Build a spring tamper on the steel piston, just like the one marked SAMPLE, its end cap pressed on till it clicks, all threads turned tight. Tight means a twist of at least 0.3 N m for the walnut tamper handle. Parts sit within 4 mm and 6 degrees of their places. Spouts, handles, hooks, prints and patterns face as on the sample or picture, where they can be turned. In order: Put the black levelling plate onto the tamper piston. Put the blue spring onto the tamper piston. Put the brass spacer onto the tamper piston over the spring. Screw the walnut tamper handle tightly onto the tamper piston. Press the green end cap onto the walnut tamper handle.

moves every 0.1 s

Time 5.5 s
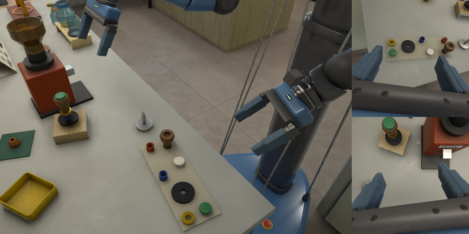C544 R440605439458588476432487572094e539581467 L540613356422560483480500598094e655566404

hold
B500496500
B502487500
B503475500
B505463500
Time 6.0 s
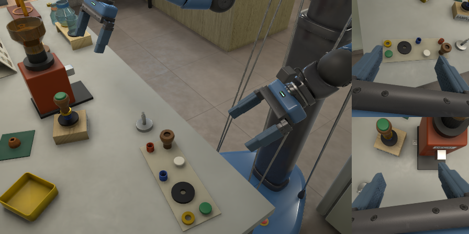C544 R436605443457587477432486572094e535581471 L536614361421560484480500598094e652566408

B506455500
B506451500
B506451499
B506455499
B505462500
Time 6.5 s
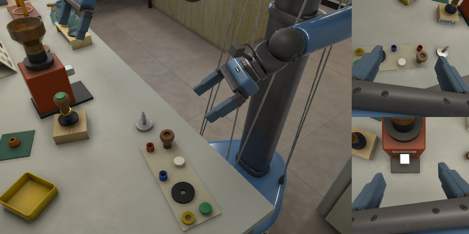C544 R416606465458588476432487572094e517581491 L516613383422560483480501598094e634566428

B503472501
B502483500
hold
hold
hold
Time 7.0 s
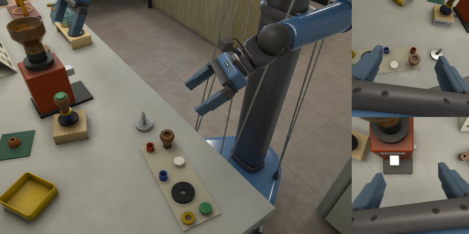C544 R413606469458588476432487572094e512581497 L513613387422560483480500598094e628566434

hold
hold
hold
hold
hold
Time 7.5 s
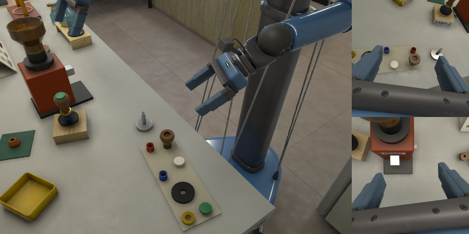C544 R413606469458588476432487572094e512581497 L513613387422560483480500598094e628566434

hold
hold
L500505494501499498482
L498512488501499495500
L495521479502498492500
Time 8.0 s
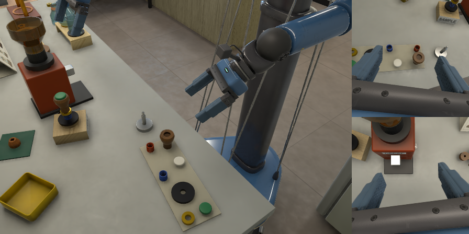C544 R413605469458587476432487572094e512581497 L513617383425564483479500598094e625568435

L493529471503497488500
L493533466504496486500
L494535464504496486500
L495535463504496486500
L495534464504496485500
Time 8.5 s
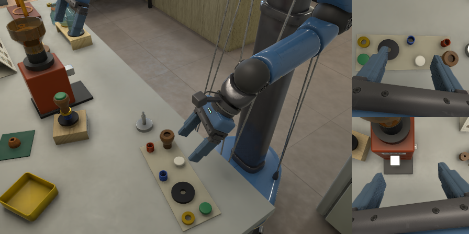C544 R413605469458588476432487572094e512581497 L509636363445582485472499596076e603578426

L495533466503496486500
L495530469503496487500
L496522477503497490500
L498513485501498494500
L500506493500499497500
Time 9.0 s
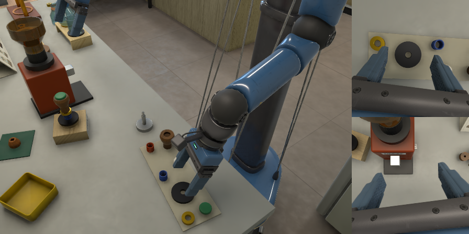C544 R413606469458588476432487572094e512581497 L507649350462591486466500594076e587581413

hold
hold
hold
hold
hold
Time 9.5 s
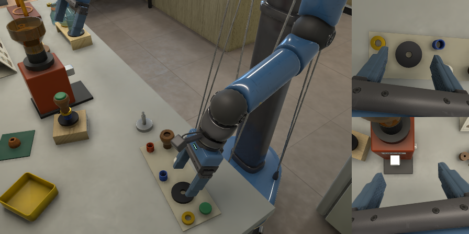C544 R413606469458588476432487572094e512581497 L507649350462591486466500594076e587581412

L498507499
L497514499
L496521499
L495525498
L496520498
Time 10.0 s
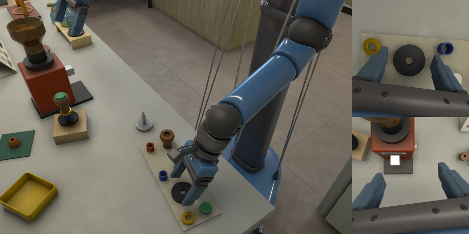C544 R413605469458588476432487572094e512581497 L504659349462591486466500594076e584581410

L497513499
L499506500
hold
hold
hold
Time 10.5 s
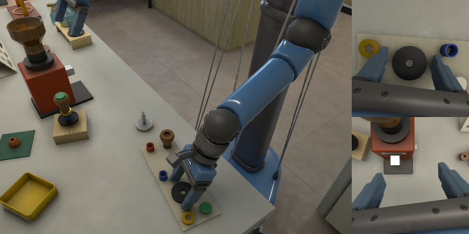C544 R413606469458588476432487572094e512581497 L504661349462591486466500594076e582581408

L500500500500500500460
L500500500500500500460
L500500500500500500460
hold
L500499500500500500460
L500499500500500500460
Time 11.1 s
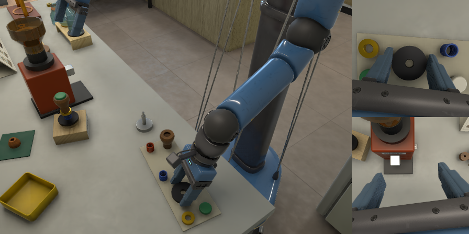C544 R413606469458588476432487572094e512581497 L504662349462591486466500594060e582581408

L500498500500501500490
L500493500500502500490
L499484501500503500490
L498471504500506500500
L496462510500509500500
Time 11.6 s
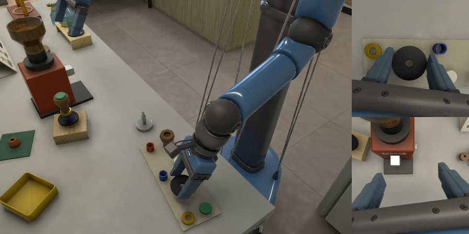C544 R413606469458588476432487572094e512581497 L503652351461591489473500596060e584581410

L491467523500511500500
L484477535500513500500
L480489541501512500500
L479497544501510500500
L479500546500510500500
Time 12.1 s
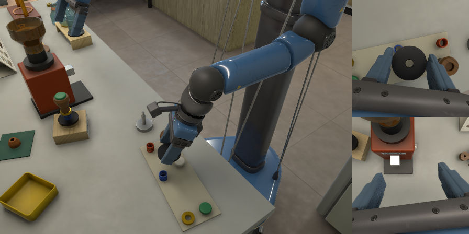C544 R413606469458588476432487572094e512581497 L495643369460592497493500600060e587581412

L479501546500510500500
L479501545501510500500
L478501546501510501500
L478501546501510501500
L479501545501510500500
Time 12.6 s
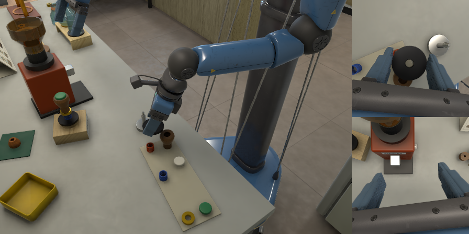C544 R413605469458588476432487572094e512581497 L483644394460591504512500599060e584581410

L479501544501510500500
L481501541500509500500
L486500531500507500500
L491500520501504500500
L496500509501502500500
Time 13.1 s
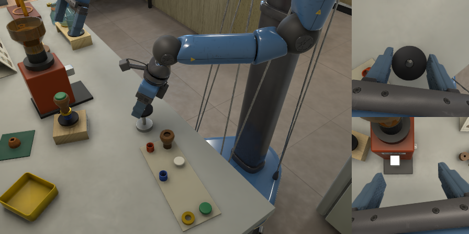C544 R413606469458588476432487572094e512581497 L474644413461592510526500597060e577581410

hold
hold
L500505500
L500511501
L500517501
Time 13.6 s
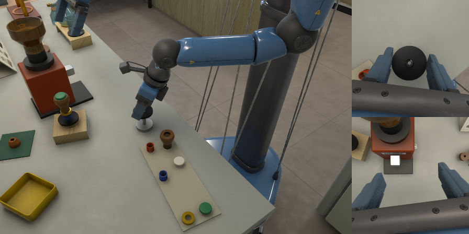C544 R413606469458588476432487572094e512581497 L474647414461592511527500596060e576581410

L500521500
L500523500
L500521500
L501516500
L501510500
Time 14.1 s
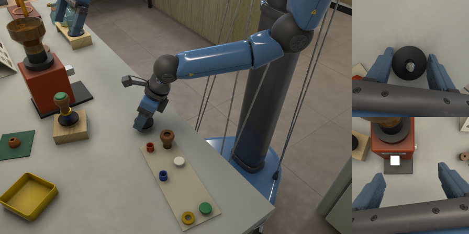C544 R413606469458588476432487572094e512581497 L474659414461592511527500596060e573581410

L500505500
hold
hold
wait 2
L501500500500501500516
L501500500500502500500
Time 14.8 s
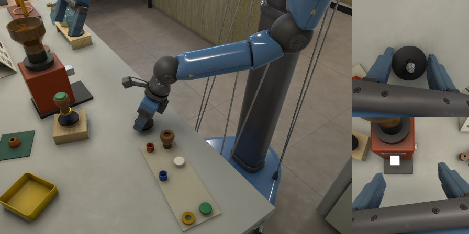C544 R413606469458588476432487572094e512581497 L474659414461592511528500596060e573581410

L500500500500503500500
L500499500
L500491500500500500500
L502482499500497500500
L505469494500493501500
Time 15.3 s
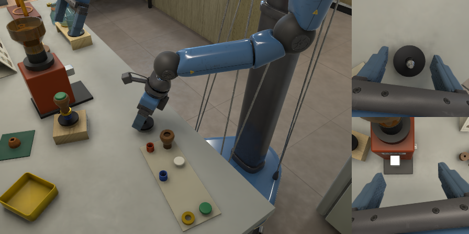C544 R413606469458588476432487572094e512581497 L474655414461592511528500596076e574581410

L509461486500490501500
L513472471500488500500
L517488457500488499500
L518498450500489500500
L518503448500489500500
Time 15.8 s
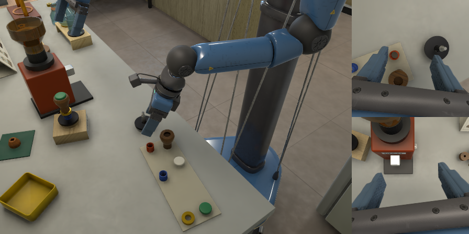C544 R413605469458587476432487572094e512581497 L483644393459591502505500600076e584581410

L519505449500489500500
L519504450499490500500
L518504450499490500500
L517504453500490500500
L513503464499492500500
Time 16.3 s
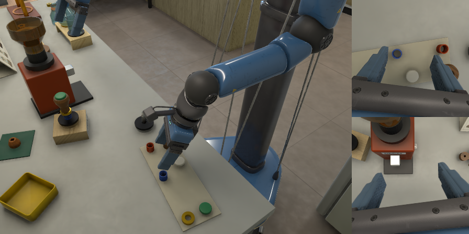C544 R413605469458587476432487572094e512581497 L493646367459591495487499599076e585581410

L509502476499495500500
L504501488
hold
hold
hold
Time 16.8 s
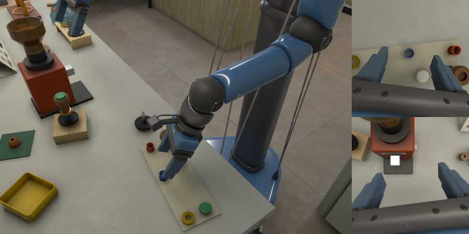C544 R413606469458588476432487572094e512581497 L495647362459591493484500599076e584581410

hold
L498506500500500500465
L497514499
L495522499
L494525500
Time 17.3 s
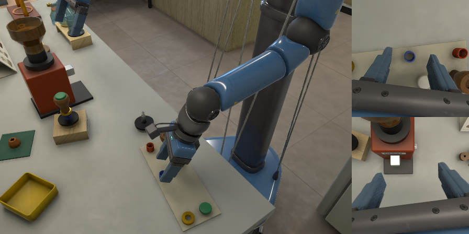C544 R413605469458588476432487572094e512581497 L493654362460591494484500599056e582581409

L495520500
L497513500
L499506500
hold
hold
L500500500500500500460
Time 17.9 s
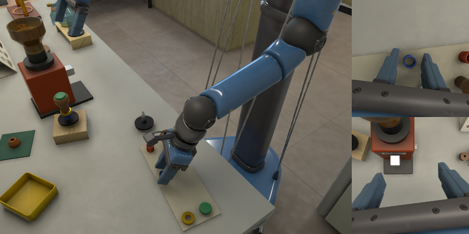C544 R413605469458588476432487572094e512581497 L492659362459591493484500599041e580581407

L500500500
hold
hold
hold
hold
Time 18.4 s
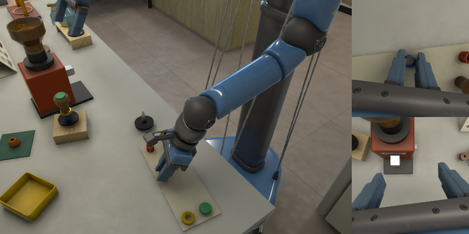C544 R413606469458588476432487572094e512581497 L492659362459591493484500599021e579581407

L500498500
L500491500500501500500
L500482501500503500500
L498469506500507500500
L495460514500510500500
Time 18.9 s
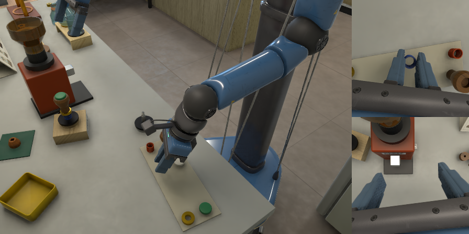C544 R413606469458588476432487572094e512581497 L491649364459591496491500600022e581581408

L491467529500511500500
L487481542500511500500
L484492549500510500500
L483498551501510500500
L483501552501510500500
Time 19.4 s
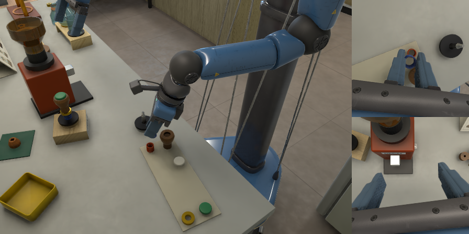C544 R413606469458588476432487572094e512581497 L484641385459591503509500600021e583581410

L483502551500509500500
L484501550500509500500
L485501547501509500500
L488501537501507500500
L492501524501504500500
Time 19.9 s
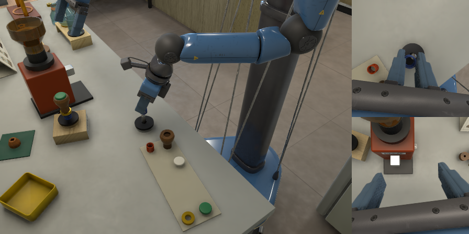C544 R413606469458588476432487572094e512581497 L475642412461592510526500597021e578581410

L496500511
hold
hold
hold
L501507500
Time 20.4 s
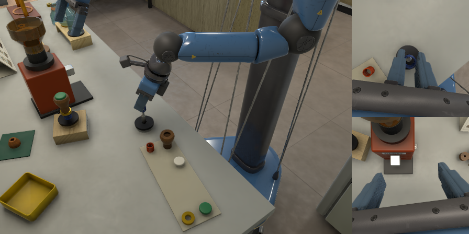C544 R413605469458588476432487572094e512581497 L475642413461591511526500597021e577581410

L501516500
L500522500
L499525500
L500521500500501501500
L501514500
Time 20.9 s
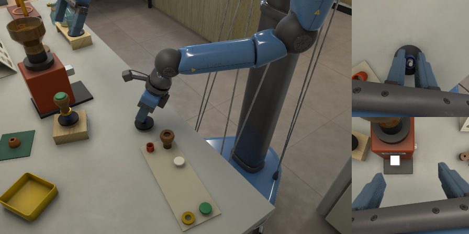C544 R413606469458588476432487572094e512581497 L475654414461591511527500596021e576581410

L501507500
L500502500
hold
hold
L500500500500501499529
L500500500500502500500
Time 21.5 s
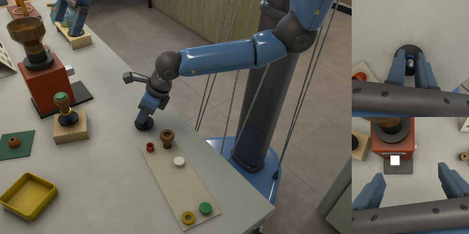C544 R413606469458588476432487572094e512581497 L475655414460591511527500596021e575581410

L500500500500502500500
L501499500500502500500
L501493500500500500500
L502485498500497500500
L506475490500493500500
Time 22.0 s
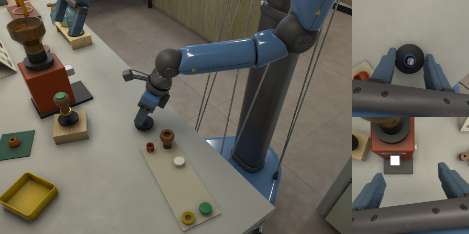C544 R413606469458588476432487572094e512581497 L475652413461591512528500596050e576581410

L511470479500489500500
L515481467500488500500
L518494457500488500500
L519501453500488500500
L519504453499489500500
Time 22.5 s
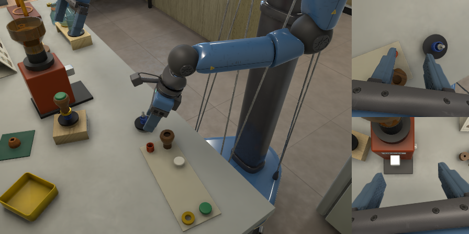C544 R413605469458587476432487572094e512581497 L484644394459591503506499600050e585581410

L519505453499489500500
L520504453500489500500
L519504453500489500500
L519504453499489500500
L519504453499490500500
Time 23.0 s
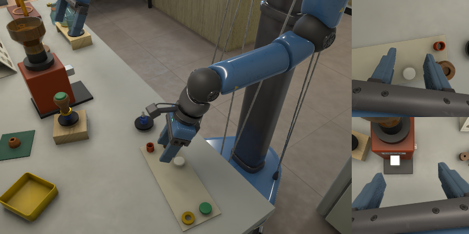C544 R413606469458588476432487572094e512581497 L495646368459591495486499599050e587581412

L520504453499489500500
L520504452499489500500
L519504453499489499500
L518504454500489499500
L518504457500490500500
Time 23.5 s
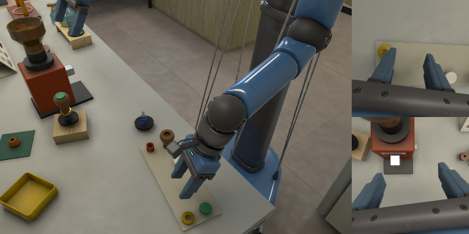C544 R413606469458588476432487572094e512581497 L505648343461591486466499594050e582581408

L514502467499493500500
L509501480499495499500
L504500490
hold
hold
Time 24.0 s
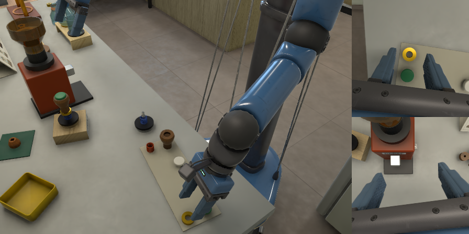C544 R413606469458588476432487572094e512581497 L510649332463591483458500591050e580581405

hold
hold
L498507500
L497515499
L496521498
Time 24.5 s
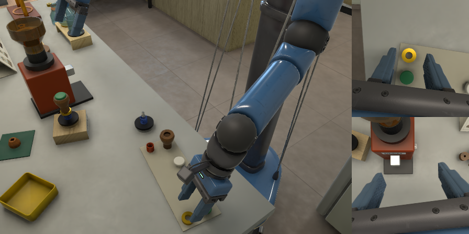C544 R413605469458588476432487572094e512581497 L509652332463591483458500591050e579581404

L494524497
L495520498
L497513499
L499506500
hold
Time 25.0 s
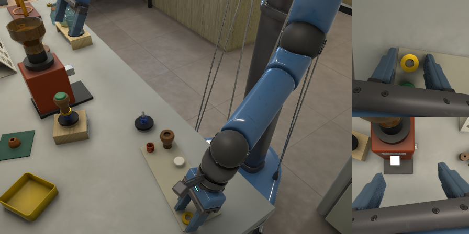C544 R413606469458588476432487572094e512581497 L507661331463591483458500591050e576580400

hold
hold
L500500500500500500460
L500500500500500500460
L500500500500500500460
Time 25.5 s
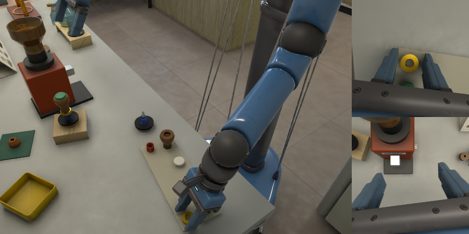C544 R413606469458588476432487572094e512581497 L507661331463591483458500591037e576580400

L500500500500500500460
L500500500500500500470
hold
R501500499 L500498500
R505504496498499501500 L500492500500502500500
R512508493496497501500 L500482501500504500500
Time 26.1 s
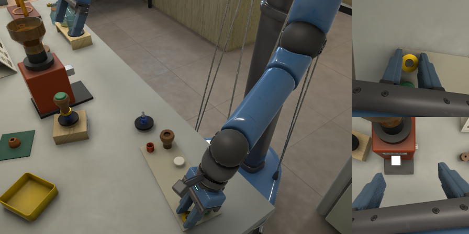C544 R414606468458587475431487572094e513581497 L507660331463591483460500591030e576580400

R522515487493494502500 L498469506500507500500
R530521481490491504500 L496460513500510501500
R535524478489490504500 L490466527500511501500
R536524477489490504500 L485479540501512500500
R534525477489490504500 L481491547501512500500
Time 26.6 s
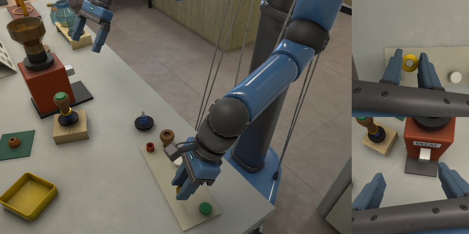C544 R430618458458578454421494562094e532581501 L503644343460591490477500597030e581581406

R531523479489491504500 L479499549500511500500
R524517485491493503500 L479501549500510500500
R516511491495495501500 L480501550501510500500
R507505496 L481501550501510500500
R502501499499499500500 L481501549500510501500
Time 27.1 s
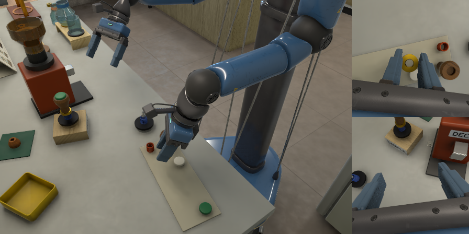C544 R441626451461570440415498553094e542579503 L491643370459591498496500600030e585581410

L480500550500510501500
R500500500 L480500550501510500500
L480501549501510500500
L480501549501510500500
L481501549501510500500
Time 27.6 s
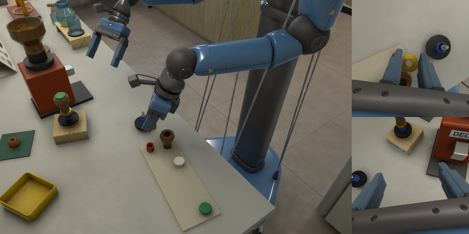C544 R441626451461569439415499552094e542579503 L482644395459591505513501599030e582581410

L482501546501509500500
L486500535500507500500
L491500522500505500500
L496500510
L499500503
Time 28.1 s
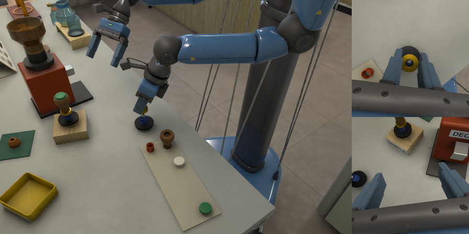C544 R441626451461569439415499552094e542579503 L474644414461591510527500596030e577581410

hold
hold
L500503500
L499508500
L499513500
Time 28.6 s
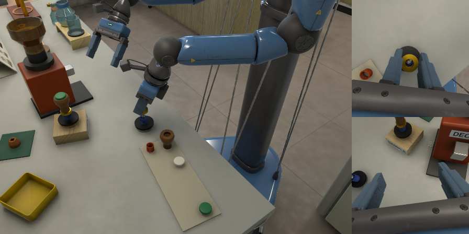C544 R441626451461569439415499552094e542579503 L474645414461591511527500596030e576581410

L500515500
L500512500
L500508500
L501504500
hold
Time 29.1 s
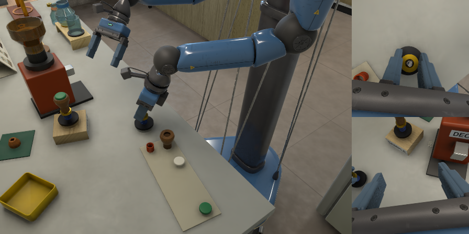C544 R441626451461569439415499552094e542579503 L474652414461591511527500596030e575581410

hold
R505503496498499501482 L500500500500501500532
R513508492496497502500 L500500500500502500500
R523515486493494502500 L500500500500503500500
R531521481490491503500 L501499500500503500500
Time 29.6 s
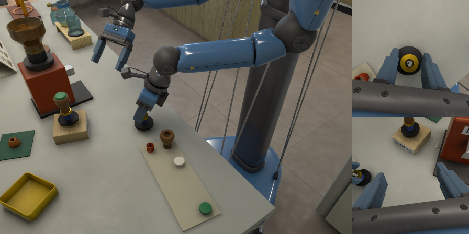C544 R447630447463565433412500548081e545579504 L474652414461591512529500596048e575581410

R535524478489490504500 L502493499500502498500
R537525478488490504500 L504487498499501495500
R538525478488489504500 L510483491497501491500
R537524478488489504500 L518484483495501487500
R536523478488490504500 L525491474495502486500
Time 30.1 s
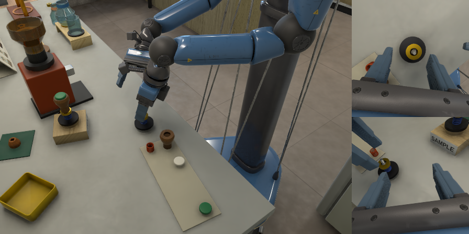C544 R467644435474545415404501529076e548578508 L479645410473596509532500595062e574581409

R533522480489491504500 L530500467495502485500
R526516485492493503500 L531505465495501485500
R516509491495495502500 L529506467495501487500
R508504496 L522504475496501490500
L514502484497501494500
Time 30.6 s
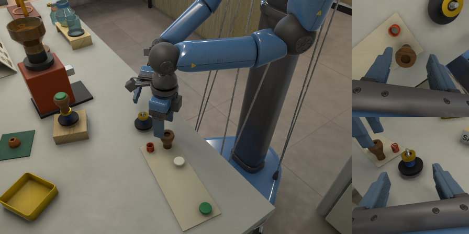C544 R479651428482533407402500519076e543579509 L493646394496600502534500594062e574581408

R500500500 L506501492
L502501499500500499500
L501500500500500499500
hold
R500500499 L499500500
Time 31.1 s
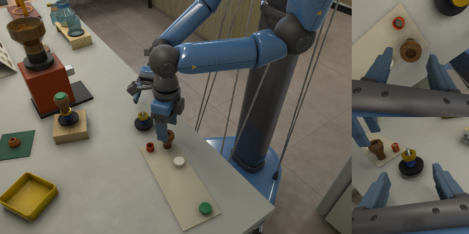C544 R479652428482533407402500519076e543579509 L496647391500600500535500594062e574581408

R499502494 L499504500
R498505488 L500509500
R496509480 L501514500
R495511475 L500518500
R495510474 L500516500
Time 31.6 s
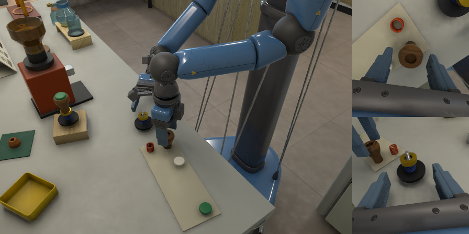C544 R477655419482532407402500519076e534580507 L496653391500600500535500594062e573581408

R496508477 L500511500
R496504482
R498502488
R500500494
R500500498
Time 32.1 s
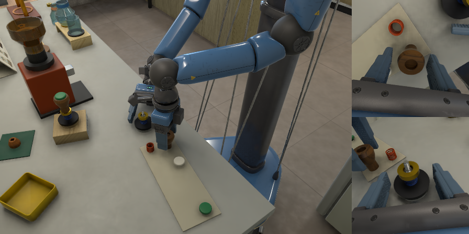C544 R476658410482533407402500519076e527581503 L496656391500600500535500594062e572580407

hold
hold
hold
L500500500
R500499501
hold
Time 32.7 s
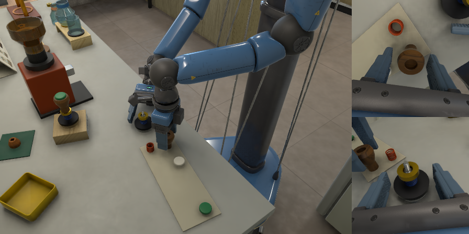C544 R476658411482533407402500519076e527581503 L496656391500600500535500594062e572580408

hold
hold
R499500500500500500474 L500500500500500500460
L500500500500500500460
R500500500 L500500500500500500460
hold
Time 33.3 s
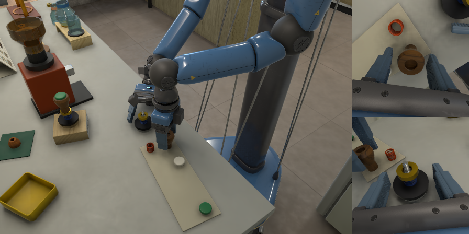C544 R476658411482533407402500519072e527581503 L496656391500600500535500594053e572580408

hold
L500500500500500500460
L500500500500500500490
L500500500500500500490
L500495500500500500490
L500487500
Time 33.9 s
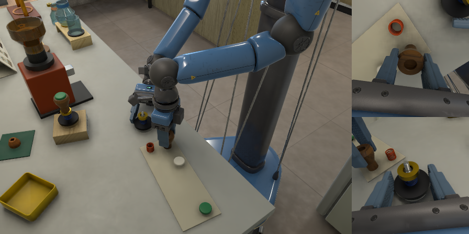C544 R476658411482533407402500519061e527581503 L496655391500600500535500594042e572580408

L498475503
L495463506
L487462515
R500501500 L476474528
R500503500 L469487535
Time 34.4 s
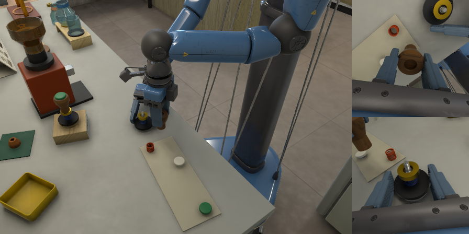C544 R476658410482533407402500519061e527581502 L490639398500600500535500594042e569580408

R500504501 L467496538
L471501532
L479501522
L488501512
L496500505
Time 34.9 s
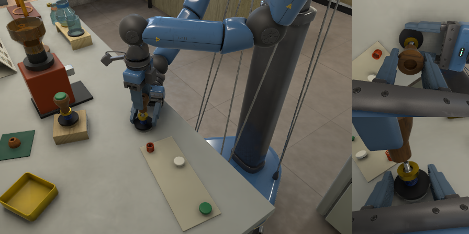C544 R476658410482532407402500519061e527581502 L477638413500600500535500594042e556577411

hold
L500500499
hold
hold
L499500500
L498500500
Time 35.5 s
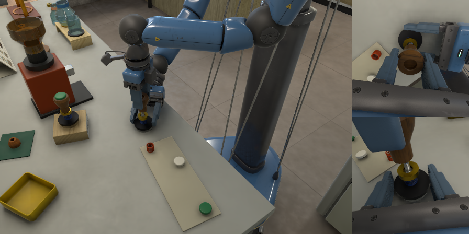C544 R476658410482532407402500519061e527581502 L477638413500600500535500594042e556577411

hold
hold
hold
L499504499
L499507499
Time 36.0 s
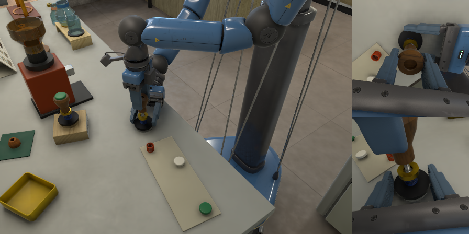C544 R476658410482532407402500519061e527581502 L476639413500600500535500594042e556577411

L499507500
L499507500
L499508500
L499506500500504500500
L499503500500523500500
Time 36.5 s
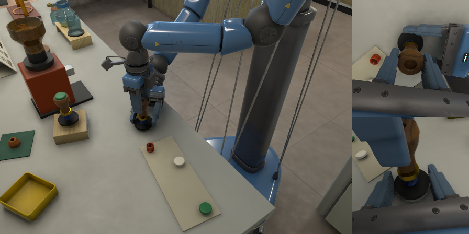C544 R476658410482532407402500519061e527581502 L476643413500600500542500591042e555577411

L499503500500543500500
L499503499500553500500
L499503499500555500500
L499503500500555500500
L499503500500555500500
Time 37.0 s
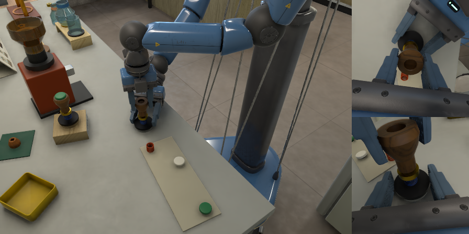C544 R476658410482531407402500519061e527581502 L476643413499600500599501514042e556577411

L499503500500555499500
L500503500500555499500
L500503499500555500500
L500503499500555500500
L500503500499555500500
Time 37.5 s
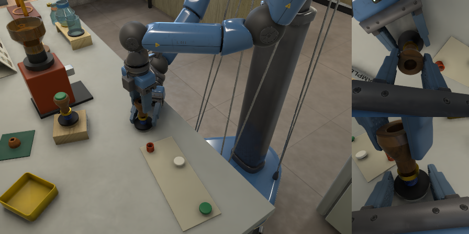C544 R476658410482532407402500519061e527581502 L476643413500600500562501422042e556577411

L500503500499555500500
L500503499500555500500
L500503499499555500500
L500503499499555500500
L500503499499555500500
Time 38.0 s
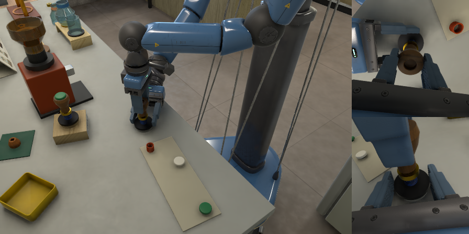C544 R476658410482532407402500519061e527581502 L476643413500600501463501407042e555577411

L500503499499555500500
L500503499499555500500
L500503499499555500500
L499503499500555500500
L499503499500555501500
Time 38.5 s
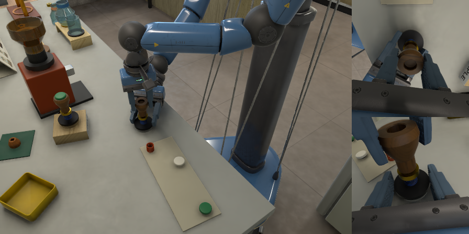C544 R476658410482532407402500519061e527581502 L476643413501600500401501485042e555576411

L499503499500555501500
L499503499500555501500
L499503499500555501500
L499503499500555501500
L499503499500554501500
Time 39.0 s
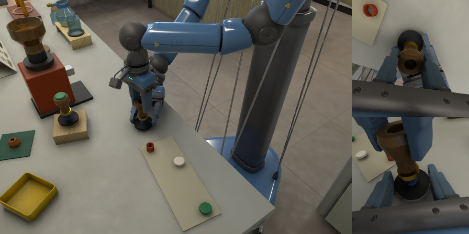C544 R476658410482532407402500519061e527581502 L476643413500600500437500578042e555576411

L499503499500550501500
L499503499500543500500
L499503499500526500500
L499503499500510501500
hold
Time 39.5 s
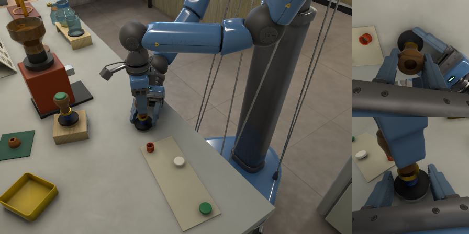C544 R476658410482532407402500519061e527581502 L476643413500600500484500599042e555577411

L499503499500500500500
hold
L499503499501500500513
L499501499500499500500
L499500499500494500500
L499500500501475500500
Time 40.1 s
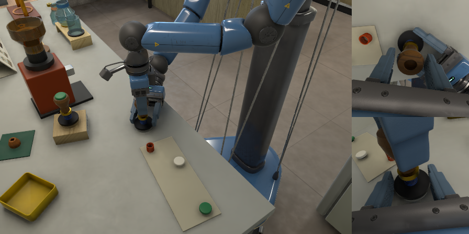C544 R476658410482532407402500519061e527581502 L476643413500600499480501598055e555577411

L500500500500456500500
L500500500500449500500
L500500500500447500500
L499500499500447500500
L499500500500447500500
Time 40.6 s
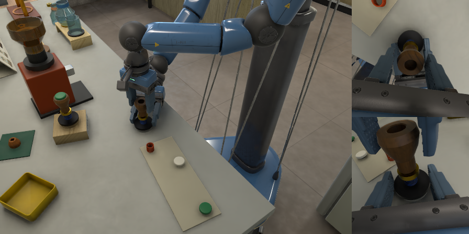C544 R476658410482532407402500519061e527581502 L476643413500600500414500550055e555577411

L499500500500447500500
L500501500500447500500
L500501500500447500500
L500500500500447500500
L499500500500447500500
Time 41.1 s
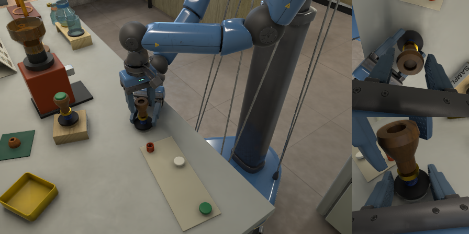C544 R476658410482532407402500519061e527581502 L476643413500600500417500444055e556577411

L500500500500447500500
L500500499500447500500
L500500499500447500500
L499500500500447500500
L499500500500447500500
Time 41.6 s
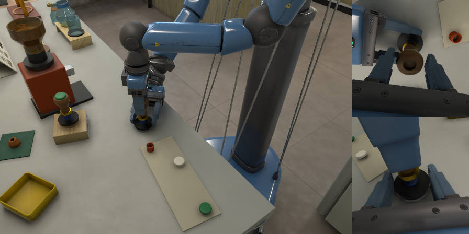C544 R476658410482532407402500519061e527581502 L476643413500600500504500400055e556577411

L499501500501447500500
L500501500501447500500
L500500500500447500500
L499500500500447500500
L499500500500447500500
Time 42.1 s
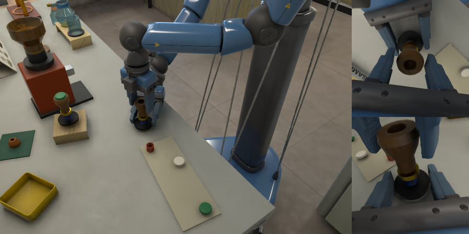C544 R476658410482532407402500519061e527581502 L476643413500600500587500451055e556577411

L500500499500447500500
L500500499500447500500
L499500500500447500500
L499500500500447500500
L500500500500447500500
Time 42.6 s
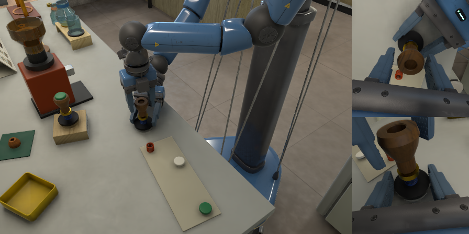C544 R476658410482532407402500519061e527581502 L476643413500600500592500540055e555577411

L500501500500447500500
L499501500500450500500
L499500500500461500500
L500500499500474500500
L500500499500487500500
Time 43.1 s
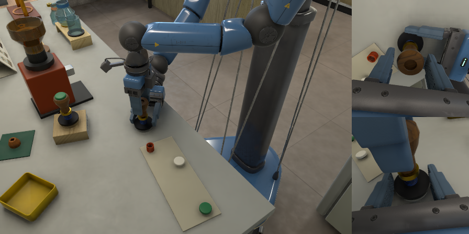C544 R476658410482532407402500519061e527581502 L476643413500600500528500596055e555577411

hold
hold
L499501500500502500479
L499501500500503500500
L500500500500503500500
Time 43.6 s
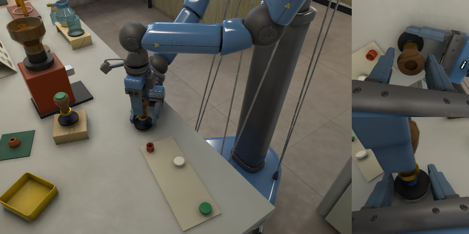C544 R476658410482532407402500519061e527581502 L476643413500600500524500597055e555577411

L500500500500507500500
L499501500500525500500
L499501499500543500500
L499501499500551500500
L499501499500553500500
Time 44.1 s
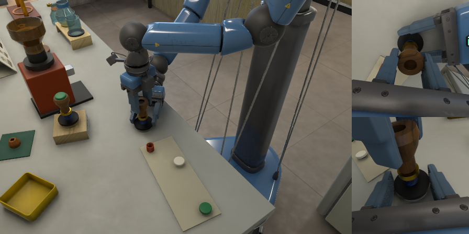C544 R476658410482531407402500519061e527581502 L476643413500600500572500569042e556577411

L499501499500553500500
L500501499500553500500
L500501499500553500500
L500501499500553499500
L499501499500553499500
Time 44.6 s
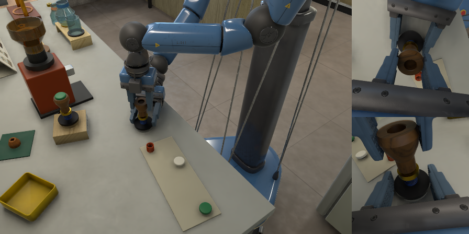C544 R476658410482531407402500519061e527581502 L476643413500600500599500485042e556577411

L500501499500553500500
L500501499500552500500
L500501499499552499500
L500501499499553500500
L500501499500553500500
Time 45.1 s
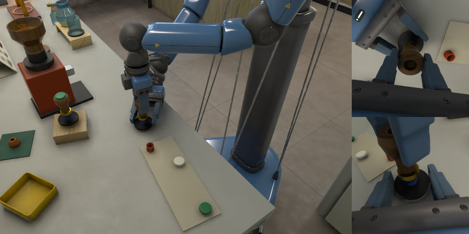C544 R476658410482531407402500519061e527581502 L476643413500600500530501405042e556577411

L499501499499553500500
L500501499499553500500
L500501499499553500500
L499501499499553500500
L499501499499553500500
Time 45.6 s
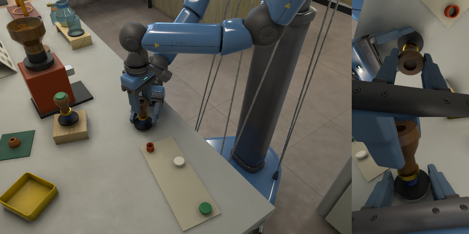C544 R476658410482531407402500519061e527581502 L476643413500600500443500418042e555577411

L500501499500553500500
L499501499500553500500
L499501499499553500500
L499501499500553501500
L499501499500553500500
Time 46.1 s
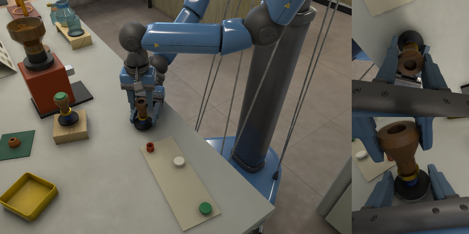C544 R476658410482532407402500519061e527581502 L476643413500600500401500516042e555577411

L499501499500553500500
L499501499500553501500
L499501499500553501500
L499501499500550500500
L499501499500539500500
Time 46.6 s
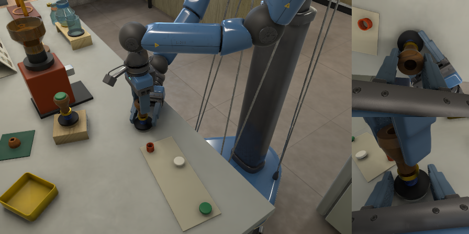C544 R476658410482532407402500519061e527581502 L476643413500600500452500588042e555576411

L499501499500526500500
L499501499500513500500
L499501499500504500500
hold
hold
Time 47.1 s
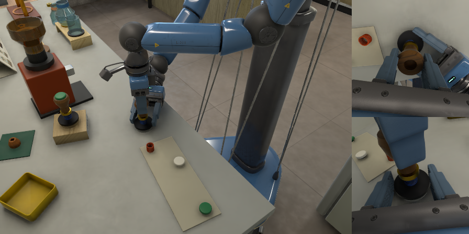C544 R476658410482532407402500519061e527581502 L476643413500600500484500599042e555577411

L499500499500498500513
L499500499500493500500
L499500499500475500500
L499500499500456500500
L499500500500448500500
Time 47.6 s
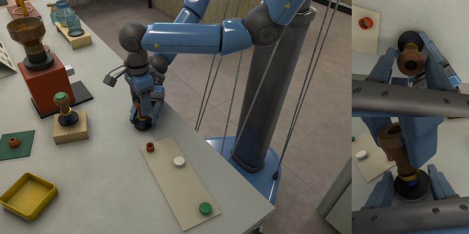C544 R476658410482531407402500519061e527581502 L476643413500600500450500586055e555577411

L500500500500447500500
L500500500500447500500
L500500500500447500500
L499500500500447500500
L499500500500447500500
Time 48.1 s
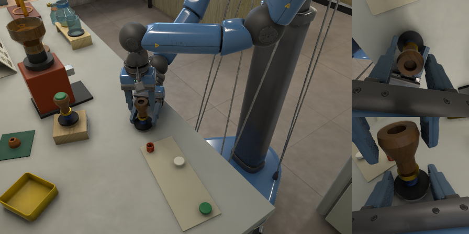C544 R476658410482531407402500519061e527581502 L476643413500600500400500492055e555577411

L499500500500447500500
L500500500500447500500
L500500500500447500500
L500500500500447500500
L500500500500447500500
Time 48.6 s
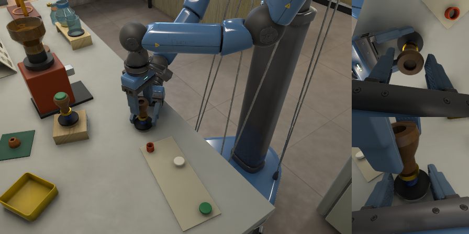C544 R476658410482531407402500519061e527581502 L476643413500600500446500416055e556577411

L499500500500447500500
L499500500500447500500
L500500499500447500500
L500501499501447500500
L499501500501447500500
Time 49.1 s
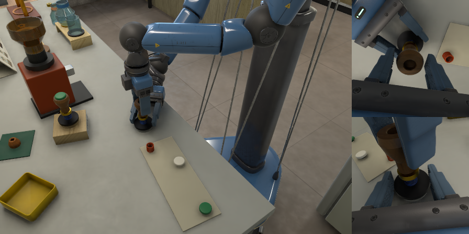C544 R476658410482531407402500519061e527581502 L476643413500600500552500415055e556577411

L499500500500447500500
L500499500500447500500
L500500500500447500500
L500501500500447500500
L499500500500447500500
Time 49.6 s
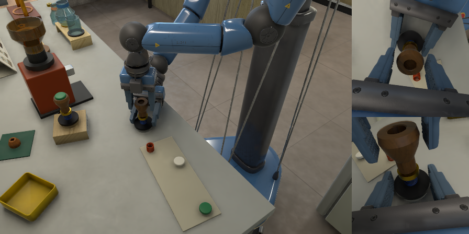C544 R476658410482531407402500519061e527581502 L476643413500600500599500490055e556577411

L499500500500447500500
L499500499500447500500
L500500499500447500500
L500500500500447500500
L500500500500450500500
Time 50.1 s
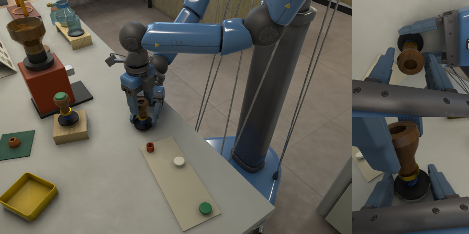C544 R476658410482531407402500519061e527581502 L476643413500600500553500585055e555577411

L499500500500461500500
L499500500500474500500
L500500500500487500500
L500500500500496500500
hold
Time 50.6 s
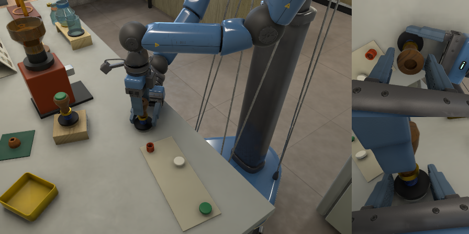C544 R476658410482531407402500519061e527581502 L476643413500600500521500598055e555577411

hold
L499501499500502500479
L499501499500503500500
L500501500500503500500
L500501500500507500500
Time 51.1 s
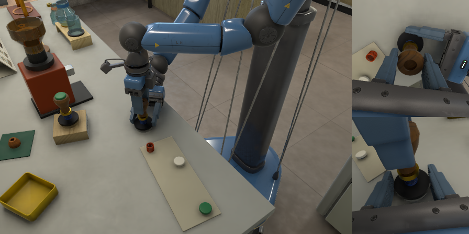C544 R476658410482532407402500519061e527581502 L476643413500600500525500597043e555577411

L500500499500525500500
L500500499500543500500
L500501499500551500500
L500501499500553500500
L500500499500553500500
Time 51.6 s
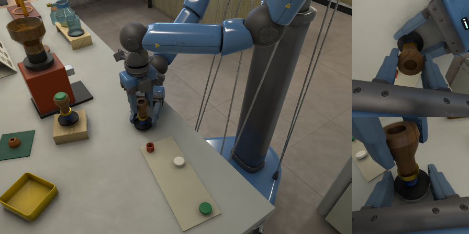C544 R476658410482531407402500519061e527581502 L476643413500600500590500544042e556577411

L500500499500553500500
L500500499500553500500
L500500499500553500500
L500501499500553499500
L500501499500553499500
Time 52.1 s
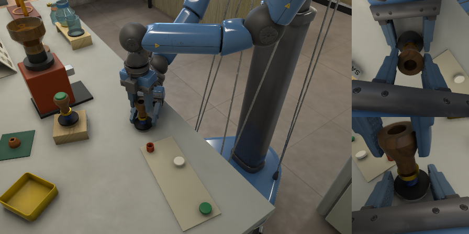C544 R476658410482532407402500519061e527581502 L476643413500600500585500447042e555577411

L500501499500552500500
L500501499500552500500
L500500499499553500500
L500500499499553500500
L499500499500553500500
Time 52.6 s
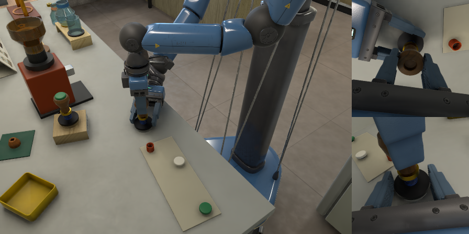C544 R476658410482531407402500519061e527581502 L476643413500600501500501400042e556577411

L499500499500553500500
L500501499499553500500
L499501499499553500500
L499501499500553500500
L500501499500553500500
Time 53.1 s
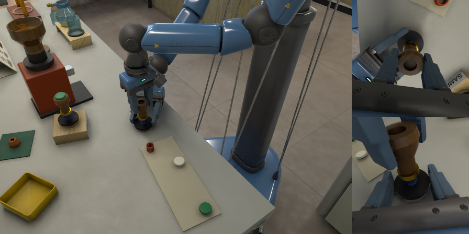C544 R476658410482532407402500519061e527581502 L476643413500600500415500447042e555576411

L500500499499553500500
L499500499500553500500
L499500499500553500500
L500501500500553501500
L500501500500553500500
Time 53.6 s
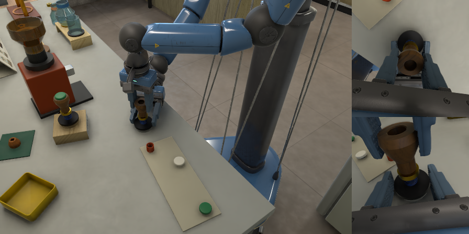C544 R476658410482531407402500519061e527581502 L476644413500600500411500545042e555577411

L499501500500553500500
L500501499500553500500
L500501499500550500500
L500500499500539500500
L500500499500526500500
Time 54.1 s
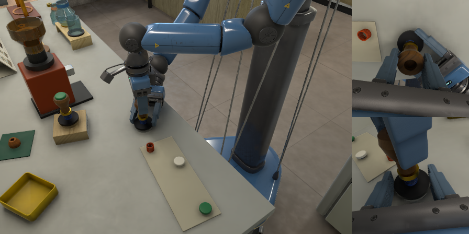C544 R476658410482531407402500519061e527581502 L476644413500600500476500597042e555577411

L500500500500513500500
hold
hold
L500500499500499500513
L500500499500494500500
L500499499500475500500
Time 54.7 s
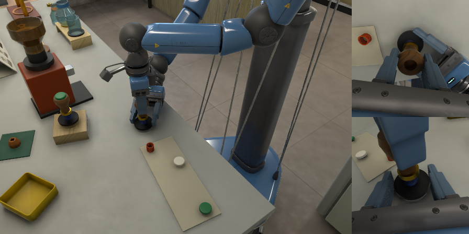C544 R476658410482531407402500519061e527581502 L476644413500600500480500598042e555577411

L500499499500456500500
L499500500500448500500
L499501500500447500500
L499500500500447500500
L499500500500447500500
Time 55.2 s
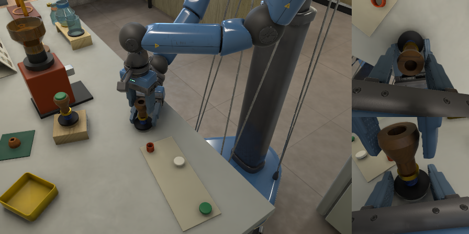C544 R476658410482531407402500519061e527581502 L476644413500600500414500550055e555577411

L499500500500447500500
L500500500500447500500
L500500500500447500500
L500500500500447500500
L499500500500447500500
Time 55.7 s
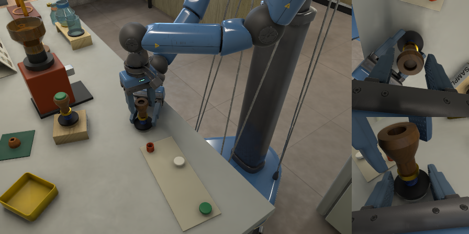C544 R476658410482531407402500519061e527581502 L476643413500600500417500444055e555577411

L499500500500448500500
L500500500500447500500
L500500500500447500500
L500500499500447500500
L499500499500447500500
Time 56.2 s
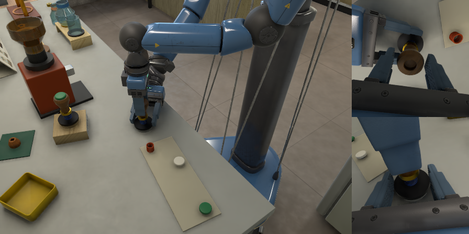C544 R476658410482531407402500519061e527581502 L476643413500600500504500400055e556577411

L499500500500447500500
L499500500500447500500
L500500500500447500500
L500500500500447500500
L500501500500447500500
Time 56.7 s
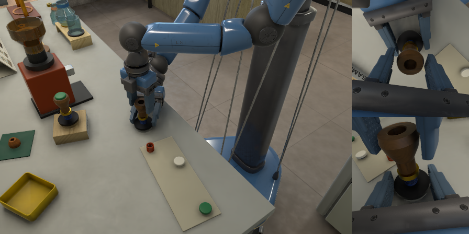C544 R476658410482531407402500519061e527581502 L476643413500600500587500451055e555577411

L499501500500447500500
L499500499500447500500
L500500499500448501500
L500500500500447501500
L500500500500447500500
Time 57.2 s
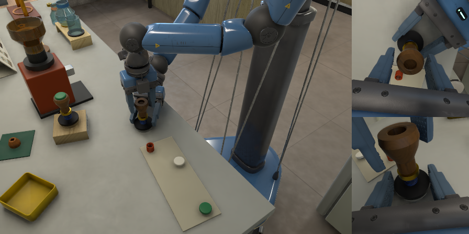C544 R476658410482531407402500519061e527581502 L476644413500600500592500539055e556577411

L499500500500447500500
L499500500500449500500
L499500500500461500500
L500500500500474500500
L500500500500487500500
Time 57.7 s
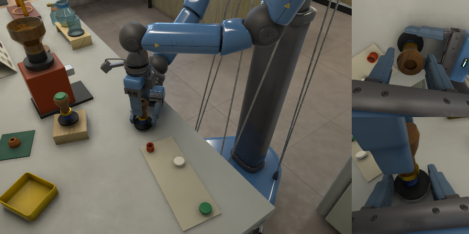C544 R476658410482531407402500519061e527581502 L476643413500600500525500597055e555577411

hold
hold
L499501499500502500479
L499501499500503500500
L500501500500503500500
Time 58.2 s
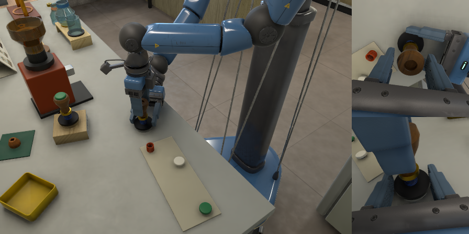C544 R476658410482532407402500519061e527581502 L476644413500600500523500597055e555577411

L500500500500507500500
L500500499500524500500
L500500499500543500500
L500500500500551500500
L500500500500553500500
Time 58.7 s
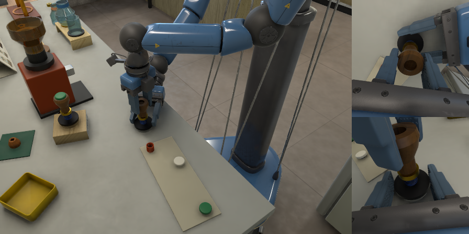C544 R476658410482531407402500519061e527581502 L476644413500600500572500569042e556577411

L500500499500553500500
L500500499500553500500
L500500499500553500500
L500500499500553499500
L500500499500553500500
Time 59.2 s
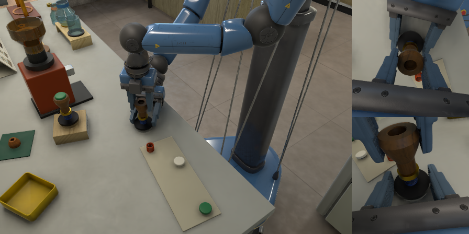C544 R476658410482532407402500519061e527581502 L476644413500600500597500475042e556577411

L500500499500553500500
L499500499500553499500
L499500500499553500500
L500500499500552500500
L500500499500553500500
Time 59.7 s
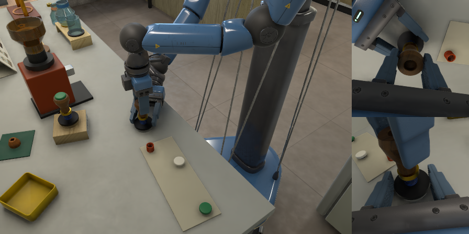C544 R476658410482532407402500519061e527581502 L476644413500600501530501405042e556577411

L500500499499553500500
L499500500499553500500
L500500499500553500500
L500500499500553500500
L499500499499553500500
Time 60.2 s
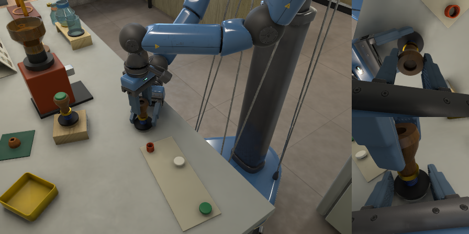C544 R476658410482532407402500519061e527581502 L476644413500600501434500425042e555577411

L499500500499553500500
L500500499500552500500
L500500499500553500500
L500500500500553500500
L499500500500553500500
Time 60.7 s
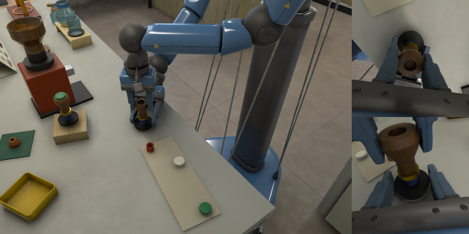C544 R476658410482531407402500519061e527581502 L476644413500600500401500516042e555576411

L500500500500553500500
L500500499500553501500
L500500499500553500500
L499500500500550500500
L500500500500539500500
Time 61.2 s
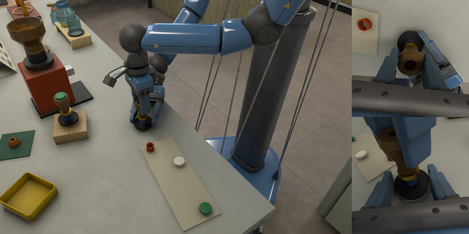C544 R475658410482531407402500519061e527581502 L476644413500600500452500588042e555576411

L500500500500526500500
L500500499500513500500
hold
hold
L500500500500499500513
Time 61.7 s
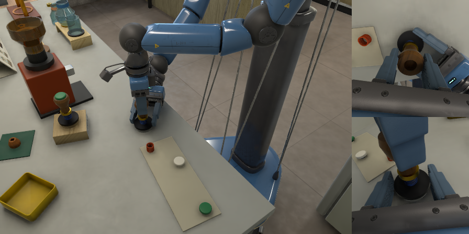C544 R476658410482531407402500519061e527581502 L476644413500600500483500599042e555577411

L500499500500494500500
L500499500500475500500
L500499500500456500500
L499500500500449500500
L499500499500447500500
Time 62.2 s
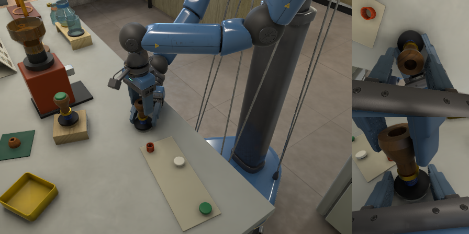C544 R476658410482531407402500519061e527581502 L476644413500600500426500567055e555577411

L499500499500447500500
L500500500500447500500
L500500500500447500500
L500500500500447500500
L499500500500447500500
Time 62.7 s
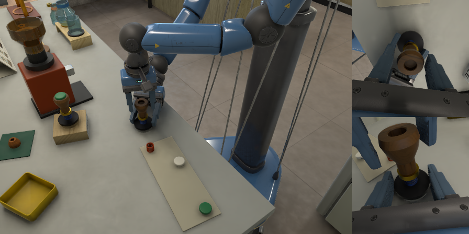C544 R476658410482531407402500519061e527581502 L476644413500600500402500482055e555577411

L499500500500447500500
L499500500500447500500
L500500500500447500500
L500500500500447500500
L500500500500447500500
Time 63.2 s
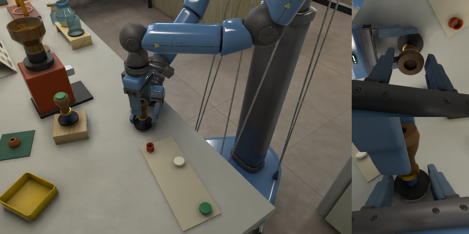C544 R475658410482531407402500519061e527581502 L476644413500600500464500407055e555577411

L499500499500447500500
L499501499500447500500
L500500500500447500500
L500500500500447500500
L500500500500447500500
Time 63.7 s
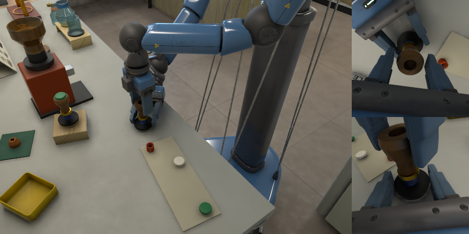C544 R475658410482531407402500519061e527581502 L476644413500600500561500421055e555577411

L499500500500447500500
L499500500500447500500
L500500500500447500500
L500500499500447500500
L500500499500447501500
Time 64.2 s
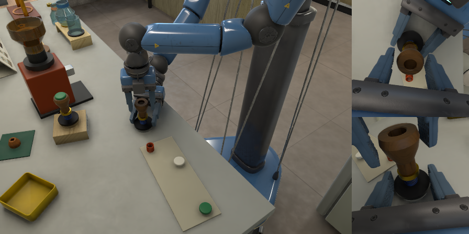C544 R475658410482531407402500519061e527581502 L476644413500600500598500521055e555577411

L499500500500448501500
L499501500500448500500
L499500500500447500500
L500500500500449500500
L500500500500461500500
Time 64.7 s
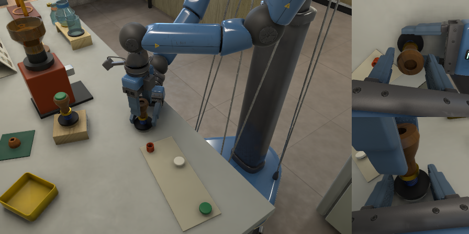C544 R475658410482532407402500519061e527581502 L476644413500600500538500592055e555577411

L500500500500474500500
L500500500500487500500
L500500500500496500500
hold
hold
L499501499500500500479
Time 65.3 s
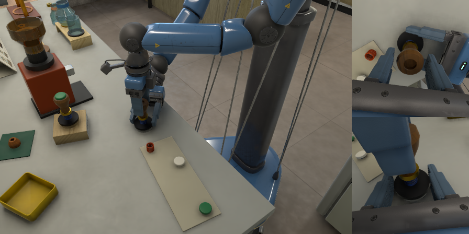C544 R475658410482532407402500519061e527581502 L476644413500600500522500598055e556577411

hold
hold
hold
hold
hold
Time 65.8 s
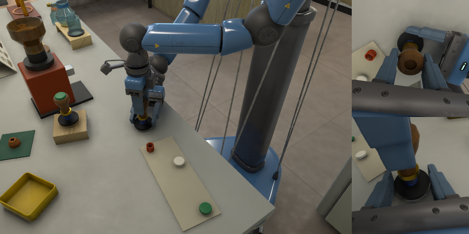C544 R475658410482531407402500519061e527581502 L476644413500600500521500598043e555577411

L500500500500513500500
L500500500500534500500
L499501500500548500500
L500501500500553500500
L500501500500554500500
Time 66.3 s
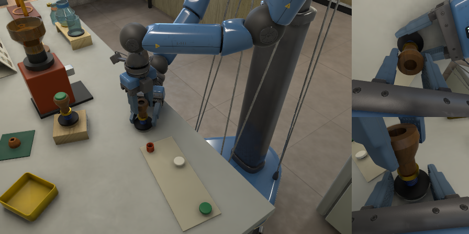C544 R475658410482531407402500519061e527581502 L476644413500600500583500556043e556577411

L500501500500554499500
L500501500500553499500
L500501500500553500500
L500501500500554500500
L500501500500554499500
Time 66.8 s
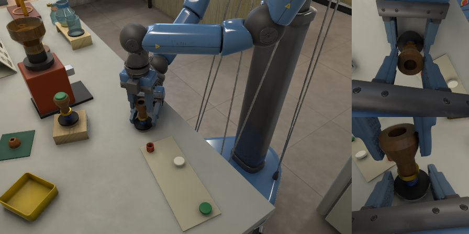C544 R475658410482531407402500519061e527581502 L476644413500600500591500458043e556577411

L500501500500553499500
L500501500500553500500
L500501500500553500500
L500501500500553500500
L500501500500554500500
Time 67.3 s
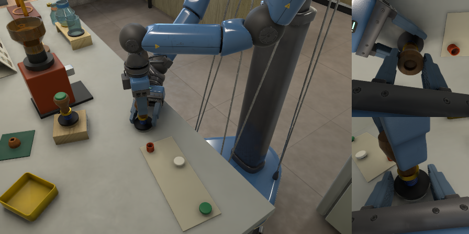C544 R475658410482531407402500519061e527581502 L476644413500600500512500401043e555577411

L500501499500554500500
L500501499499553500500
L500500500499553500500
L500500499500554500500
L500501499500554500500
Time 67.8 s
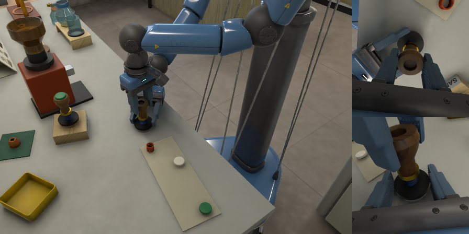C544 R475658410482532407402500519061e527581502 L476644413500600501421500439043e555577411

L500500500499553500500
L500500500500553500500
L499500499500554500500
L500500499500554500500
L500500499500553500500
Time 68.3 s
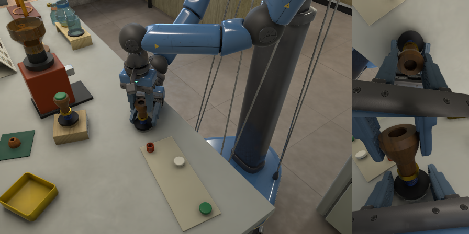C544 R475658410482532407402500519061e527581502 L476644413500600500407500536043e555577411

L499500499500553500500
L499500499500554500500
L500500500500554500500
L500500500500547500500
L499500500500534500500
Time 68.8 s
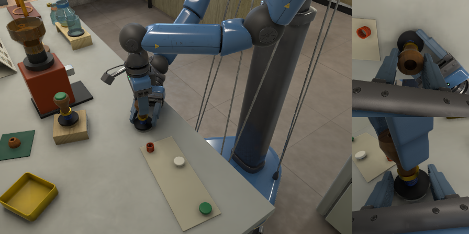C544 R475658410481532407402500520061e527581502 L476644413500600500472500596043e555577411

L499500500500521500500
L500500499500510500500
hold
hold
R501504501501498500515 L500500500500501500515
L500500500500500500500
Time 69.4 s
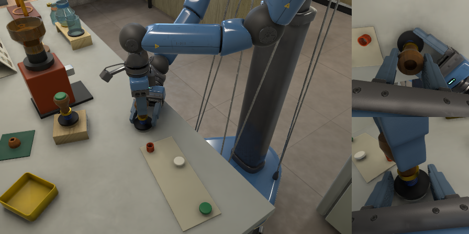C544 R475658411481531407402500520061e527581502 L476644413500600500483500599043e555577411

L500500499500499500500
L500499499500498500500
R501498505 L499492500500497501500
R503495513 L500483499499495502500
R506492523 L503473495497491503500
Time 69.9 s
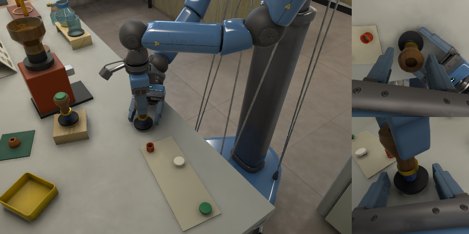C544 R476658414482533407402500519076e529581504 L476640413499600499477501597058e557577411

R507488529 L507468488496487505500
R509485531500502500500 L515479475496486505500
R511483530501504500500 L522495463496486505500
R515480526502507499500 L525506457496486505500
R517478523503509499500 L526511455496486505500
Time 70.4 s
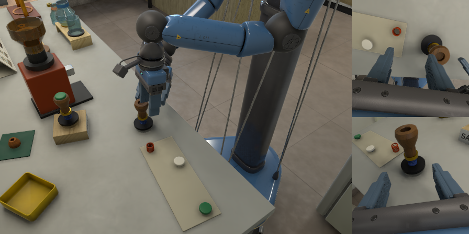C544 R482649430477535409403500525076e548577513 L485633397490599490453504588058e570580409

R519476521503511499500 L526512455496486505500
R519476519502511499500 L526511456495486505500
R515482516502509500500 L526511456495487505500
R509488510501506500500 L526511457496487505500
R503494505 L526511456496487505500
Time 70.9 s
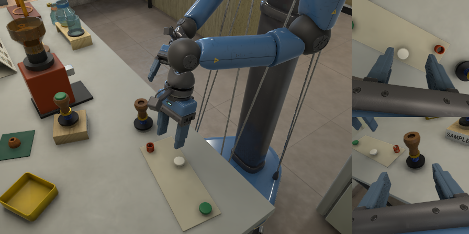C544 R490639439463539416408500540076e558567533 L498638375485597481433504574058e584581410

R500499501500501500500 L526512455495487504500
L526512454495486504500
R500500499 L526511455496486505500
L526510457496487505500
L525510460496488504500
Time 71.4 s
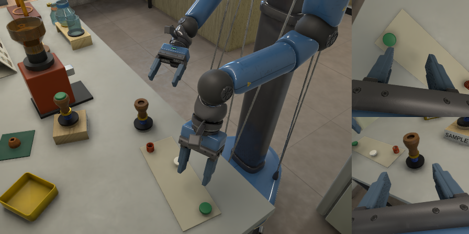C544 R491638439462539416409500542076e558567534 L514645348482593469415501552058e589581413

L519507469496491503500
L511505480497494502500
L505503490499497501500
hold
hold
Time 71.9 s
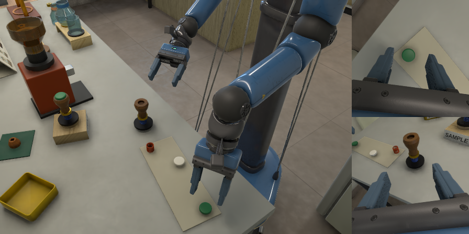C544 R490638439462539416409500542076e558567534 L520648338482592464410500543058e588581413

hold
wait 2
L501500501
hold
hold
L500499500
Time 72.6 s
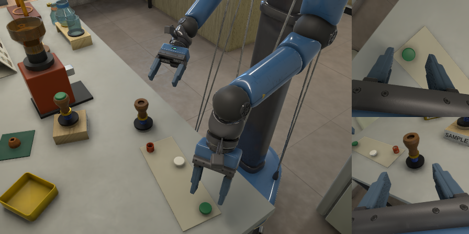C544 R491638439462539416409500542076e558567534 L520648339483592464410500543058e588581414

hold
L500501500500500500492
L499507498
L498513497
L498520495
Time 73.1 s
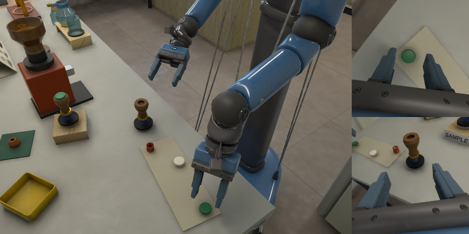C544 R491638439462539416409500542076e558567534 L520651338483592464410500543050e587581413

L498525494
L498520496
L498513498
L499506499
hold
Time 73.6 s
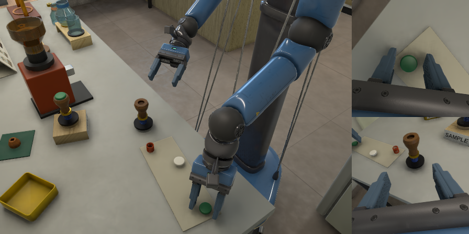C544 R490638439462539416409500542076e558567534 L519660336483592464410500543050e584581410

hold
L500500500
L500500500500500500460
L500500500500500500460
L500500500500500500460
hold
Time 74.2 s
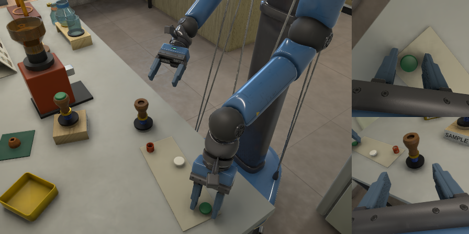C544 R490638439462539416409500542076e558567534 L519660336483592464410500543037e584581410

L500499500500500500460
L500500500500500500469
L500499500
L500492500
L500482500
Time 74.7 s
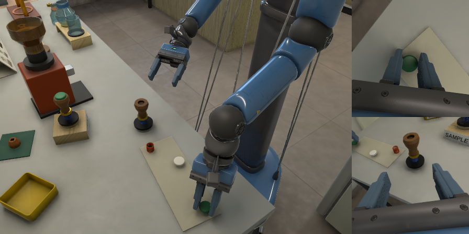C544 R490638439462539416409500542076e558567534 L519657336483592464410500543029e584581410

L500468500
L499457501500501500500
L496453506500503500500
L492455514500505500500
L484468526500508500500
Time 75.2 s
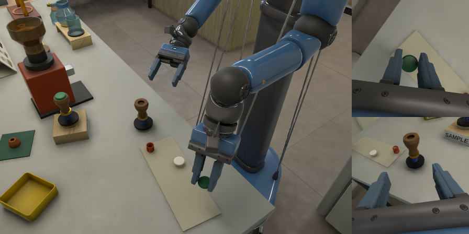C544 R491638439462539416409500542076e558567534 L516634340480591464413500548029e588581413

L477483538500512500500
L473494544500515500500
L472499545501515500500
L473501546501515500500
L473502547501515500500
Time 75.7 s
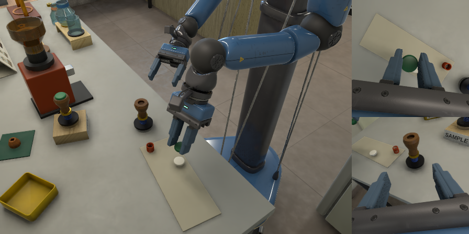C544 R490638439462539416409500542076e558567534 L502632364472591471429501570029e591581413

L472502546501515500500
L472501546501515500500
L473501546501515500500
L472501547500515501500
L472502547500515501500
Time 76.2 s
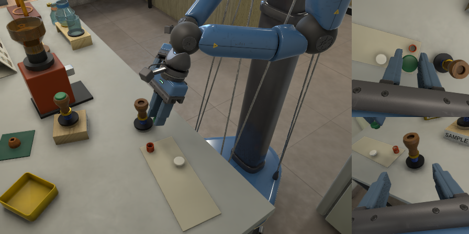C544 R490638439462539416409500542076e558567534 L488632387466591479449501586029e588581411

L473501546501515500500
L474501546501515500500
L475501543501514500500
L481500532501511500500
L488500521500507500500
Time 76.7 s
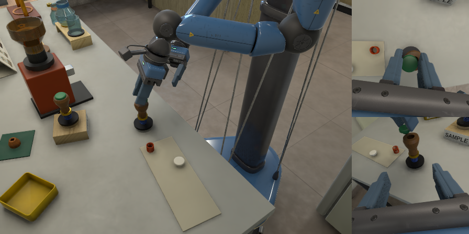C544 R490638439462539416409500542076e558567534 L474633411461592489473500596029e577581411

L495500510500503500500
hold
L500500500
hold
L500501500
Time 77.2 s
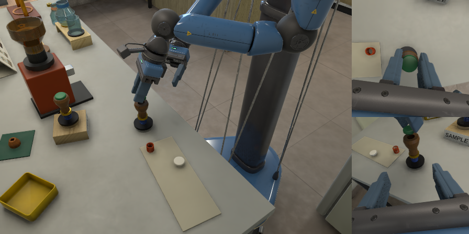C544 R491638439462539416409500542076e558567534 L473633413461592490475500597029e576581411

L500504499
L500507499
L500508500
L500508500
L500509500
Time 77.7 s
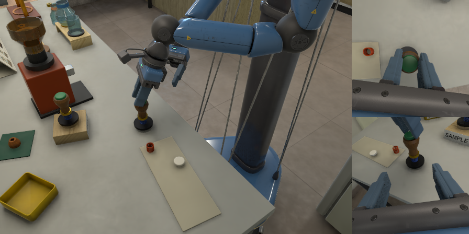C544 R491638439462539416409500542076e558567534 L473636412461592490475500597029e576581411

L500509500
L500513500
L500517500
L500520499
L501523499
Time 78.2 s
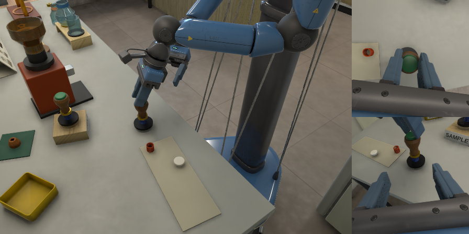C544 R491638439462539416409500541076e558567534 L473637412460591489475500597029e575581411

hold
hold
L500523499
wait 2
L500519499
L500515500
L500510500
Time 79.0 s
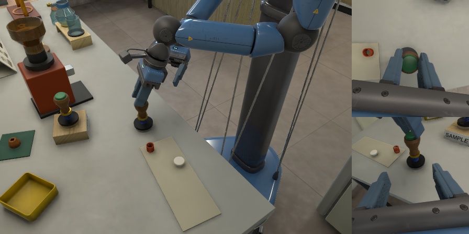C544 R491638440462539416409500542076e558567534 L473637413460591489475500597029e576581411

L500505500
L500502500
L500499500
L500498500
hold
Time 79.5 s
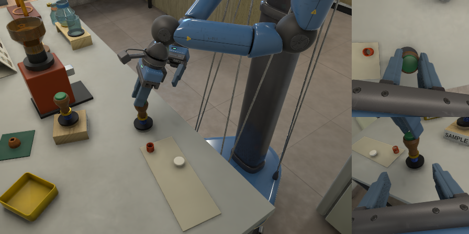C544 R490638439462539416409500542076e558567534 L473637412461592490475500597029e576581411

hold
L500498500500500500527
hold
hold
hold
hold
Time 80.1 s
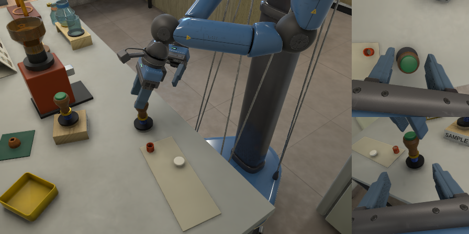C544 R491638439462539416409500542076e558567534 L473636412461592490475500597055e575581411

hold
L502497500
L503491501
L508480502
L515469504
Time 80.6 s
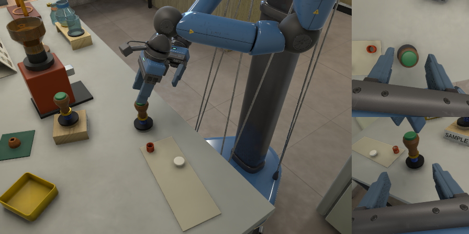C544 R490638439462539416409500541076e558567534 L476629413461592490475500597056e577581411

L521464505
L526465507
L525472507
L518481504500500500500
L510490502
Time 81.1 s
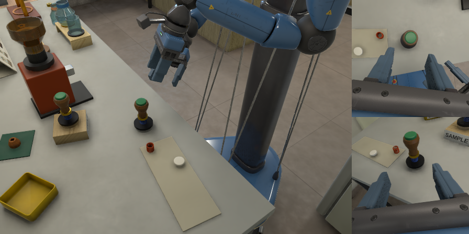C544 R491638439462539416409500541076e558567534 L487614416461591490475500597056e586581410

hold
L500500500
hold
hold
hold
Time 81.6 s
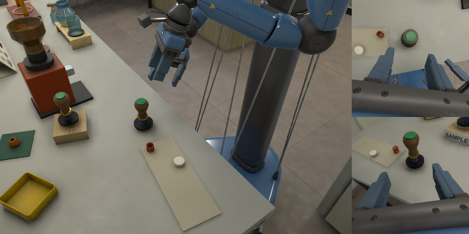C544 R490638439462539416409500542076e558567534 L488614416461592490475500597056e587581410

hold
hold
hold
hold
hold
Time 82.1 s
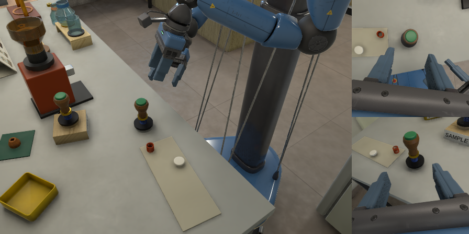C544 R491638439462539416409500542076e558567534 L488614416461592490475500597056e587581410

done
